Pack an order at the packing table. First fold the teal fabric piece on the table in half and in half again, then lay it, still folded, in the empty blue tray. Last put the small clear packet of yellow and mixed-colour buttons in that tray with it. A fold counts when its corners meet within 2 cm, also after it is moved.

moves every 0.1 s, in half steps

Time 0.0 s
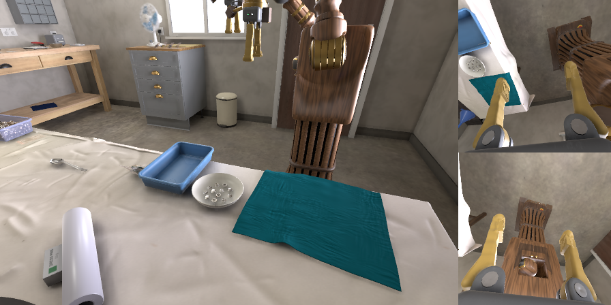C530 R505508522500600500534500594100e567466566 L519524434501600500534499594100e579445476

R506500500 L503500500
L510500488500492500500
L523502470500476500500
L540508444500458500500
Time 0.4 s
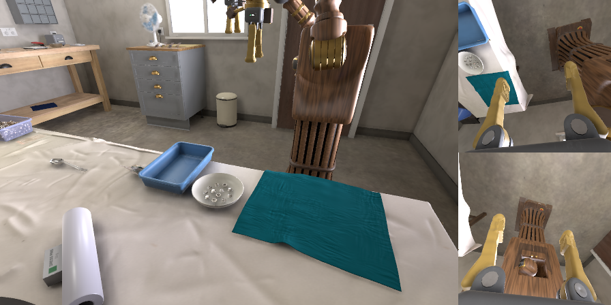C530 R505508522500600500534500594100e567466566 L521524431501600501527499596100e579445476

L553510422500440500500
L562514408500430500500
L569514404498424499500e434506491
L573514405498424499500e410518504
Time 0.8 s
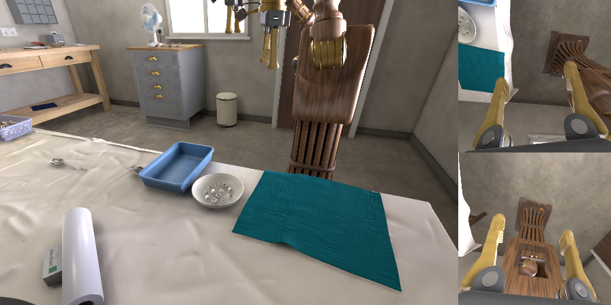C530 R505508522500600500534500594100e567466566 L530527417500600502489498599100e577444472

L578514406497422500500e387528512
L582514410497422500500e389528500
L587514414496422499500e394528486
L593514419497422497500e407524471
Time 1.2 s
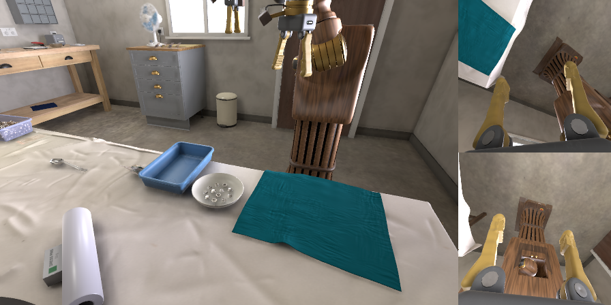C530 R505508522500600500534500594100e567466566 L543529403499600501448499586100e563447471

L597514423497422497500e421518457
L603514425498422499500e439512445
L606514428498424499500e452508436
L600512435498430499500e461510438
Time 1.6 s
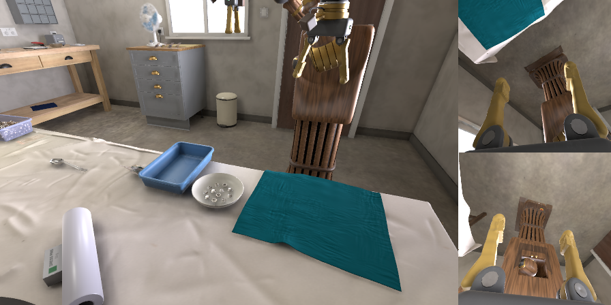C530 R505508522500600500534500594100e567466566 L557532393499600501420499560100e555447460

L586510445498438499500e464510446
L562506461498456499500e470512467
L536504476498474499500
hold
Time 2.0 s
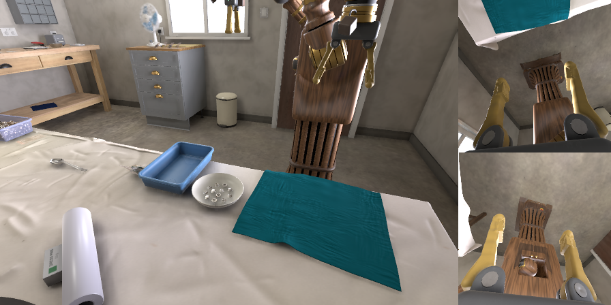C530 R505508522500600500534500594100e567466566 L568533386500600500406499535100e554447449

hold
hold
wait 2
L503498497
L504496495
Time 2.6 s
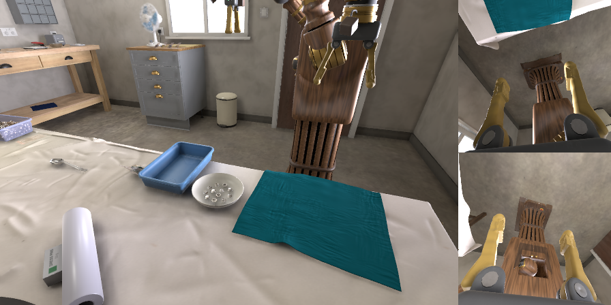C530 R505508522500600500534500594100e567466566 L569533386500600500406500534100e554447449

hold
hold
hold
L499514492500516500500
L494528482500532500500
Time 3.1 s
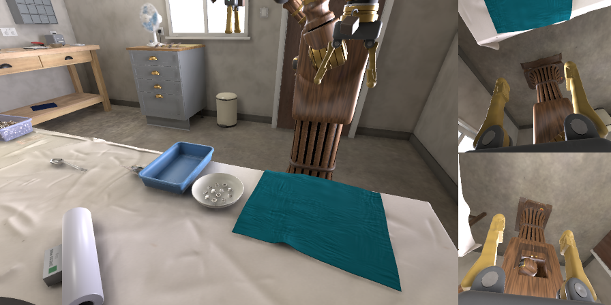C530 R505508522500600500534500594100e567466566 L569533385500600500406500535100e554447449

L488548471500554500500e482508472
L483560462500568500494e465518457
L481568458499578502500e455526448
L479572456499582502472e456530444
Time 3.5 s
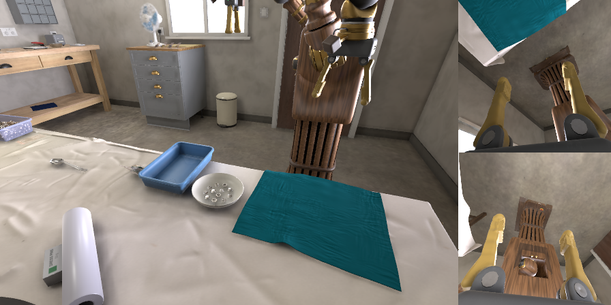C530 R505508522500600500534500594100e567466566 L566542380501600500424500565094e553448439

L481572455499582502500e459530444
L481570458499580502460e463530445
L481570458499580502500e464534446
L481570458499578502480e465536449
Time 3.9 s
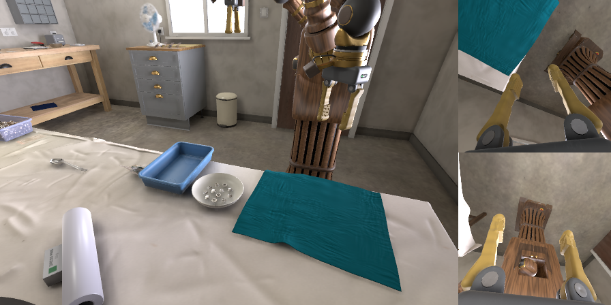C530 R505508522500600500534500594100e567466566 L562554373500600500460500592044e550452427

L481570458499580502500e462542449
L481570458500580500500e463544450
L481570458500582500500e466544450
L481570458499582502500e468546454
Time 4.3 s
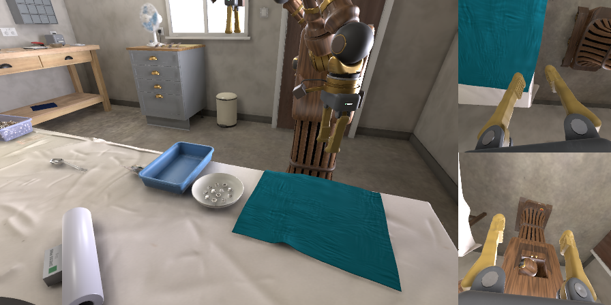C530 R505508522500600500534500594100e567466566 L559564367500600501498499600038e547458416

L483570464499572502500e475542455
L488568468499558502500e484538457
L491562479499538502500
L498554487
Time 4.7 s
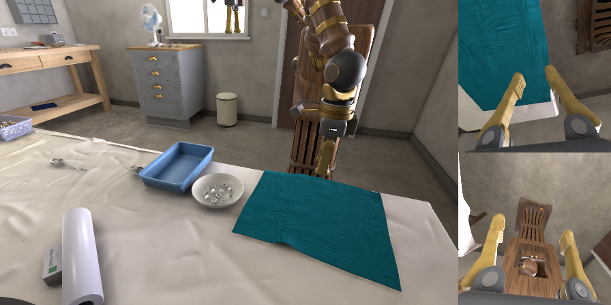C530 R505508522500600500534500594100e567466566 L556577361500600501539499592038e547465406

L500536494
hold
hold
hold
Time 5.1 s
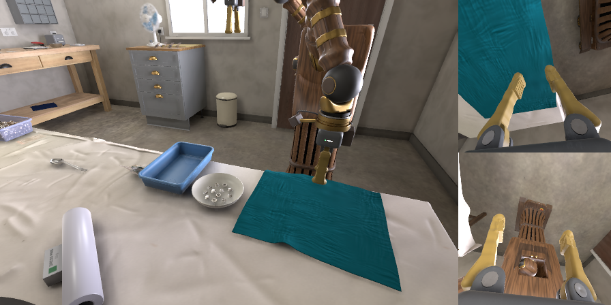C530 R505508522500600500534500594100e567466566 L556582361500600500542500591038e548467402

hold
L503514500
L504528501
L503540503
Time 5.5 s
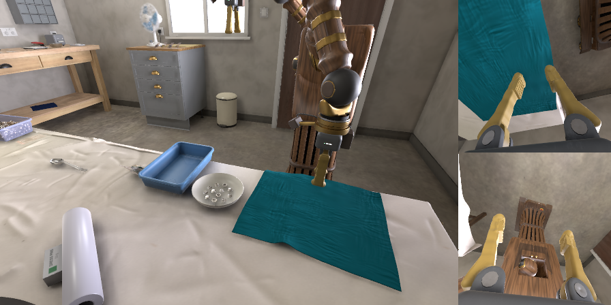C530 R505508522500600500534500594100e567466566 L556584361500600500542500591038e548468401

L503542500
L503534500
L503524500
hold
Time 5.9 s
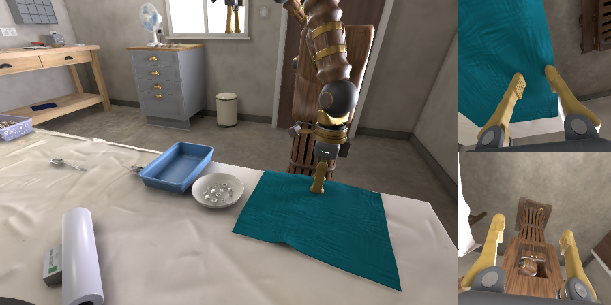C530 R505508522500600500534500594100e567466566 L556589361500600500541501591038e550470397

hold
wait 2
L503508500
L501506498501500498492
L501506496
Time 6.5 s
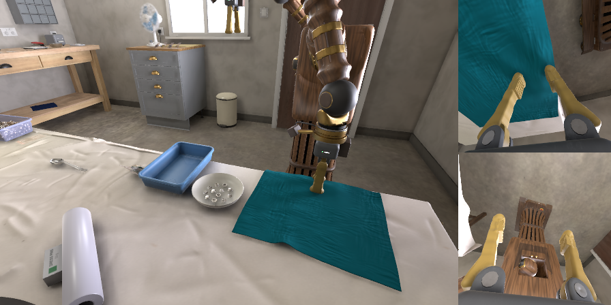C530 R505508522500600500534500594100e567466566 L556589361500600499541501591037e550470397

L499506492500500500490
L498506487500500500491
L497504485500500500490
L496504486
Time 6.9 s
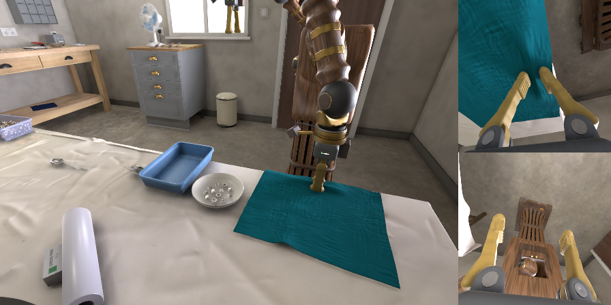C530 R505508522500600500534500594100e567466566 L555589360500600500542500591018e548471397

L496504486499500502491
L497504485499500502491
L497504485499500502495
L499504486
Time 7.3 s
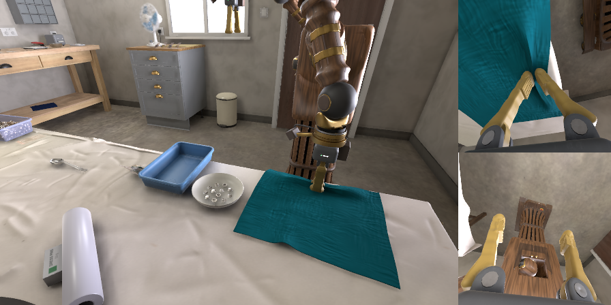C530 R505508522500600500534500594100e567466566 L555590358500600500542500591002e548472396

L499502492
hold
hold
L503504497
hold
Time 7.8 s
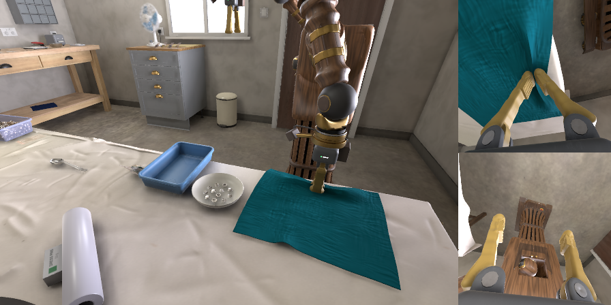C530 R505508522500600500534500594100e567466566 L554590357500600500542500591002e548472396

hold
L499488492
L496468486
L494444476
L491428471
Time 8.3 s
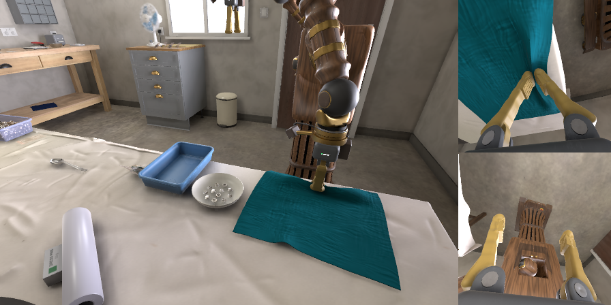C530 R505508522500600500534500594100e567466566 L553586356500600500542500591002e547471398

L485426459
L479434448
L474448435e464518514
L470462427e464532499
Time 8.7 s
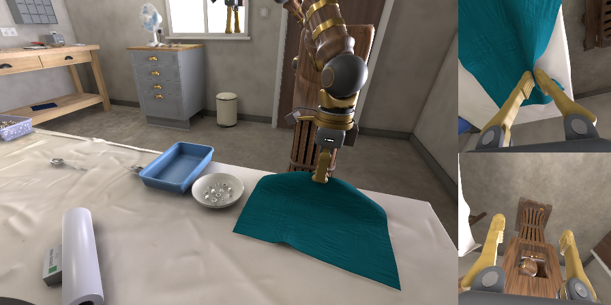C530 R505508522500600500534500594100e567466566 L550575348500600500542500591002e545470402

L468484420502498501500
L467500419
L470522422
L470534427
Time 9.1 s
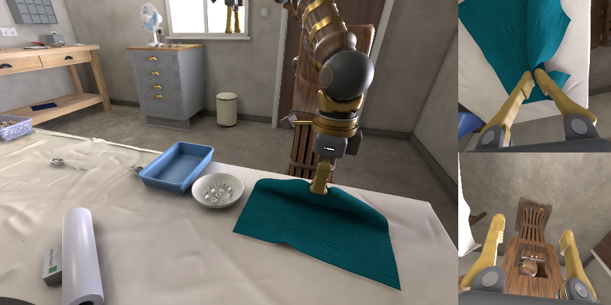C530 R505508522500600500534500594100e567466566 L545574336500600501541499591002e543477396

L475542440
L481540452
L491528471
hold
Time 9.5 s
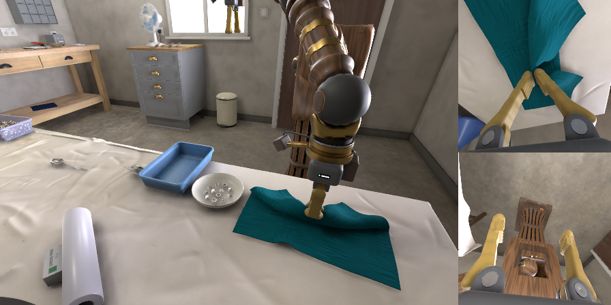C530 R505508522500600500534500594100e567466566 L541581327500600501541499591002e544486389

hold
L503498497
hold
hold
L503512497
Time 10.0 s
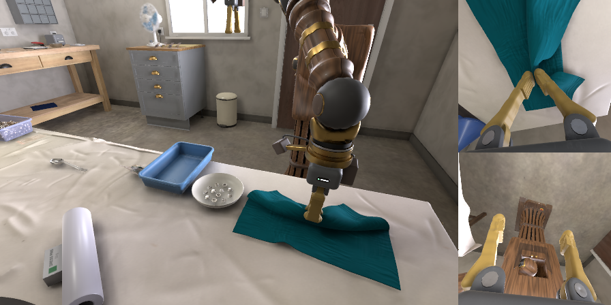C530 R505508522500600500534500594100e567466566 L540581326500600500541500591002e544487389

L501524496500500500507
L499534492
L496534486500500500524
L494524482
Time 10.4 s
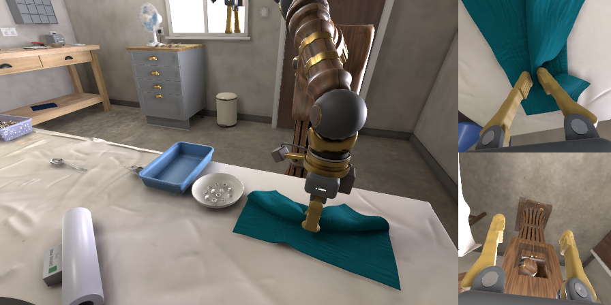C530 R505508522500600500534500594100e567466566 L540586325500600500541500591018e544490387

L493512478500500500517
L489504470
L484498460
L480498449
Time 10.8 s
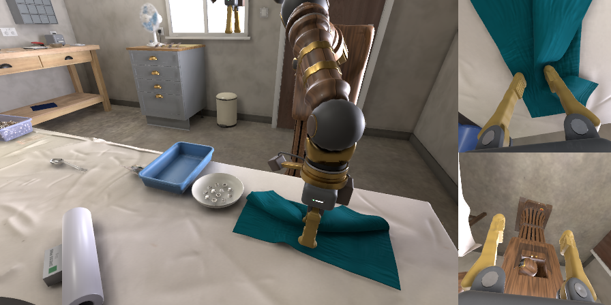C530 R505508522500600500534500594100e567466566 L538588321500600501541499591035e545495384

L477496444
L475496440
L477490441
L482466450
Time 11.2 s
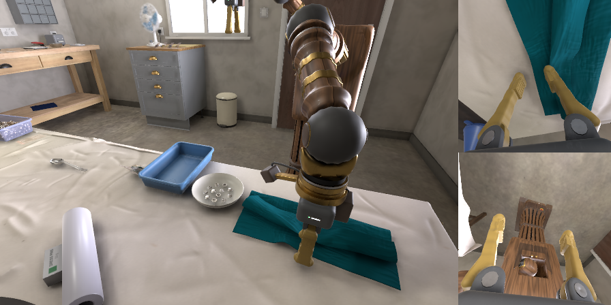C530 R505508522500600500534500594100e567466566 L533587312500600501541499591035e548505379

L490440465499496502500
L499426492499476502500
L509426518499452502503
L514434539500432500500e448422555
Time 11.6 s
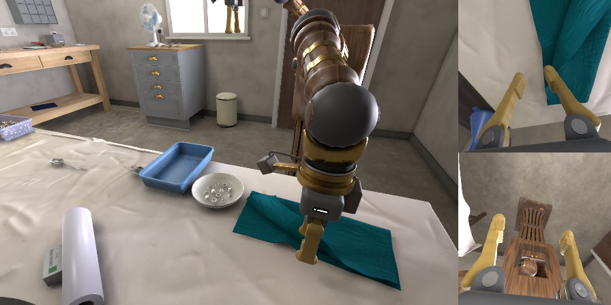C530 R505508522500600500534500594100e567466566 L532578309500600500531500595036e549504379

L520438551498422499504
L523444556498416499500
L523448559500414500500
L526454559500414500500
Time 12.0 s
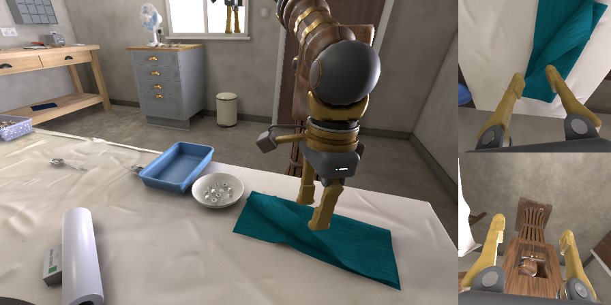C530 R505508522500600500534500594100e567466566 L535568318500600499486501599040e542491388

L524460558501416498500
L524466558501416498500e449468567
L523472559503416500500e449478567
L523476559502414501500
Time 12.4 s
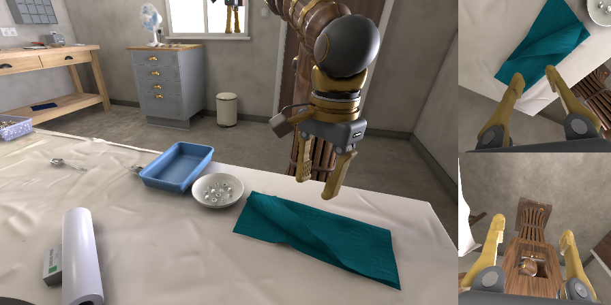C530 R505508522500600500534500594100e567466566 L539562327500600499442501581040e536484397

L523480556500416500500
L521482549500426500500
L517486541500440500500
L512492526502460501500
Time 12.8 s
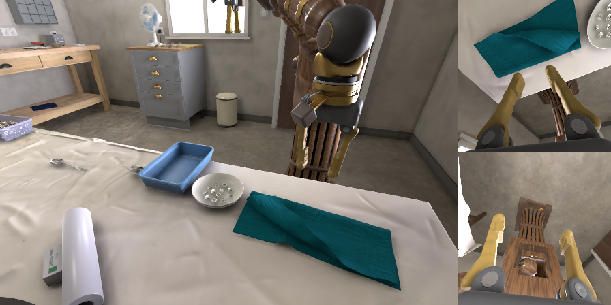C530 R505508522500600500534500594100e567466566 L542560336500600499413501550040e531481405

hold
hold
hold
hold
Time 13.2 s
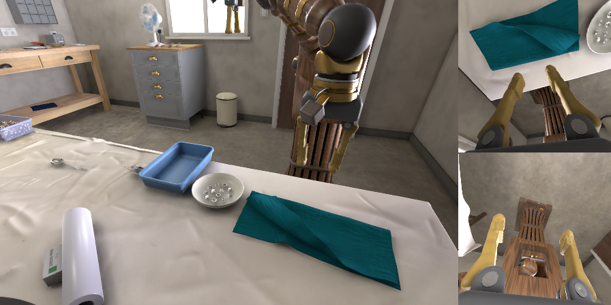C530 R505508522500600500534500594100e567466566 L542559338500600500409500541040e531480406

L491522498500500500492
L480548493500500500477e475532505
L464582490e470550495
L456602486501498498491
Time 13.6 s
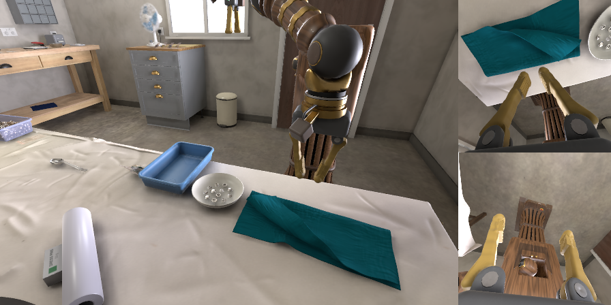C530 R505508522500600500534500594100e567466566 L538568337500600500409500541014e529484404

L459604489
L468596491
L480578496
L487562497
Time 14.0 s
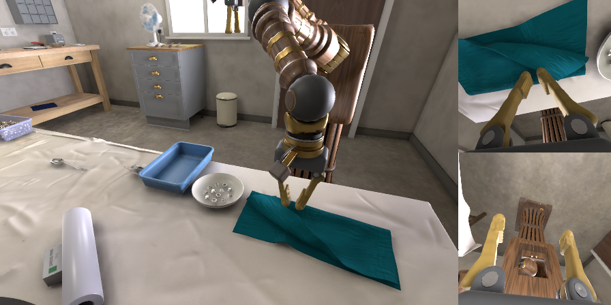C530 R505508522500600500534500594100e567466566 L533583335501600500409501540010e528492400

L484542494
L475526489
L465514486
L459506483
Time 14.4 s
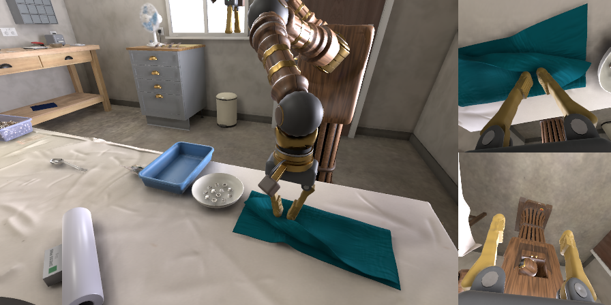C530 R505508522500600500534500594100e567466566 L528588334501600500409501540010e528496398

L455500482
L455498482
L455498482
L453500484
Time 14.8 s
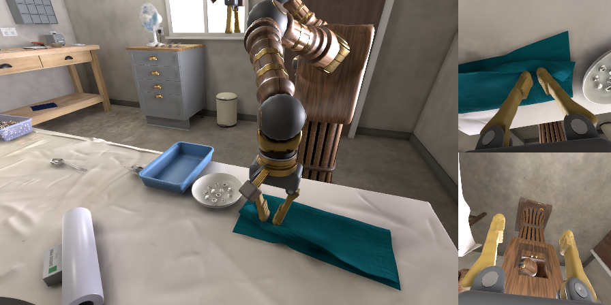C530 R505508522500600500534500594100e567466566 L521588331501600500409501540010e527500397

L452498483
L452498483
L455498482
L455500482
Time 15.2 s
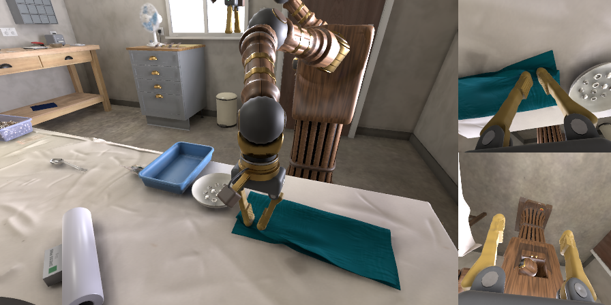C530 R505508522500600500534500594100e567466566 L513588328501600500409501540010e527504395

L453498484
L456494484
L466470487
L481446494500500503517e491500511
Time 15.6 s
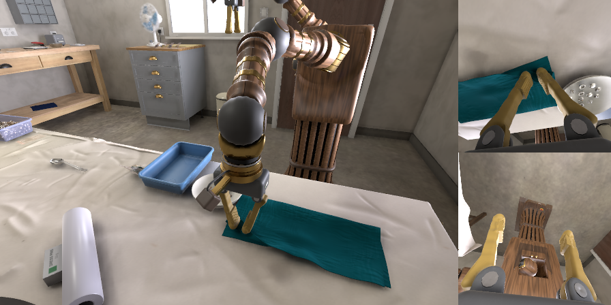C530 R505508522500600500534500594100e567466566 L506586326501600500409501540010e528508393

L503430508e482470527
L525426524499500502538
L544438538500500500500
L555452544500500500517
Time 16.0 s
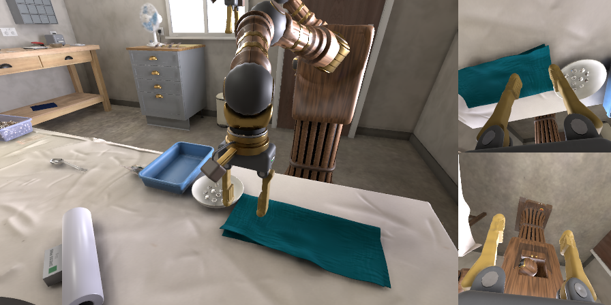C530 R505508522500600500534500594100e567466566 L509575330500600500409500540054e527500398

L558472546
L550488543
L537496531
hold
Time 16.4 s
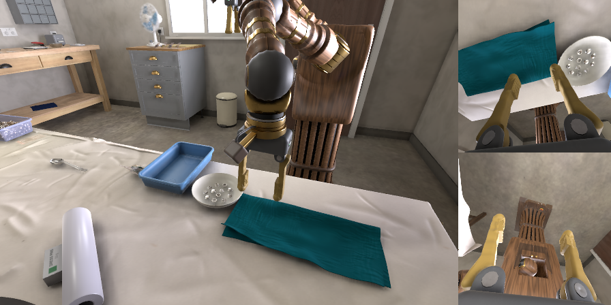C530 R505508522500600500534500594100e567466566 L516573336500600500409500540056e525491404

hold
hold
hold
hold
L518518507
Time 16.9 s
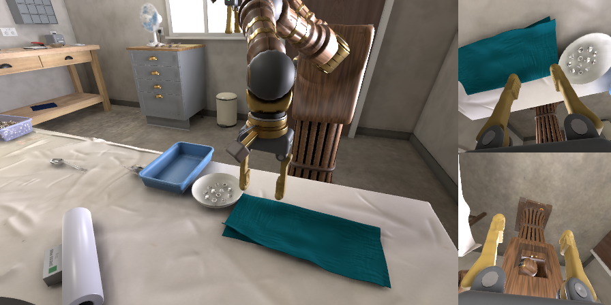C530 R505508522500600500534500594100e567466566 L517573336500600500409500541056e525491405

L534536513
L543554518
L540558515e485520508
L527558512
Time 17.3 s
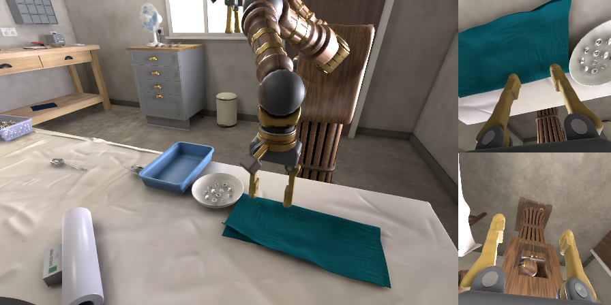C530 R505508522500600500534500594100e567466566 L522582339500600500409500541056e525491404

L518552507
L519536511
L526518519
L530496523
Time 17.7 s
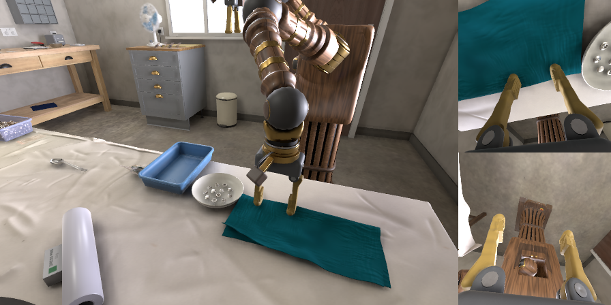C530 R505508522500600500534500594100e567466566 L525588341500600500409500541056e525493403

L527474523
L514452512
L493436496
L463442476
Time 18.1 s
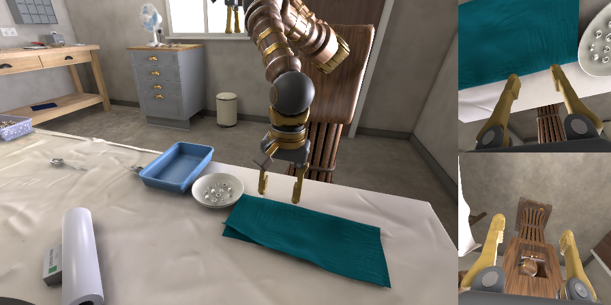C530 R505508522500600500534500594100e567466566 L527580343500600500409500541056e525489406

L436458461
L428476458e481544494
L436486461
L458492475
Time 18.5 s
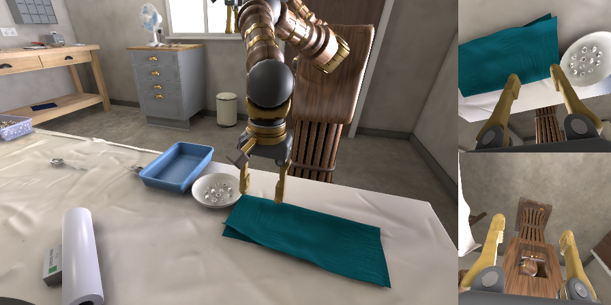C530 R505508522500600500534500594100e567466566 L516576336501600500409501541056e524492405

hold
L494498495
hold
hold
hold
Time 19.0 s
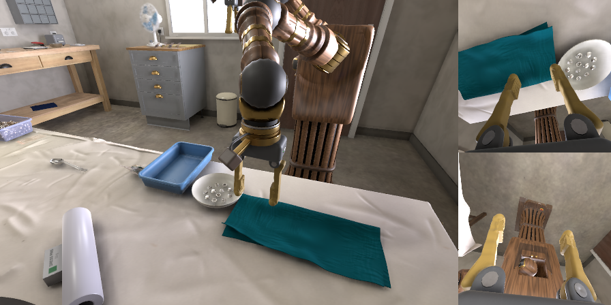C530 R505508522500600500534500594100e567466566 L514576335500600500409500541056e524494404

L519512508
L537528518
L550544527
L550552527
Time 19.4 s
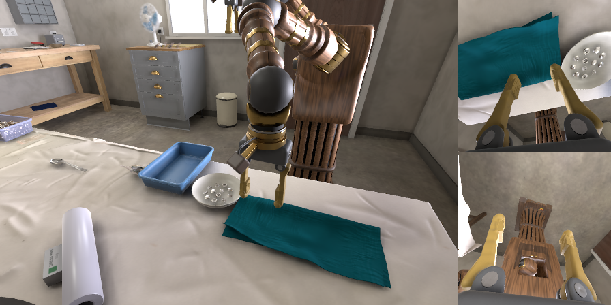C530 R505508522500600500534500594100e567466566 L518580338500600500409500541056e524493404

L540550521
L525542514
L516528509
L513516509
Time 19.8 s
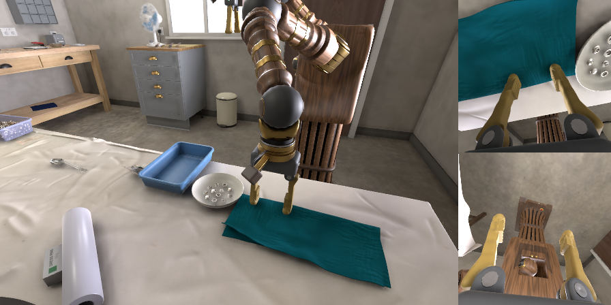C530 R505508522500600500534500594100e567466566 L523587341500600500409500541056e525494404

L513508509
L515502510
L515500510
L517498511
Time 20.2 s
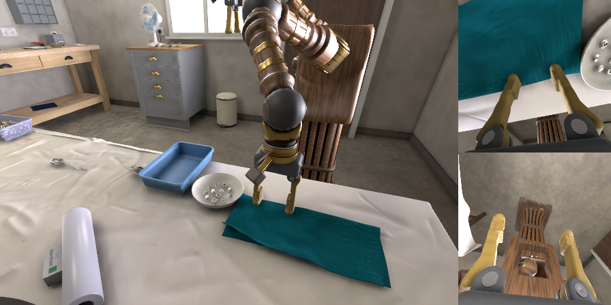C530 R505508522500600500534500594100e567466566 L525589342500600500409500540056e525493404

L515498510
L512498508
L509498505
hold
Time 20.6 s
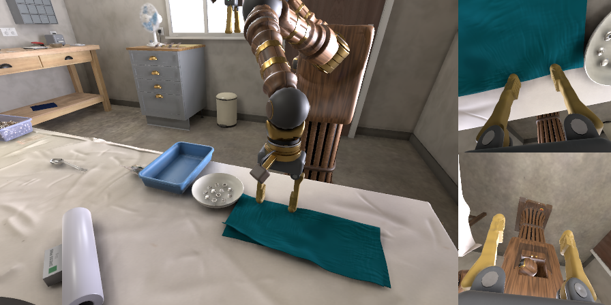C530 R505508522500600500534500594100e567466566 L527589344500600500409500540056e525492404

hold
hold
L500494494
L496490489
L493490481
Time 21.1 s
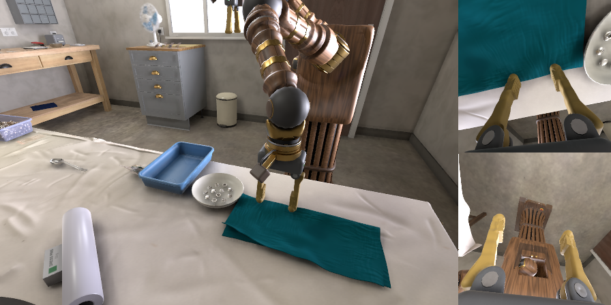C530 R505508522500600500534500594100e567466566 L527588344500600500409500541056e525491404

L490494475
L492500475e486528501
L494506479e486528501
L500508487
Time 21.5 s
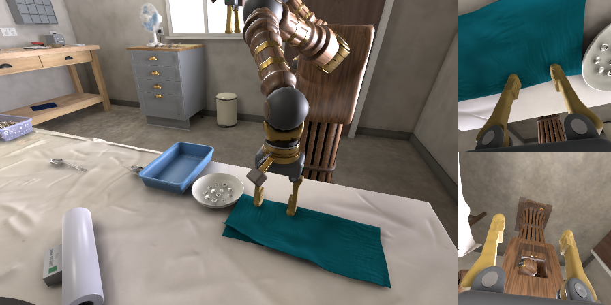C530 R505508522500600500534500594100e567466566 L525588340500600500409500541056e525494403

L505506497
L513502503
L516500506
L518500507
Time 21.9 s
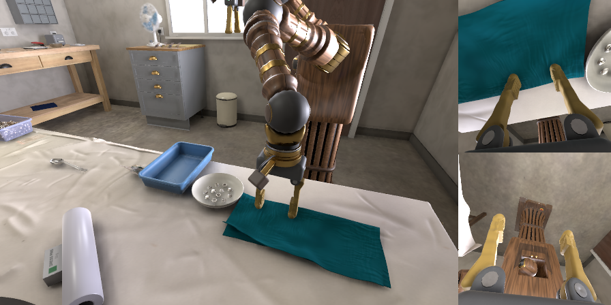C530 R505508522500600500534500594100e567466566 L526589340500600500409500540056e525495402

L518500507
L518498507
L515498505
L510498503
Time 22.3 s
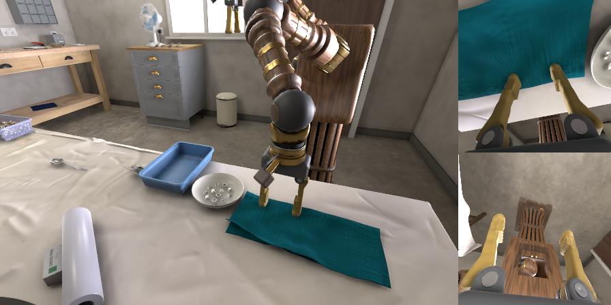C530 R505508522500600500534500594100e567466566 L528589341500600500409500541056e525493402

hold
hold
hold
L503482500
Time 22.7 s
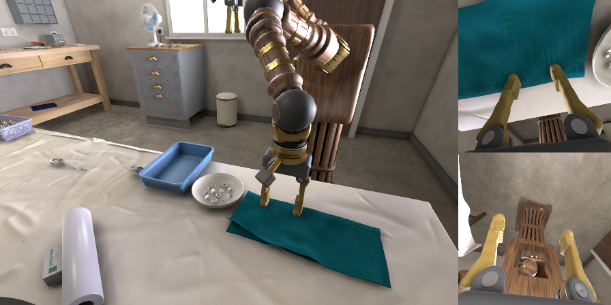C530 R505508522500600500534500594100e567466566 L529589341500600500409500541056e525493402

L501466498500496500497
L491452495500482500496
L479450490500466500500
L465458483500444500500
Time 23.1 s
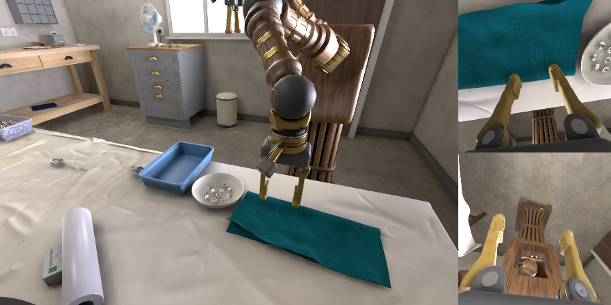C530 R505508522500600500534500594100e567466566 L527582340500600500405500530052e525491404

L456470478500428500500
L450480476500418500500
L448486474500414500500e474550509
L445488475500414500497
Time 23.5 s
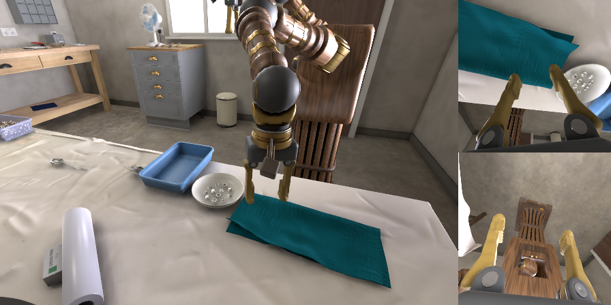C530 R505508522500600500534500594100e567466566 L518578336501600500401501485052e523495405

L445492475499414502500
L445498475499414502500
L448502474499412502500
L447506476499412502500
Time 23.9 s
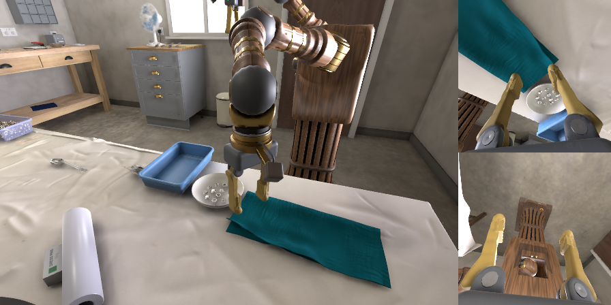C530 R505508522500600500534500594100e567466566 L510578333501600500416501446049e522502403

L447508476499414502500
L453508478499424502500
L463506482499436502500
L478504489500458503500
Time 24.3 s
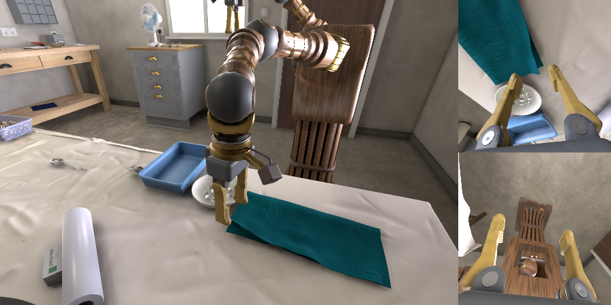C530 R505508522500600500534500594100e567466566 L501580329501600500450500413049e523509399

hold
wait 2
L503498500500500500500
hold
hold
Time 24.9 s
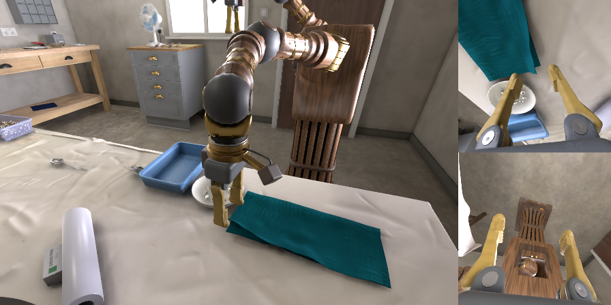C530 R505508522500600500534500594100e567466566 L500580328500600500455500410049e524510398

hold
L522492495500516500504e494504510
L547484491500536500507e494496510
L578474485499558502500
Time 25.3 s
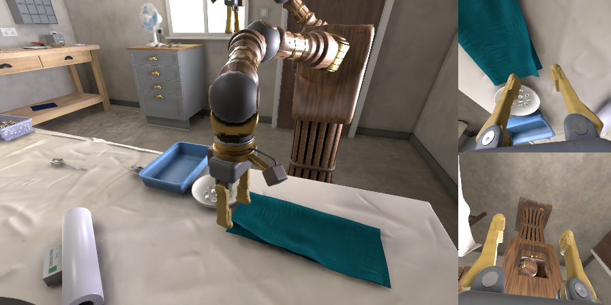C530 R505508522500600500534500594100e567466566 L504579327500600500446500416056e524509398

L599470479499574502500
L612472477500584500500
L616476475500588500500
L616484475501588498500
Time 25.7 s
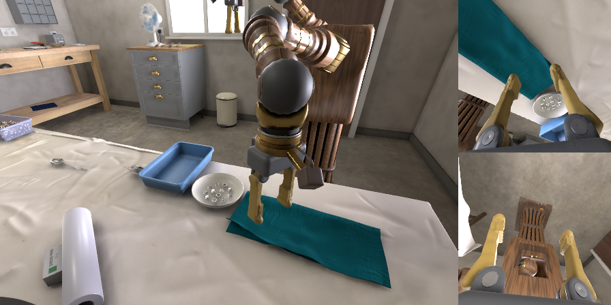C530 R505508522500600500534500594100e567466566 L522574324499600500414499448056e527503396

L616492475501588498500
L616500475498590499500e524488478
L616508475498590499500
L613514475498588499500
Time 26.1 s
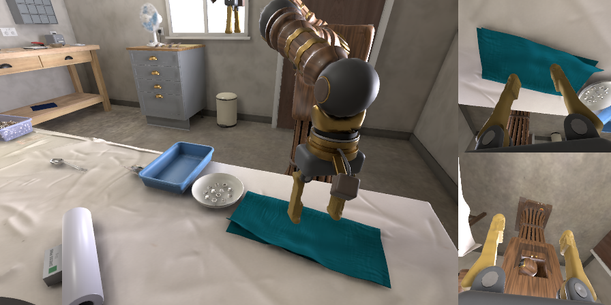C530 R505508522500600500534500594100e567466566 L540575320499600500400499496056e534499391

L610518476500584500500
L600520478500576500500
L584518482500562500500
L556512487498542499500
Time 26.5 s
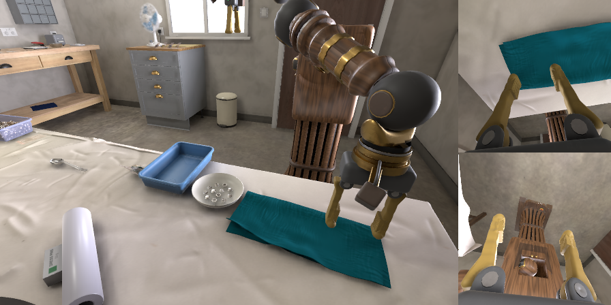C530 R505508522500600500534500594100e567466566 L555578317499600500407499536056e541500385

L529506493
hold
hold
hold
L503510497
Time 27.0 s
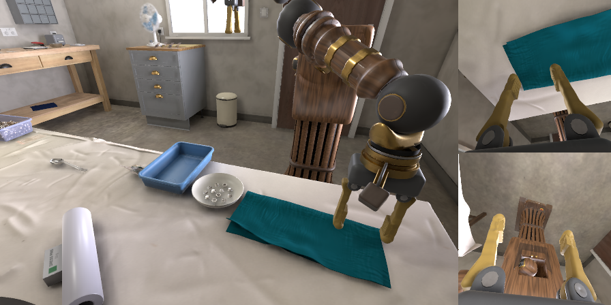C530 R505508522500600500534500594100e567466566 L557579316500600500409500542056e542500384

L503522497
L503538497
L503546497
L504542498
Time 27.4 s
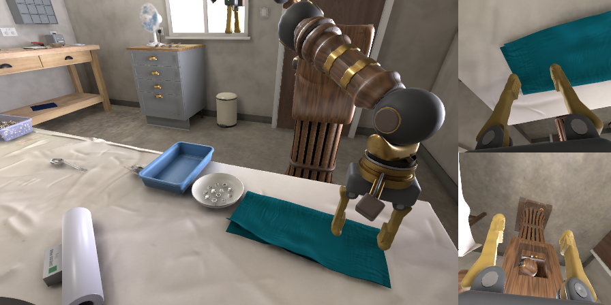C530 R505508522500600500534500594100e567466566 L557584316500600500409500542056e543502382

L504532498
L503520500
L501512498
hold
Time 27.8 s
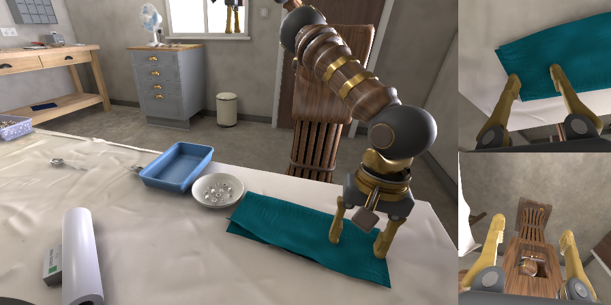C530 R505508522500600500534500594100e567466566 L557588316500600500409500542056e544504382

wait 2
L503500500
L503504500
L503508500
L504510498
L504510498
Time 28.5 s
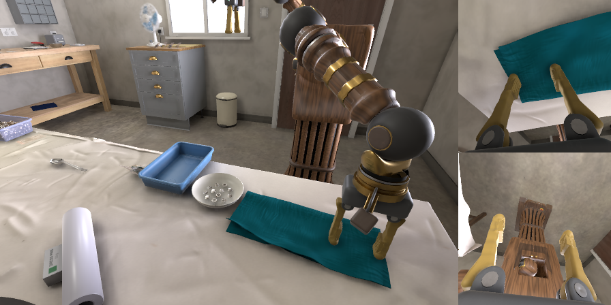C530 R505508522500600500534500594100e567466566 L557589316500600499409501542056e544504381

L504512498
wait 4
L504512498502500501490
L508512497502500501490
L514514493502500501490
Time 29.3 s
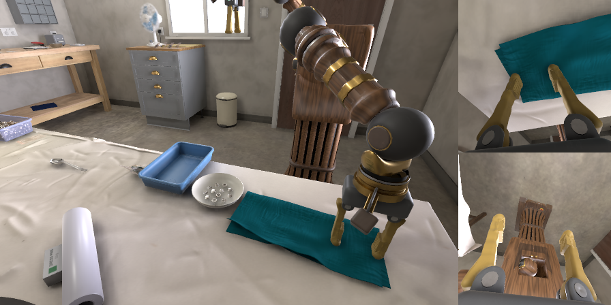C530 R505508522500600500534500594100e567466566 L558589316501600499409501542046e544505381

L518514491502500501490
L522514490502500501490
L522514490503500503490
L525514490502498501490
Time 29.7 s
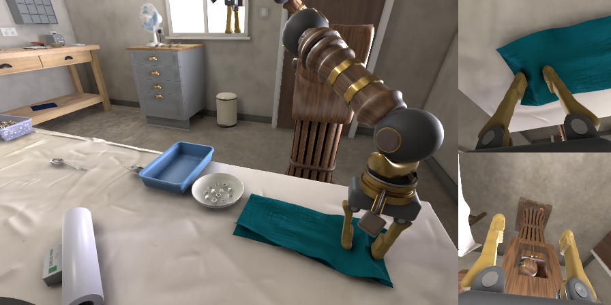C530 R505508522500600500534500594100e567466566 L560589315501600499409501542027e545506380

L522512490502498501490
L522514490502498501490
L516512493502500501492
L512512495502500501493
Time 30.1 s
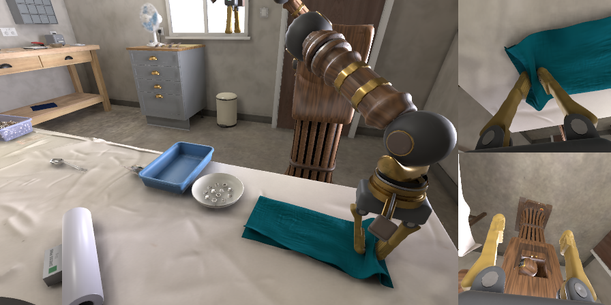C530 R505508522500600500534500594100e567466566 L562589313500600499409501542011e547507379

L508512497502500501494
L507512498502500501495
hold
hold
L500496500
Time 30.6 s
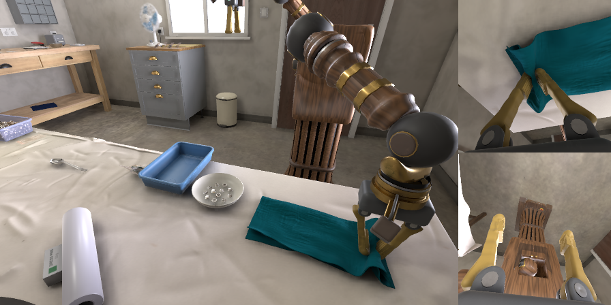C530 R505508522500600500534500594100e567466566 L563589313500600500409500542004e547507379

L495478503502498501490
L486454507
L477432512
L464424517
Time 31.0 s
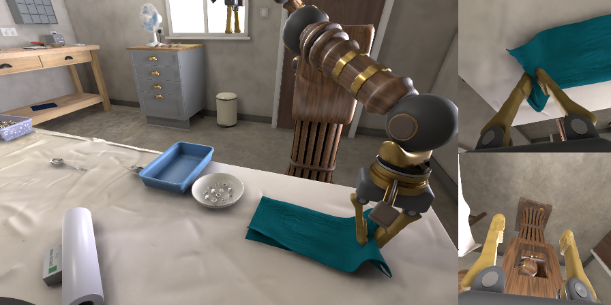C530 R505508522500600500534500594100e567466566 L560582315500600500409500541003e545504381

L453430521500500500500
L441444526
L433460530
L426480534
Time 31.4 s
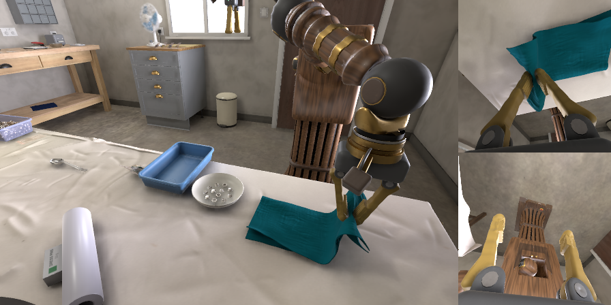C530 R505508522500600500534500594100e567466566 L551574319500600500409500541003e540497387

L425500536
L426520534
L433536532
L444542526502498501500
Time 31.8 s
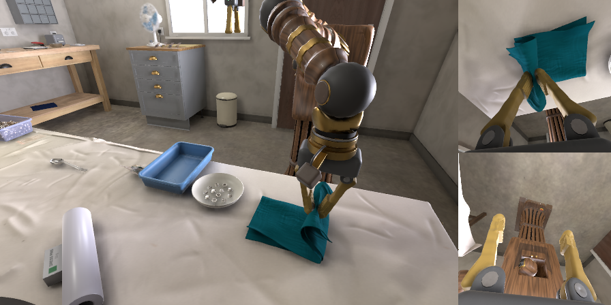C530 R505508522500600500534500594100e567466566 L539577325500600500409500541003e534495392

L458540519e466520524
L475528510
hold
hold
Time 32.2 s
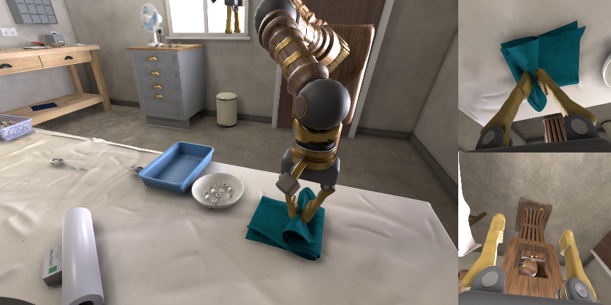C530 R505508522500600500534500594100e567466566 L534582327500600500409500541003e531497394

hold
L503498500
hold
L506490500
L511476496
L516460493
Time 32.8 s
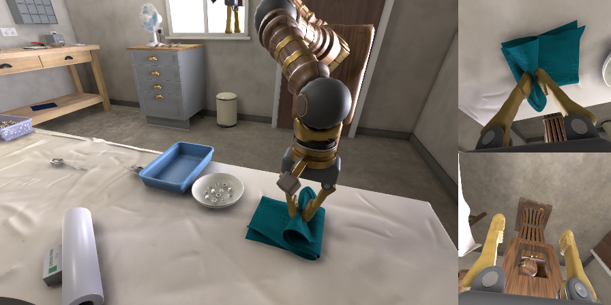C530 R505508522500600500534500594100e567466566 L534581327500600500409500541003e531497394

L522446490
L521442491
L518444491
L505462497
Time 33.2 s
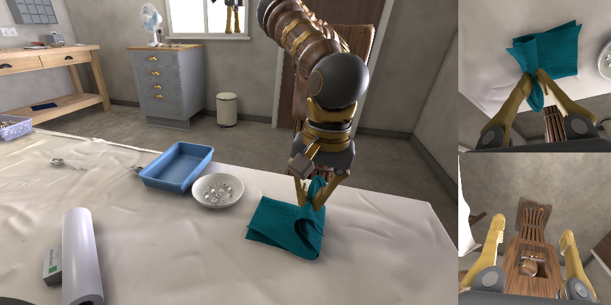C530 R505508522500600500534500594100e567466566 L537572325500600500409500541003e533493394

L490490505
L475520510
L466544516
L463552516
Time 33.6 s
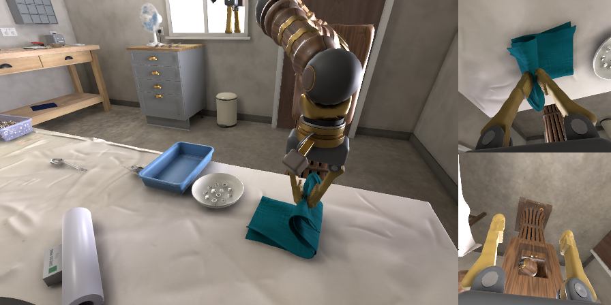C530 R505508522500600500534500594100e567466566 L534573327500600500409500541003e531493395

L469550515
L478538510
hold
hold
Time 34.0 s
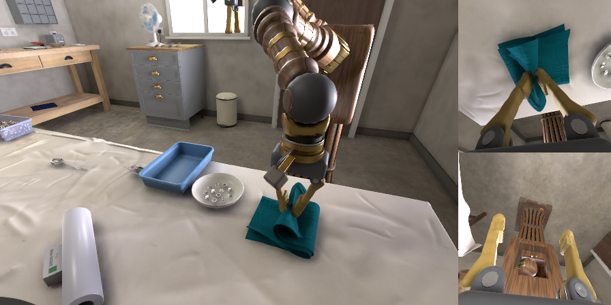C530 R505508522500600500534500594100e567466566 L530580329500600501409500541003e530496396

hold
hold
L507510495
L509524492
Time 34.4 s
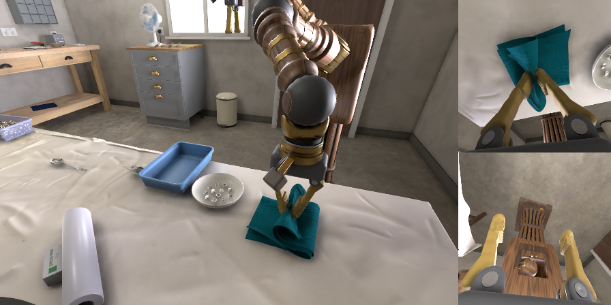C530 R505508522500600500534500594100e567466566 L530581329500600500409500541003e530496396

L509536492e489528501
L504540495500500500514
L494530500
L485518505499500502526
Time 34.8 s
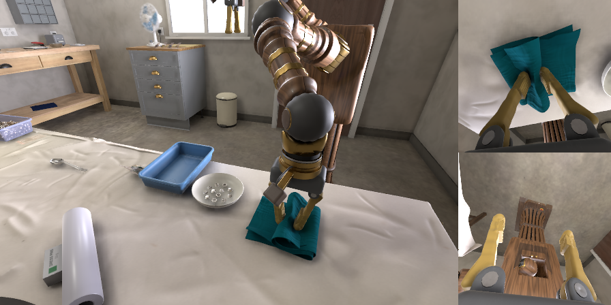C530 R505508522500600500534500594100e567466566 L530587328500600500409500541021e530500394

L479506509
L473498514
L463494519
L453486521
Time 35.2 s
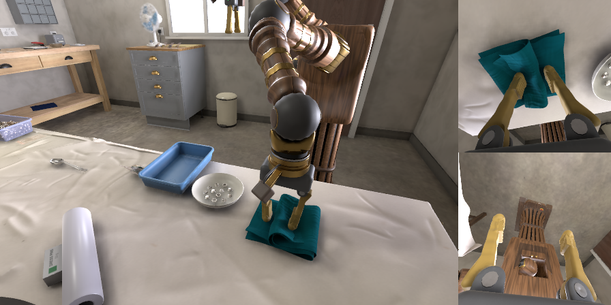C530 R505508522500600500534500594100e567466566 L525587330499600500409499541035e528500396

L453464521
L462442517500498500507
L478434510500480500500
L493442505500458500512
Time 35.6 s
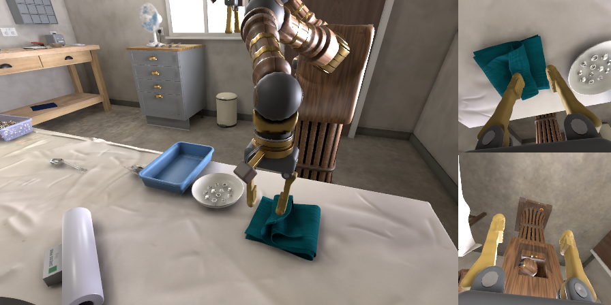C530 R505508522500600500534500594100e567466566 L519579333500600500407500536045e526496401

L504456498502436501500
L508468497502422501509e480512520
L512476495500416500500
L514480493500414500503
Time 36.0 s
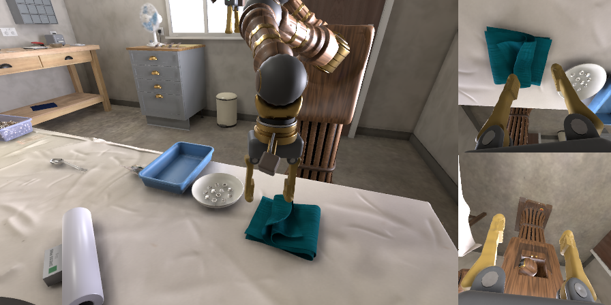C530 R505508522500600500534500594100e567466566 L520574332500600500400500494061e525496402

L515484495500414500500
L514488493500414500500
L515492495500414500500
L514494493500414500500e482524511
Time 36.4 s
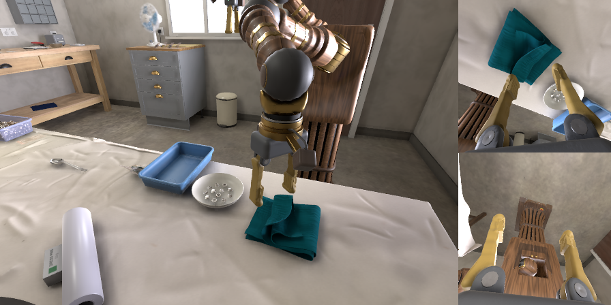C530 R505508522500600500534500594100e567466566 L522572332500600500414500448062e524497403

L514496493502412501500e484526510
L515500495502414501500
L512502495500424500500
L511500496500438500500
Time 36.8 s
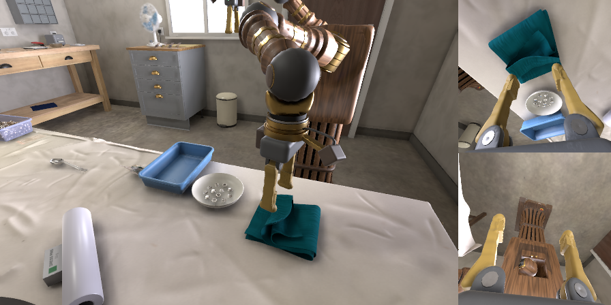C530 R505508522500600500534500594100e567466566 L523572331500600500447500415062e523500402

L508498497500460500500
hold
hold
hold
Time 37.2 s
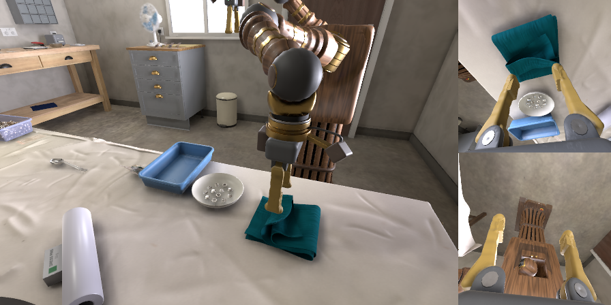C530 R505508522500600500534500594100e567466566 L524572330500600500458500409062e523501402

hold
L523512491500500500492
L544528482500500500484
L562546477500498500500
L562556477
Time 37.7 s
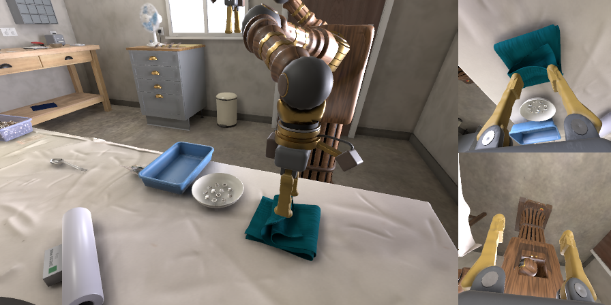C530 R505508522500600500534500594100e567466566 L529576328500600500458500409046e525502399

L545558484
L525554492e497528495
L500540500e487522510
L479526509e478518520
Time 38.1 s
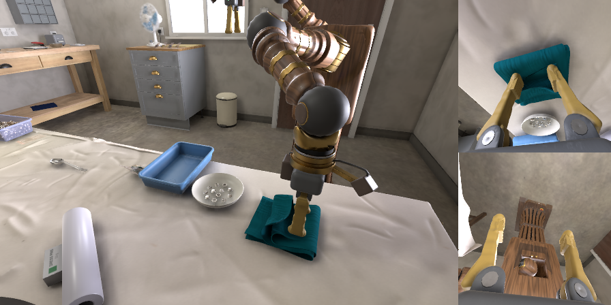C530 R505508522500600500534500594100e567466566 L534585327500600500459500409046e527506395

L466512516
L459504520
L456500521
L456498521
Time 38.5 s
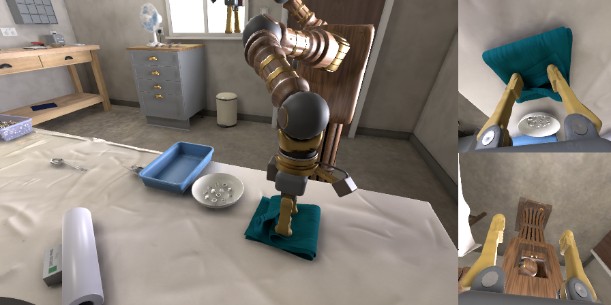C530 R505508522500600500534500594100e567466566 L528587329500600500459500409046e524506398

L453498521
L453498521
L453498521
L456494521
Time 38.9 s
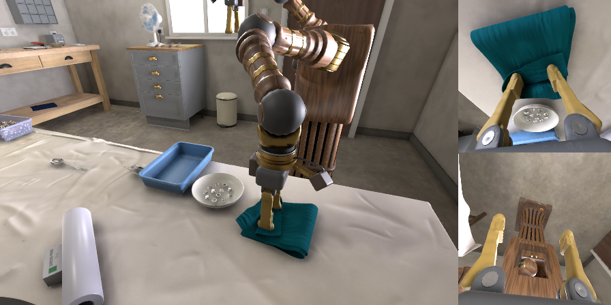C530 R505508522500600500534500594100e567466566 L520586333500600500459500409046e521506402

L464476517
L477454512500500500508e481490531
L503440497e490486521
L529438485502500501513e501484508
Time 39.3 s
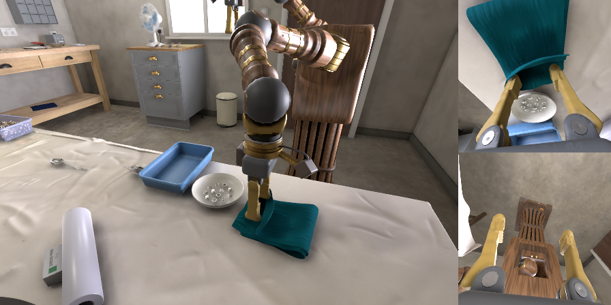C530 R505508522500600500534500594100e567466566 L516581335500600500459500409054e520504405

L548452475
L555470473
L540486481
L523494488
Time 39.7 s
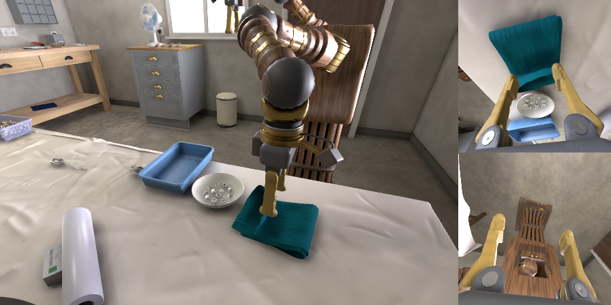C530 R505508522500600500534500594100e567466566 L523575331500600500459500409062e523501402

hold
hold
hold
hold
hold
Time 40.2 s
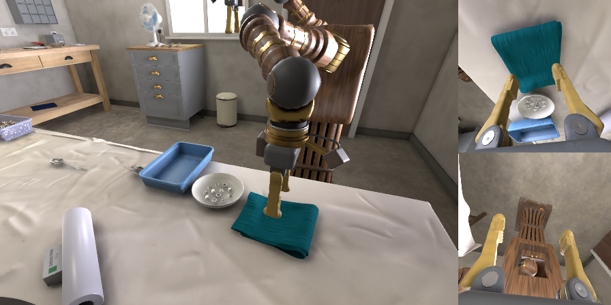C530 R505508522500600500534500594100e567466566 L524575331500600500459500409062e523501401

L519510493498504499500
L539522486498506499500
L559538480498508499500
L566548475500508500500
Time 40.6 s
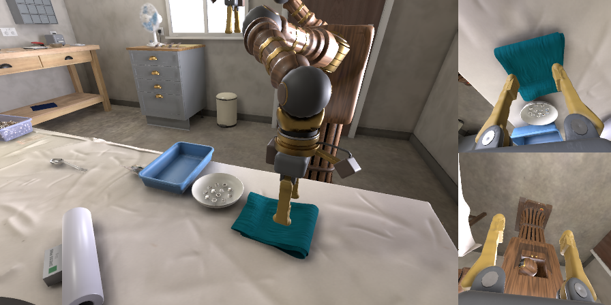C530 R505508522500600500534500594100e567466566 L530579328500600500456500410062e525502399

L558552478
L541550483500504500500
L522536490
L511524496
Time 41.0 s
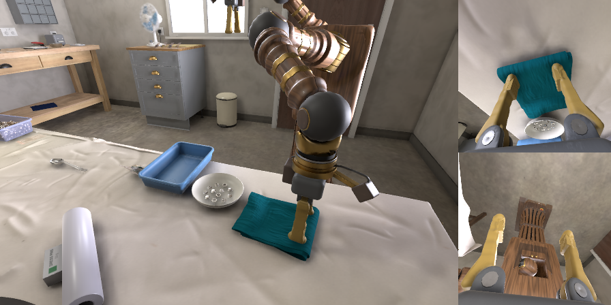C530 R505508522500600500534500594100e567466566 L536587326500600500454500411062e528505394

hold
hold
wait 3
L504498498
L507498495
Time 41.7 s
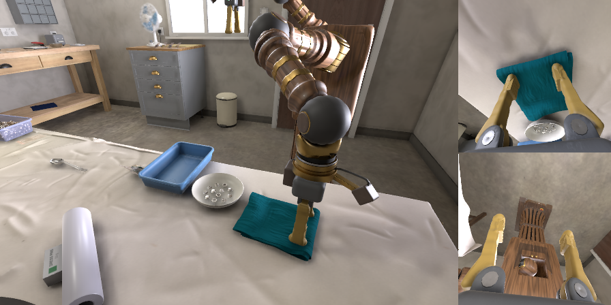C530 R505508522500600500534500594100e567466566 L536587326501600499454500411062e528506394

L512498492
L519498490
L522498490
L523498488e495510503
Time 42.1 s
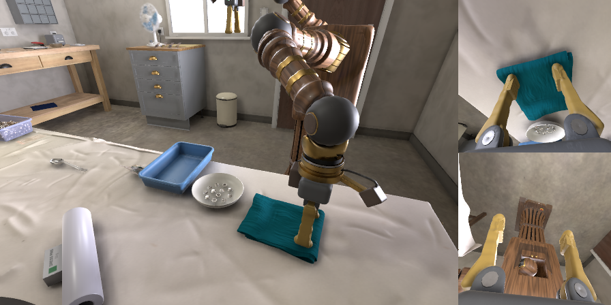C530 R505508522500600500534500594100e567466566 L539587325501600500454500411062e529506393

L522498490
L518500491
L511500493
hold
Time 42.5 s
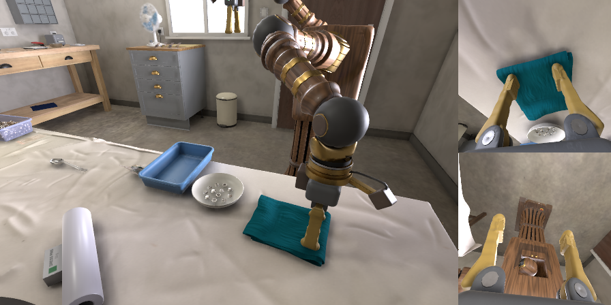C530 R505508522500600500534500594100e567466566 L541587323500600500454500411062e530507391

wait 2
L504498498
L507496498
L512496495
L519496490
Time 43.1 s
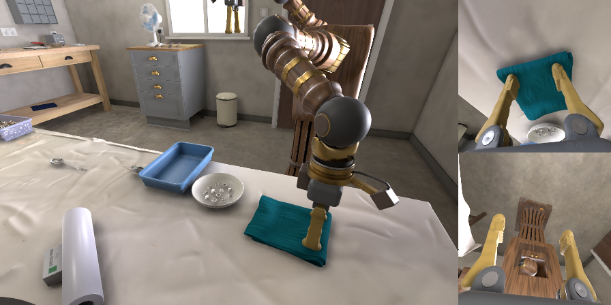C530 R505508522500600500534500594100e567466566 L542587323501600500454500411062e531507391

L523498488
L524498487
L522498490
L519498490
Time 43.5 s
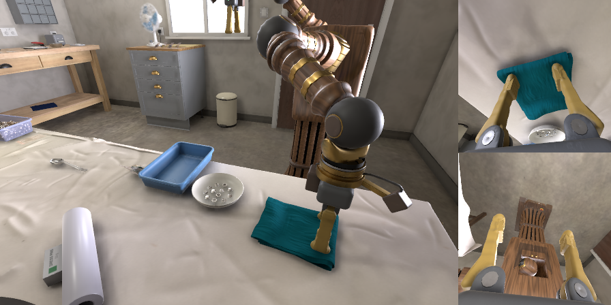C530 R505508522500600500534500594100e567466566 L545587321501600500454500411062e533508389

L514500493
hold
hold
hold
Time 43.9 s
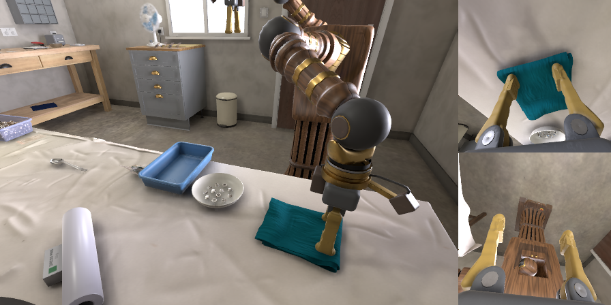C530 R505508522500600500534500594100e567466566 L546587321500600500454500411062e533508388

L503482500
L500464500500502500497
L492446503500514500500
L482442509500530500490
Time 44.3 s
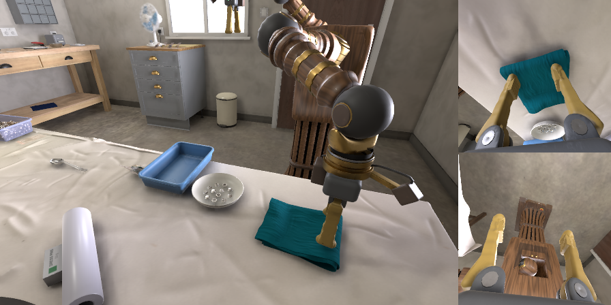C530 R505508522500600500534500594100e567466566 L546581321501600499451500413056e533506389

L469452515502552501500
L458466519502572501494
L449478523502584501500e466482540
L445484524500590500496e466482540
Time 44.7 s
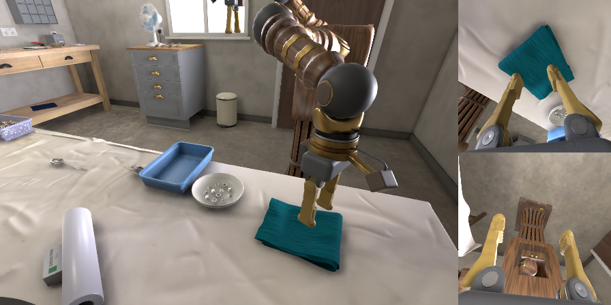C530 R505508522500600500534500594100e567466566 L539576324500600500421500438043e530501393

L444488526500590500500e467484542
L444494526500592500500
L444498526500592500500
L444502526500592500500
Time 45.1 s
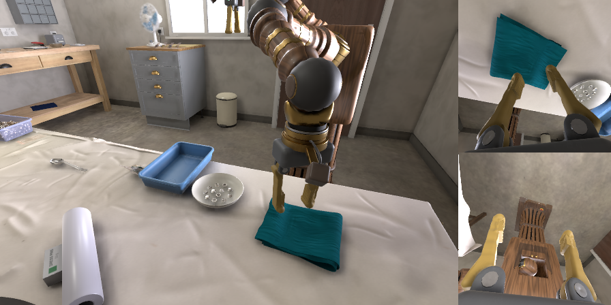C530 R505508522500600500534500594100e567466566 L529575328500600500401500485042e527498398

L444506526500590500500
L445508524500588500500e477494530
L452508522502580501500e479500527
L462506517500566500500
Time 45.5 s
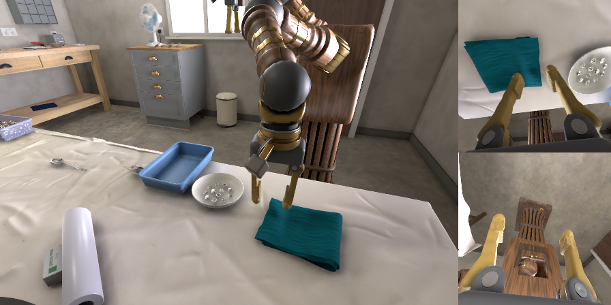C530 R505508522500600500534500594100e567466566 L520577332500600500406500533042e525496401

L477504512500544500500
L489502507500522500500
hold
hold
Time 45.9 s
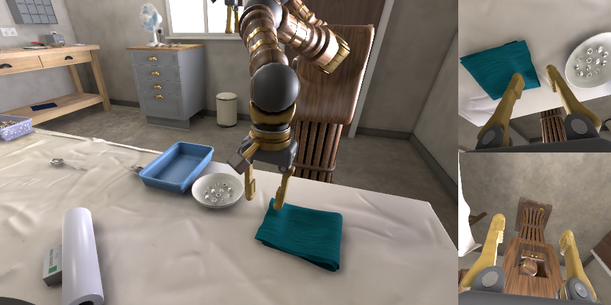C530 R505508522500600500534500594100e567466566 L518577334500600500411500546042e525495402

L501498498
hold
L516498493
L539498486
L567500473
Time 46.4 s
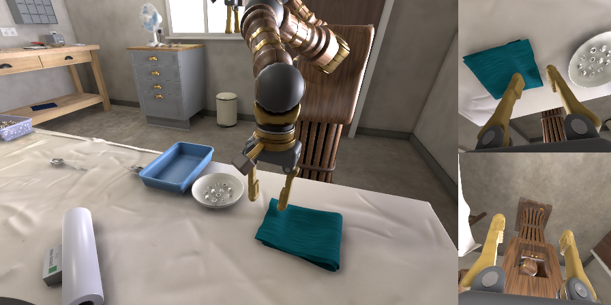C530 R505508522500600500534500594100e567466566 L521577332500600500411500546042e526495401

L595500463
L614500455
L624502450e532512459
L621506451
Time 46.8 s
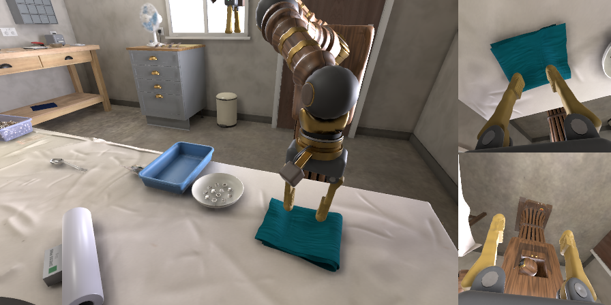C530 R505508522500600500534500594100e567466566 L538577325500600500411500546042e532495394

L613514454
L592526463
L567540473
L542544481
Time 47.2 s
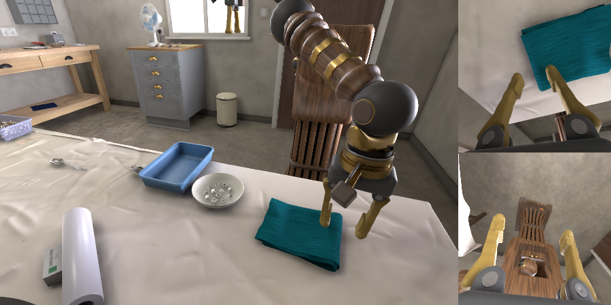C530 R505508522500600500534500594100e567466566 L552582320500600500411500546042e539499386

L527538486
L519524490
L519512490
L522504490
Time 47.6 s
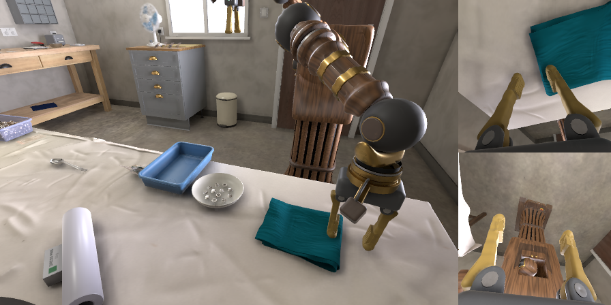C530 R505508522500600500534500594100e567466566 L556586318500600500411500546042e542502383

L523500488
L523500488
L522500490
L516500490
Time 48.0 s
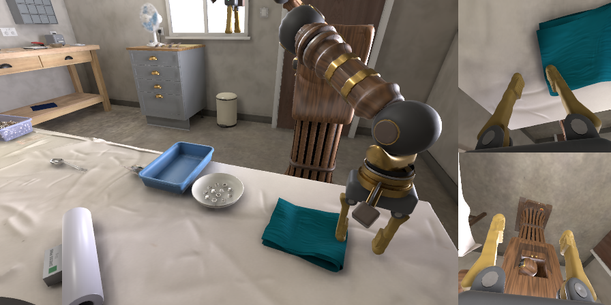C530 R505508522500600500534500594100e567466566 L559587316500600500411500546042e543504382

L510498495
L505498497
hold
hold
L504482498
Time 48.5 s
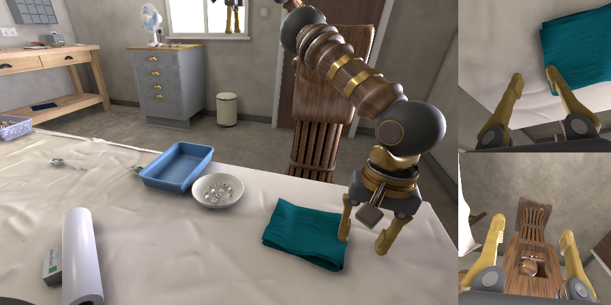C530 R505508522500600500534500594100e567466566 L559587316500600500411500546042e544504381

L501464498500498500503
L493446502500486500500
L482442506500470500509
L470452511500446500500
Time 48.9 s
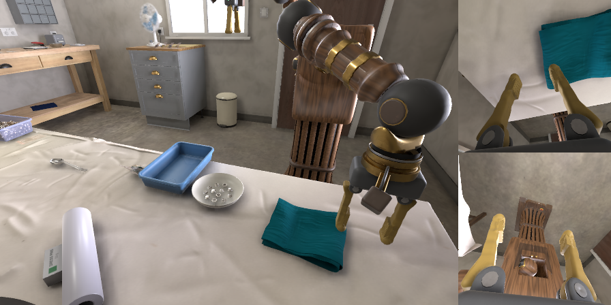C530 R505508522500600500534500594100e567466566 L558579317500600500407500537052e542501383

L459464515502428501506
L453476518502416501500
L449482520502410501504e449498541
L449486520500408500500
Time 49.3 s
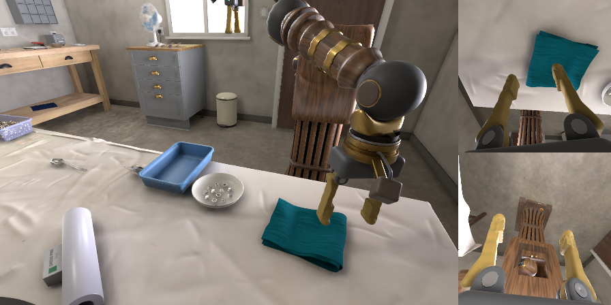C530 R505508522500600500534500594100e567466566 L550575320500600500400500492062e538499387

L448490518500408500500
L448494518500408500500
L448496518502408501500
L446500520502408501500
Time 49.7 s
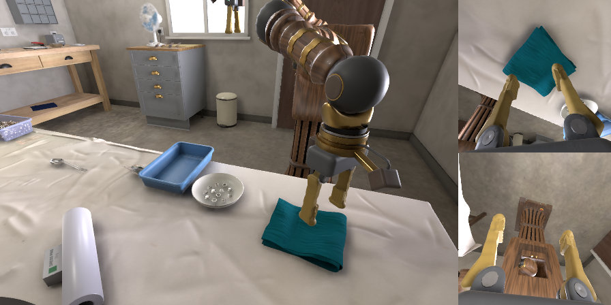C530 R505508522500600500534500594100e567466566 L542574322500600500414500449062e532500392

L449502520502410501500e458518537
L455502516500420500500e460516537
L464502514500434500500e466514534
L477502509500458500500
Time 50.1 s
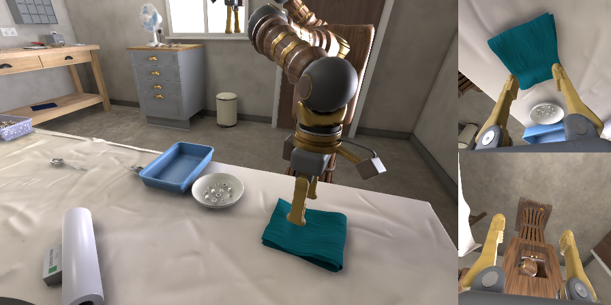C530 R505508522500600500534500594100e567466566 L533574326500600500449500414062e528502396

hold
hold
hold
hold
L503512500
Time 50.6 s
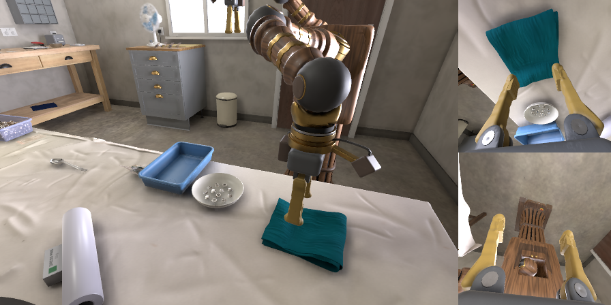C530 R505508522500600500534500594100e567466566 L532575326500600500454500411062e527502397

L504528498
L506548500
L506560500
L506558500
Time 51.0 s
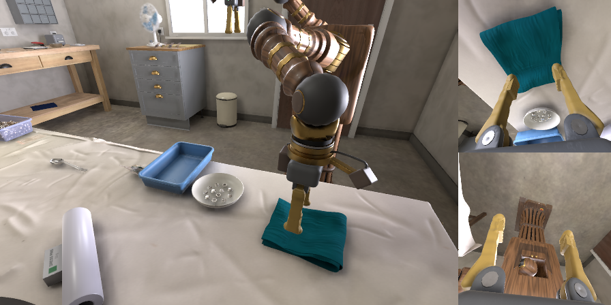C530 R505508522500600500534500594100e567466566 L533581326500600500454500411062e527504395

L504550501
L503536500
L503522500
L501512498
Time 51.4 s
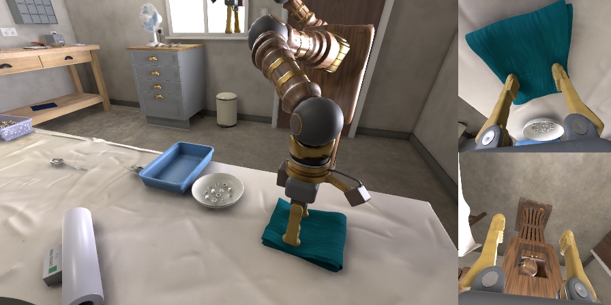C530 R505508522500600500534500594100e567466566 L533588326500600500454500411062e528507394

hold
hold
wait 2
L503506500
L503508500503498500490
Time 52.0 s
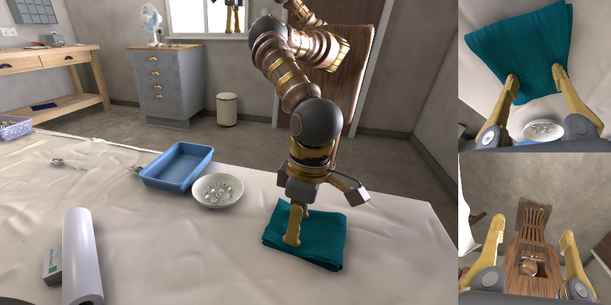C530 R505508522500600500534500594100e567466566 L533588326500600499454500411062e528507394

L503512500503498500490
L503512500503498500490
L502514501503500500490
L502514501503500500490
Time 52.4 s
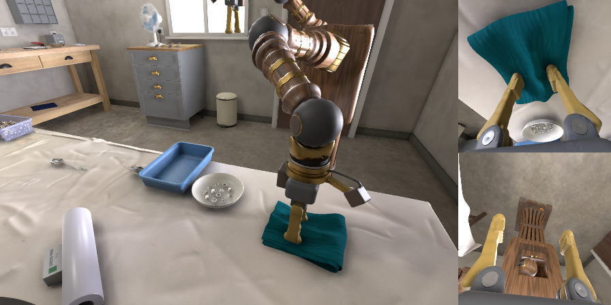C530 R505508522500600500534500594100e567466566 L533588326500600499454500411043e528507394

L502514501503500500490
L502514501503500500490
L502514501503500500490
L502516501503500500490
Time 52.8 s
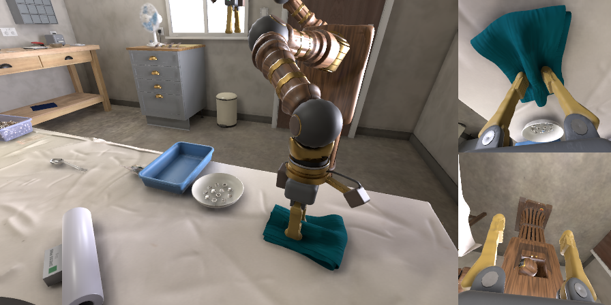C530 R505508522500600500534500594100e567466566 L533589326500600500454500411025e528507394

L504514501502500501490
L503514503502500501490
L503514500503500500492
L503512500501500498492
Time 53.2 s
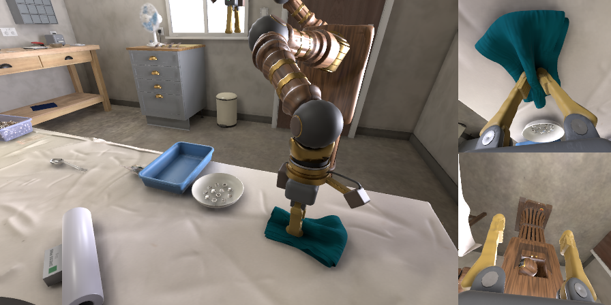C530 R505508522500600500534500594100e567466566 L533589326500600500454500411009e528507394

L503512500501498498495
hold
hold
hold
L499494504
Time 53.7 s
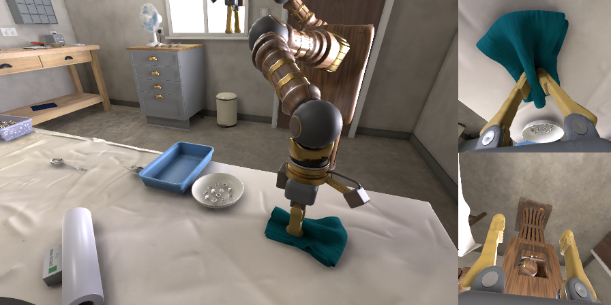C530 R505508522500600500534500594100e567466566 L533589326500600499454499411008e528507394

L495476509
L487452515
L479430522502502501500
L473424529500512500500
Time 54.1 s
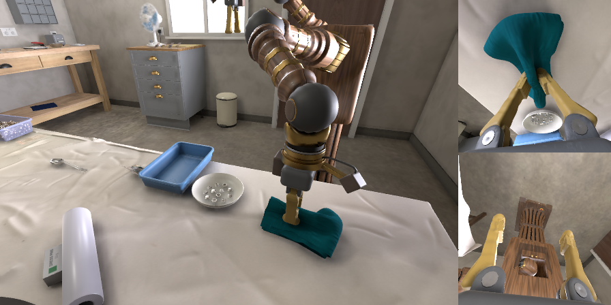C530 R505508522500600500534500594100e567466566 L531582329500600500454500411008e526504397

L465428538502526501500
L457434547500538500500
L449436557502544501500e461466577
L444440560500546500500e462468578
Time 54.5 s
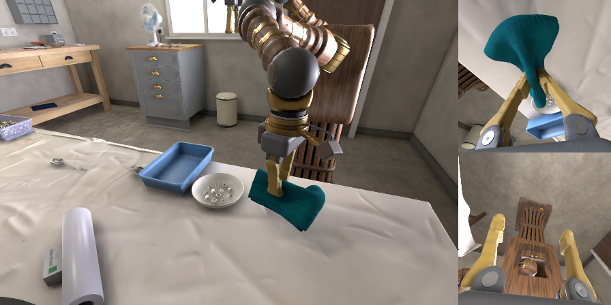C530 R505508522500600500534500594100e567466566 L523571336499600500437500422008e522496405

L441446563501548498500e465472578
L441456563501548498500e471474575
L443466561502548501500e473480572
L445478558502548501500
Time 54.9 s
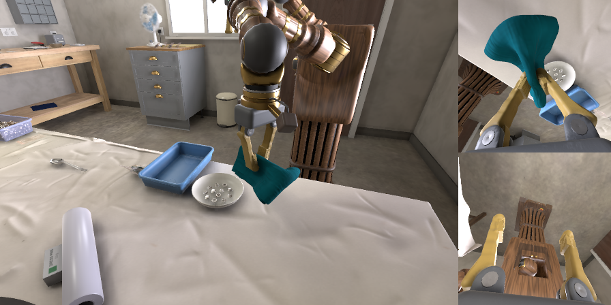C530 R505508522500600500534500594100e567466566 L513564346500600500419500441007e518491416

L446486557502548501500
L446492557500548500500
L448494558500548500500
L448496558500548500500
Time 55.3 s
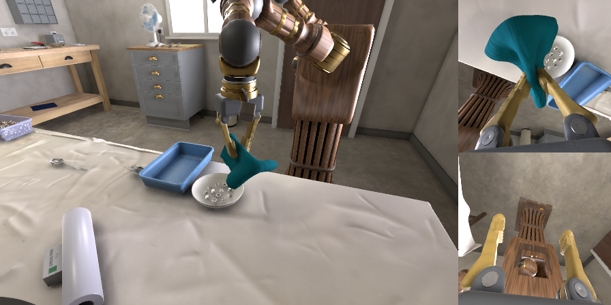C530 R505508522500600500534500594100e567466566 L504563356500600500406500465007e516487425

L448498558502548501500
L446498557502550501500e485506555
L446498557502550501500
L446496557500550500500
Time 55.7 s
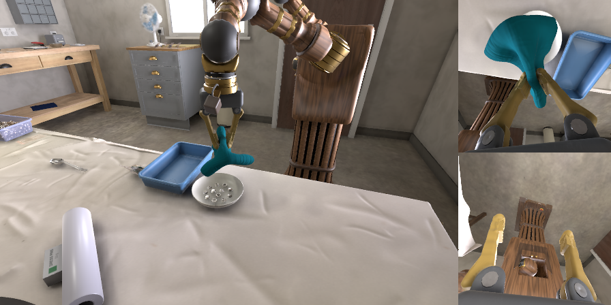C530 R505508522500600500534500594100e567466566 L495563365500600501400500492007e515485433

L448498558500548500500
L448498558500548503500
L448500555500548503500
L448502555502546501500
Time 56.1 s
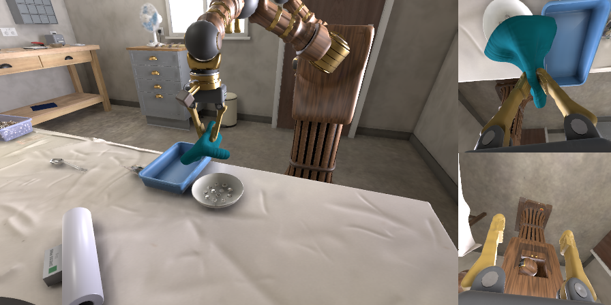C530 R505508522500600500534500594100e567466566 L486563375499600501402499519007e515484439

L448506555500540500500e483524541
L445516561500528500500e480534546
L444524563
L447528560
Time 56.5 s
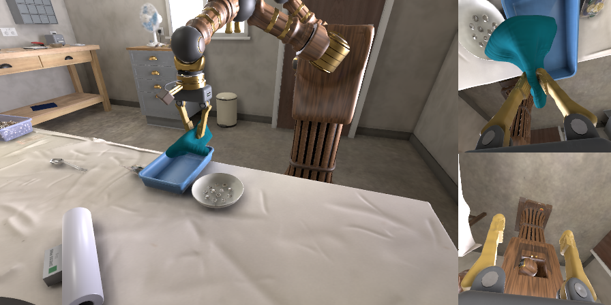C530 R505508522500600500534500594100e567466566 L477566384500600501406499534007e513486445

L456526549
L473518532
hold
hold
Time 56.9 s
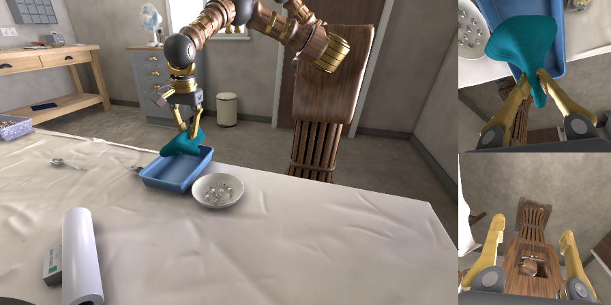C530 R505508522500600500534500594100e567466566 L472569390500600501406499534007e512488449

hold
hold
L497508492504500498500
L489522482511500496500
L481538473519502493500
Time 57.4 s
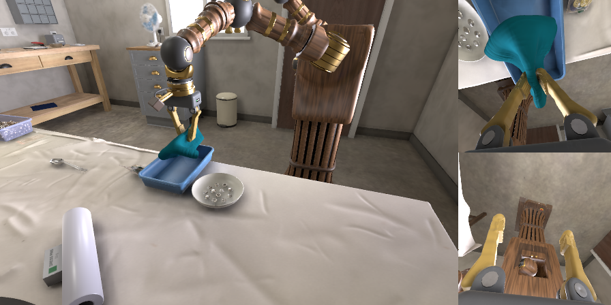C530 R505508522500600500534500594100e567466566 L470571388501600504406500533007e511490447

L479548469526502491500
L487548476533502489500
L493544484537500487500
L499538492536500489500
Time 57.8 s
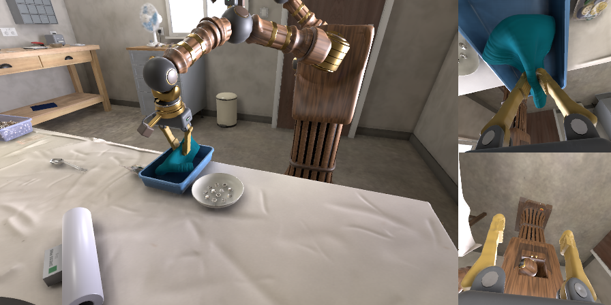C530 R505508522500600500534500594100e567466566 L467579385508597522406500534007e510500430

L505532494529500491500
L507528495518500494500
L507526498
L506524500
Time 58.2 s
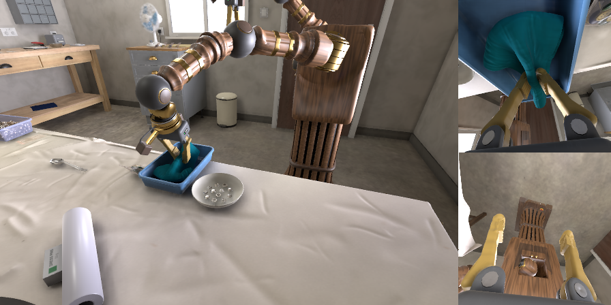C530 R505508522500600500534500594100e567466566 L467584384512594532406500534007e512508419

L506520500500500500512
L503512500
L504506501500500500522
hold
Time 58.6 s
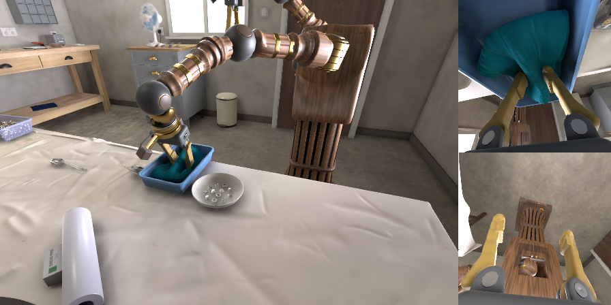C530 R505508522500600500534500594100e567466566 L467586384512594532406500534035e512511418

L506498502500500500520
hold
L504500501499500502519
hold
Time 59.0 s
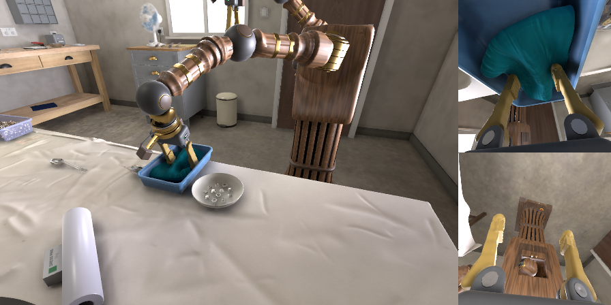C530 R505508522500600500534500594100e567466566 L467586384512594532406500534064e512511418

L506498502
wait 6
L505498504
hold
hold
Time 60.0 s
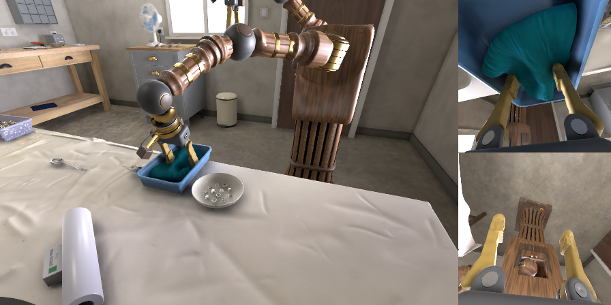C530 R505508522500600500534500594100e567466566 L467586384511594532406500534064e511510419

L502488507500500500493
L498482512500500500490
L493484520500500500490
L491494526500500500481e490528515
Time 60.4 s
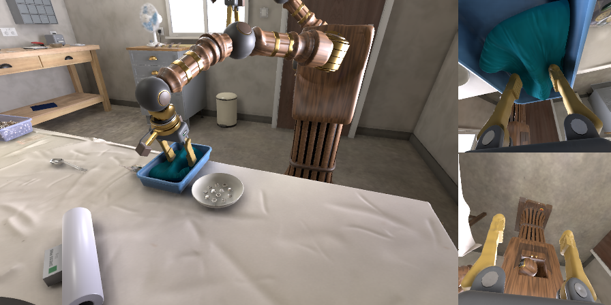C530 R505508522500600500534500594100e567466566 L466584385511594532406500534050e511509420

L492508525
L497516516
L502516507
L504510501502500501507
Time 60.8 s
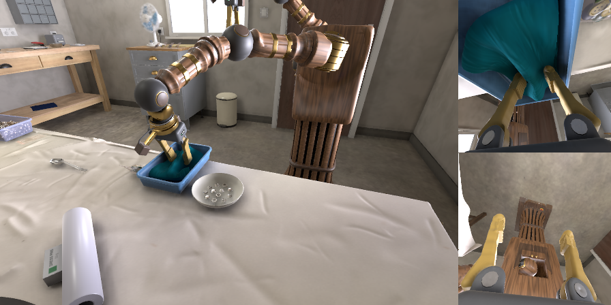C530 R505508522500600500534500594100e567466566 L465586388512594532406500534034e510511422

L508504499
L511504499500500500513
L514504499
L514504499500500500508
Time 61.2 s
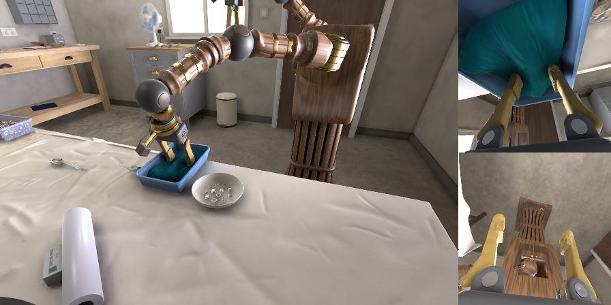C530 R505508522500600500534500594100e567466566 L465587388511594532406499534049e510511422

L518504497
L515504497500500500506
L515504497
L514504499
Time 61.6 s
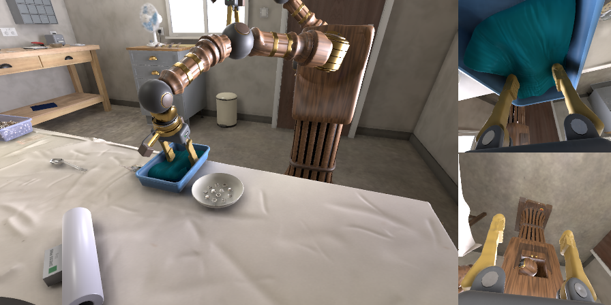C530 R505508522500600500534500594100e567466566 L467587387511594532406499534062e510510422

hold
hold
hold
hold
L508488497
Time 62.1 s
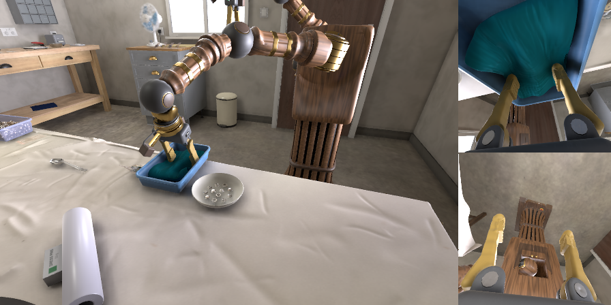C530 R505508522500600500534500594100e567466566 L467587387511594532406499534062e510509422

L508472494
L504450493
L498436496500502500507
L486432507493510505500
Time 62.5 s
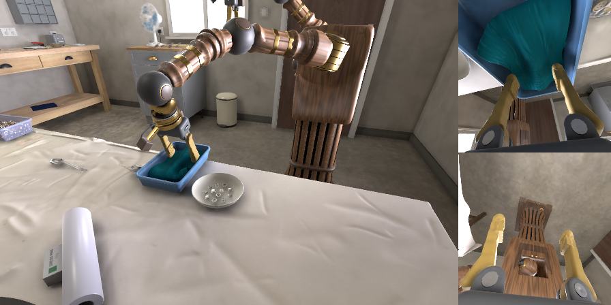C530 R505508522500600500534500594100e567466566 L467581386511594532406500534065e511506422

L474440518488518508512
L461448530481526513500
L453456539477530515500
L451466539477534515500
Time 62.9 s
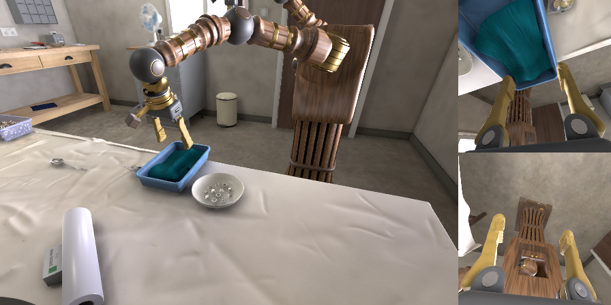C530 R505508522500600500534500594100e567466566 L462573389509596525410498543077e511500428

L449472538477534515500e485514555
L448480537476534513500
L449486535477532512503
L456492531478530510500
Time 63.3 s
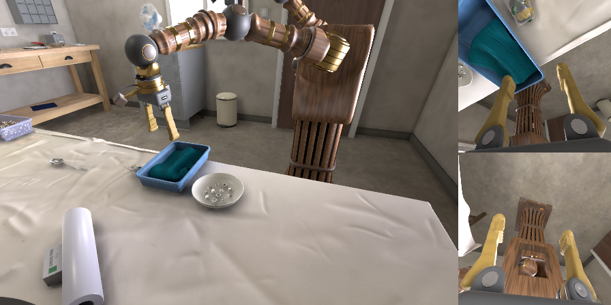C530 R505508522500600500534500594100e567466566 L452568395505600508421499562079e509498438

L466494524482524509500
L481496516489516507500
hold
hold
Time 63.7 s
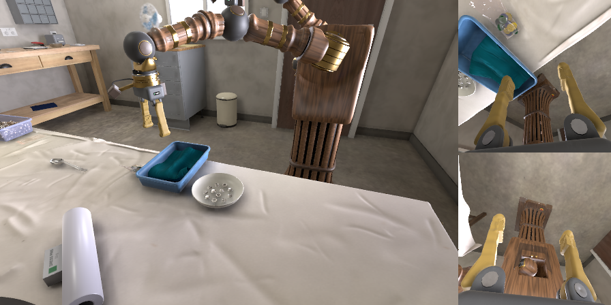C530 R505508522500600500534500594100e567466566 L447568399501600500429501570080e508499442

L504498501
hold
hold
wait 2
L502500491497514503503
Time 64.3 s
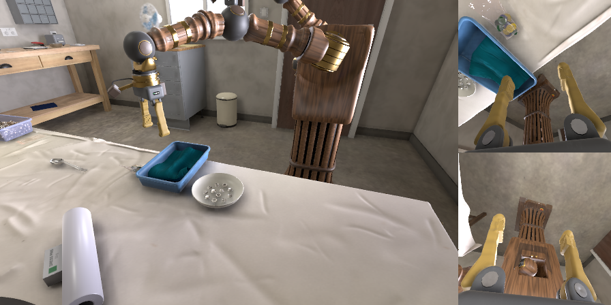C530 R505508522500600500534500594100e567466566 L447567399501600500429501570080e508498443

L500500482495530506507
L495500469494552510500
L493500462492564512504
L489502457491574513500
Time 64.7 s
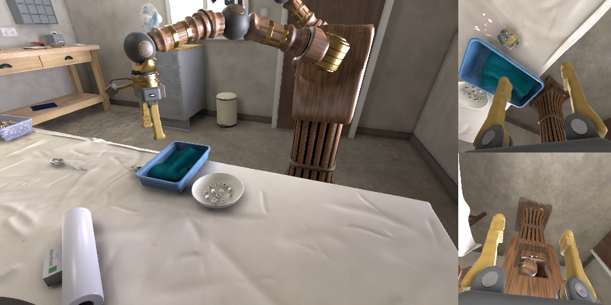C530 R505508522500600500534500594100e567466566 L445568395497600497447500585091e509498440

L488502456490576515500e498526469
L488504456487578515500e496526471
L488506456483576514500
L489508457481576513500
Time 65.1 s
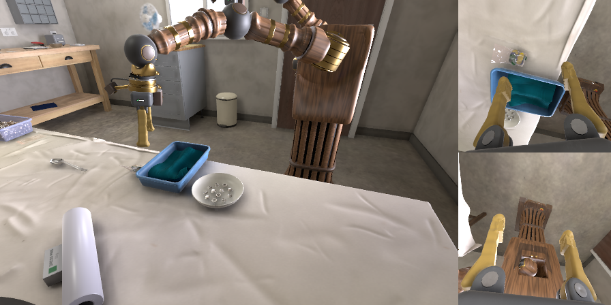C530 R505508522500600500534500594100e567466566 L443569388488599495482503598091e510497436

L489508457481574513500
L491506461482568511500
L493504468485556508500
L497502479489536507500
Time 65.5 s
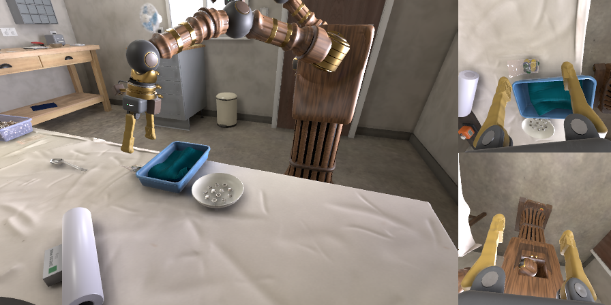C530 R505508522500600500534500594100e567466566 L440570381478597492525514596091e511496432

L501500490495518503500
hold
hold
hold
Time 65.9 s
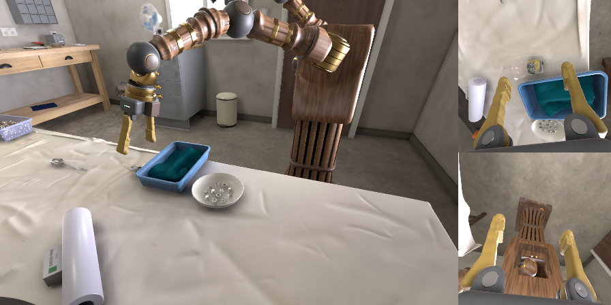C530 R505508522500600500534500594100e567466566 L439571379476597491532516593091e511496430

L502512494500500500503
L499528486500500500505
L497548479
L495558478
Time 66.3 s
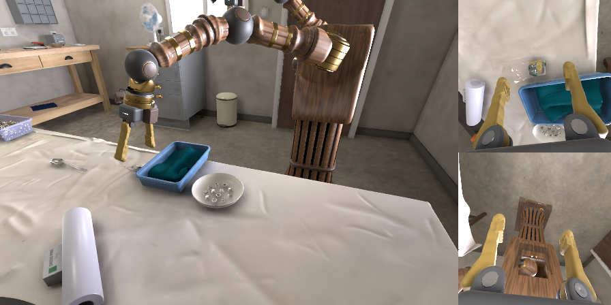C530 R505508522500600500534500594100e567466566 L438576377477597491532516593096e510500428

L496558483
L498554490500498503500
L500544494
L501534498500500503477
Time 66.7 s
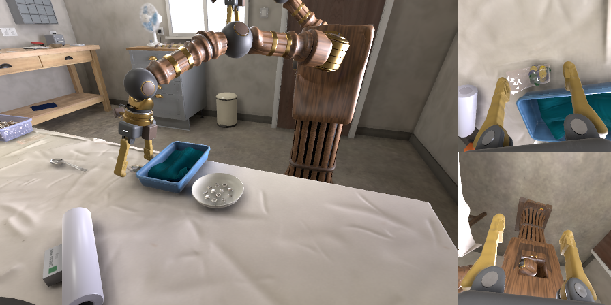C530 R505508522500600500534500594100e567466566 L436585375476597491532516593096e510509424

L505522504
L509512508500500500460
L511504512
L512500513500500500480
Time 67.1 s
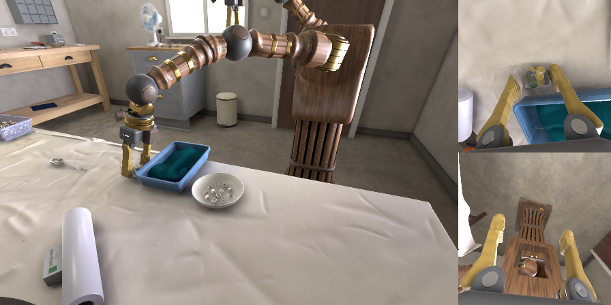C530 R505508522500600500534500594100e567466566 L436587376476597491532516593051e510511424

L512500510
L511500509
hold
hold
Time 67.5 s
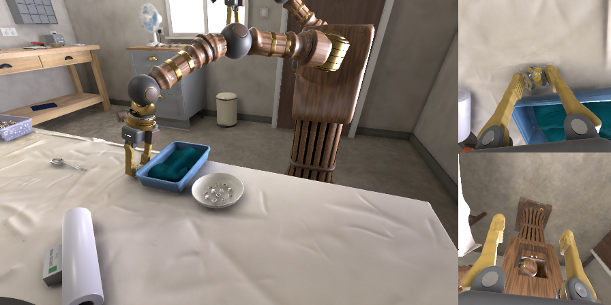C530 R505508522500600500534500594100e567466566 L437588377476597491532516593040e509510425

L507498504
hold
hold
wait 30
L509496502500500500490
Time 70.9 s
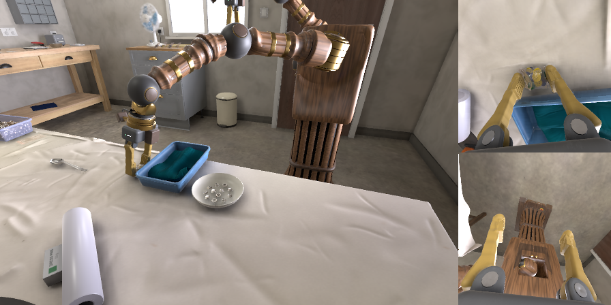C530 R505508522500600500534500594100e567466566 L437588377477597491532516593040e509510425

L509498502500500500490
L509498502500500500490
L507498501499500502490
hold
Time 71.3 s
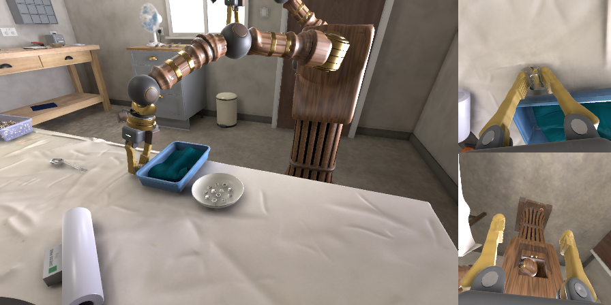C530 R505508522500600500534500594100e567466566 L437588377477597491532516593021e509510425

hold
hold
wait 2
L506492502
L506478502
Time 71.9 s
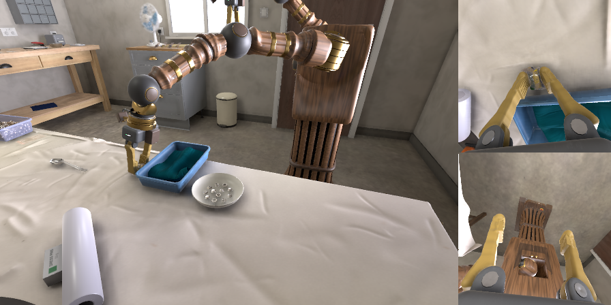C530 R505508522500600500534500594100e567466566 L437588377476597491532517593021e509509426

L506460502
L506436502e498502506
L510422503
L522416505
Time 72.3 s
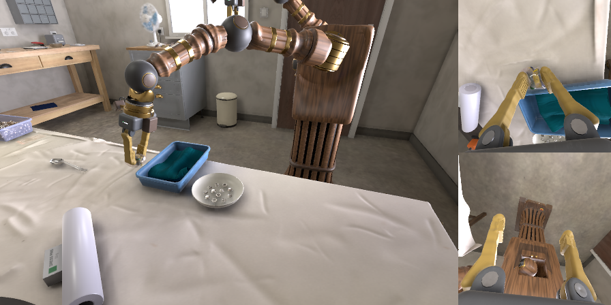C530 R505508522500600500534500594100e567466566 L437578377476597491532517593023e510505427

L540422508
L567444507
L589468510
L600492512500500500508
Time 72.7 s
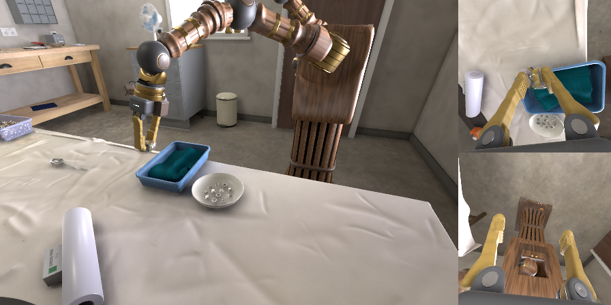C530 R505508522500600500534500594100e567466566 L447570379475597491532517593024e513491432

L600506512
L582520509e505480522
L559524505
L533520502
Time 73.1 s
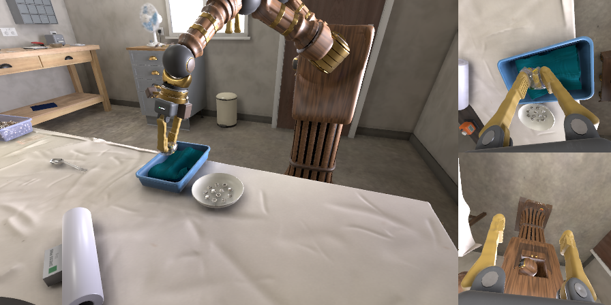C530 R505508522500600500534500594100e567466566 L459573380476597491532517593022e517482435

hold
L508504499
hold
hold
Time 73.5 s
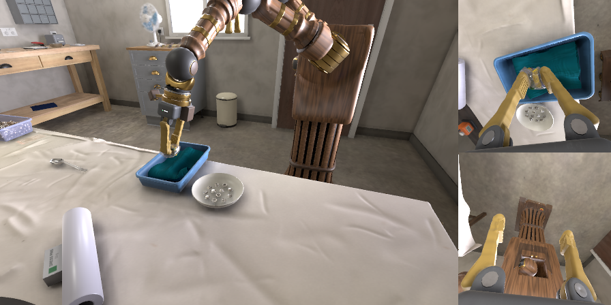C530 R505508522500600500534500594100e567466566 L460574380476597491532517593022e517481435

hold
L504500501
hold
hold
L503506500
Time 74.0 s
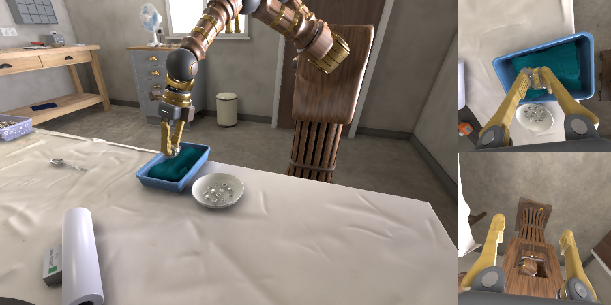C530 R505508522500600500534500594100e567466566 L460574380476597491532517593022e517481435

L502518501
L500534503
L500544503501500498500
L500544503
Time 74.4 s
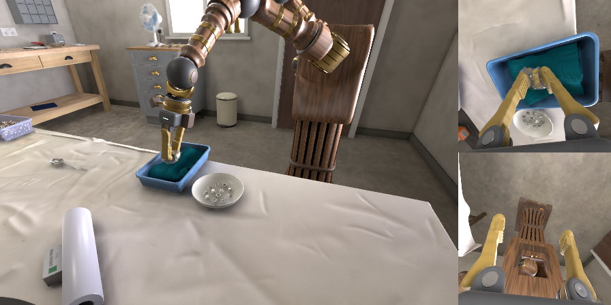C530 R505508522500600500534500594100e567466566 L460580381477597491532516593022e516484434

L502534501
L502522501
hold
hold
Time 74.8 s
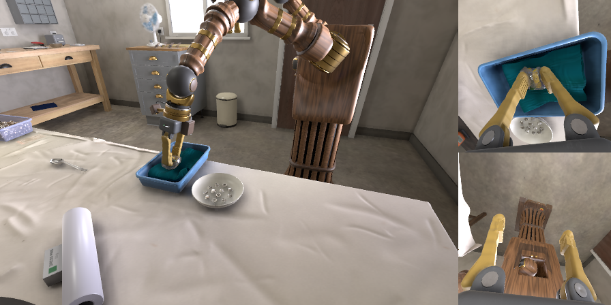C530 R505508522500600500534500594100e567466566 L459584381477597492532516593022e514487433

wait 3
L504498498
L505498497
hold
hold
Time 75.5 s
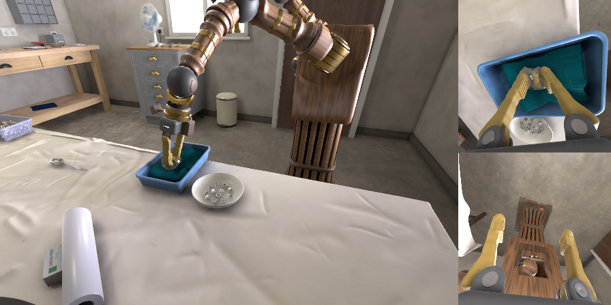C530 R505508522500600500534500594100e567466566 L459584381477597492532516593022e514487433

hold
hold
L503496500499500502520
L504496498
L503494497500500500540
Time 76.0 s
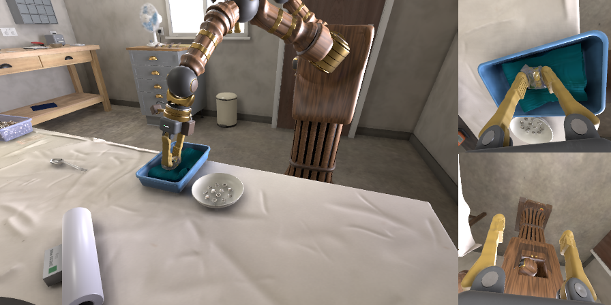C530 R505508522500600500534500594100e567466566 L460584381477597491532516593033e515486433

L502494494500500500530
L501492490500500500526
L501490490
L501484490
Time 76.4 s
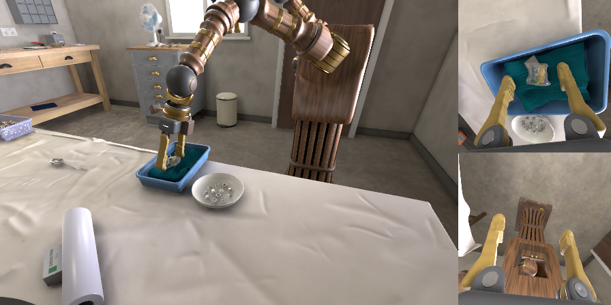C530 R505508522500600500534500594100e567466566 L459583380477597491532516593078e515487432

L502468494
L507448498e496498523
L512422505e504480532
L521402513e509468542
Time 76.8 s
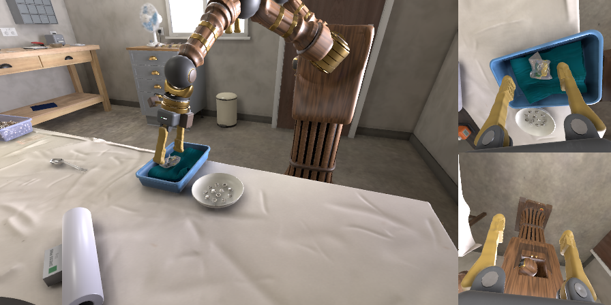C530 R505508522500600500534500594100e567466566 L460576379477597491532516593078e516483434

L530390526
L540390537
L542400541
L537418537
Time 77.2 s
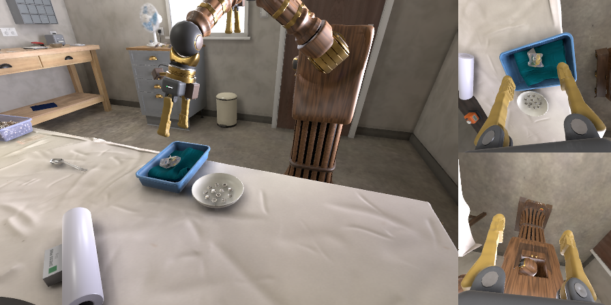C530 R505508522500600500534500594100e567466566 L465559384476597491532517593078e523471441

L526446525
hold
hold
hold
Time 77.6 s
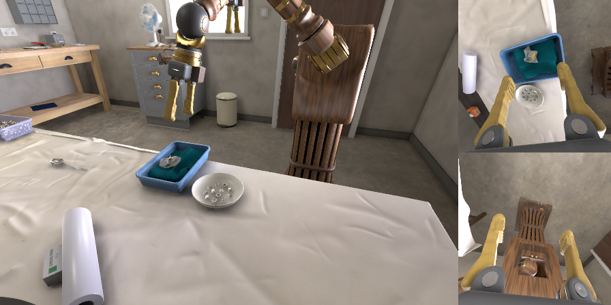C530 R505508522500600500534500594100e567466566 L467552388476597491532516593078e526467445

hold
hold
hold
hold
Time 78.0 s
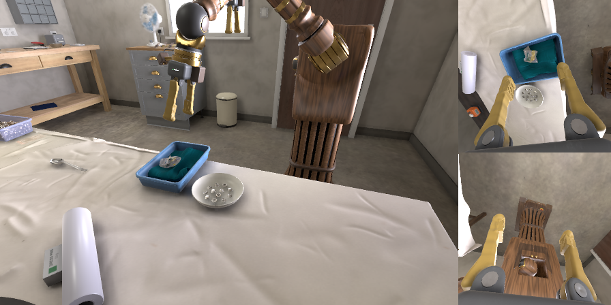C530 R505508522500600500534500594100e567466566 L467553388477597491532516593078e526467445

hold
hold
hold
hold
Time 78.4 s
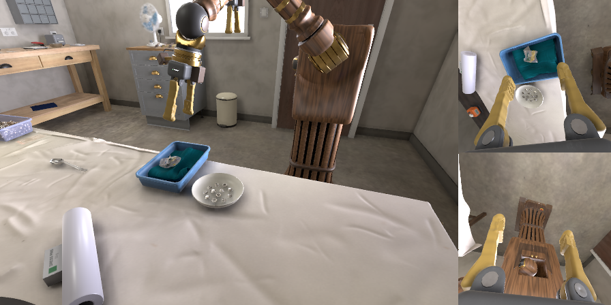C530 R505508522500600500534500594100e567466566 L467553388477597491532516593078e526467445

done
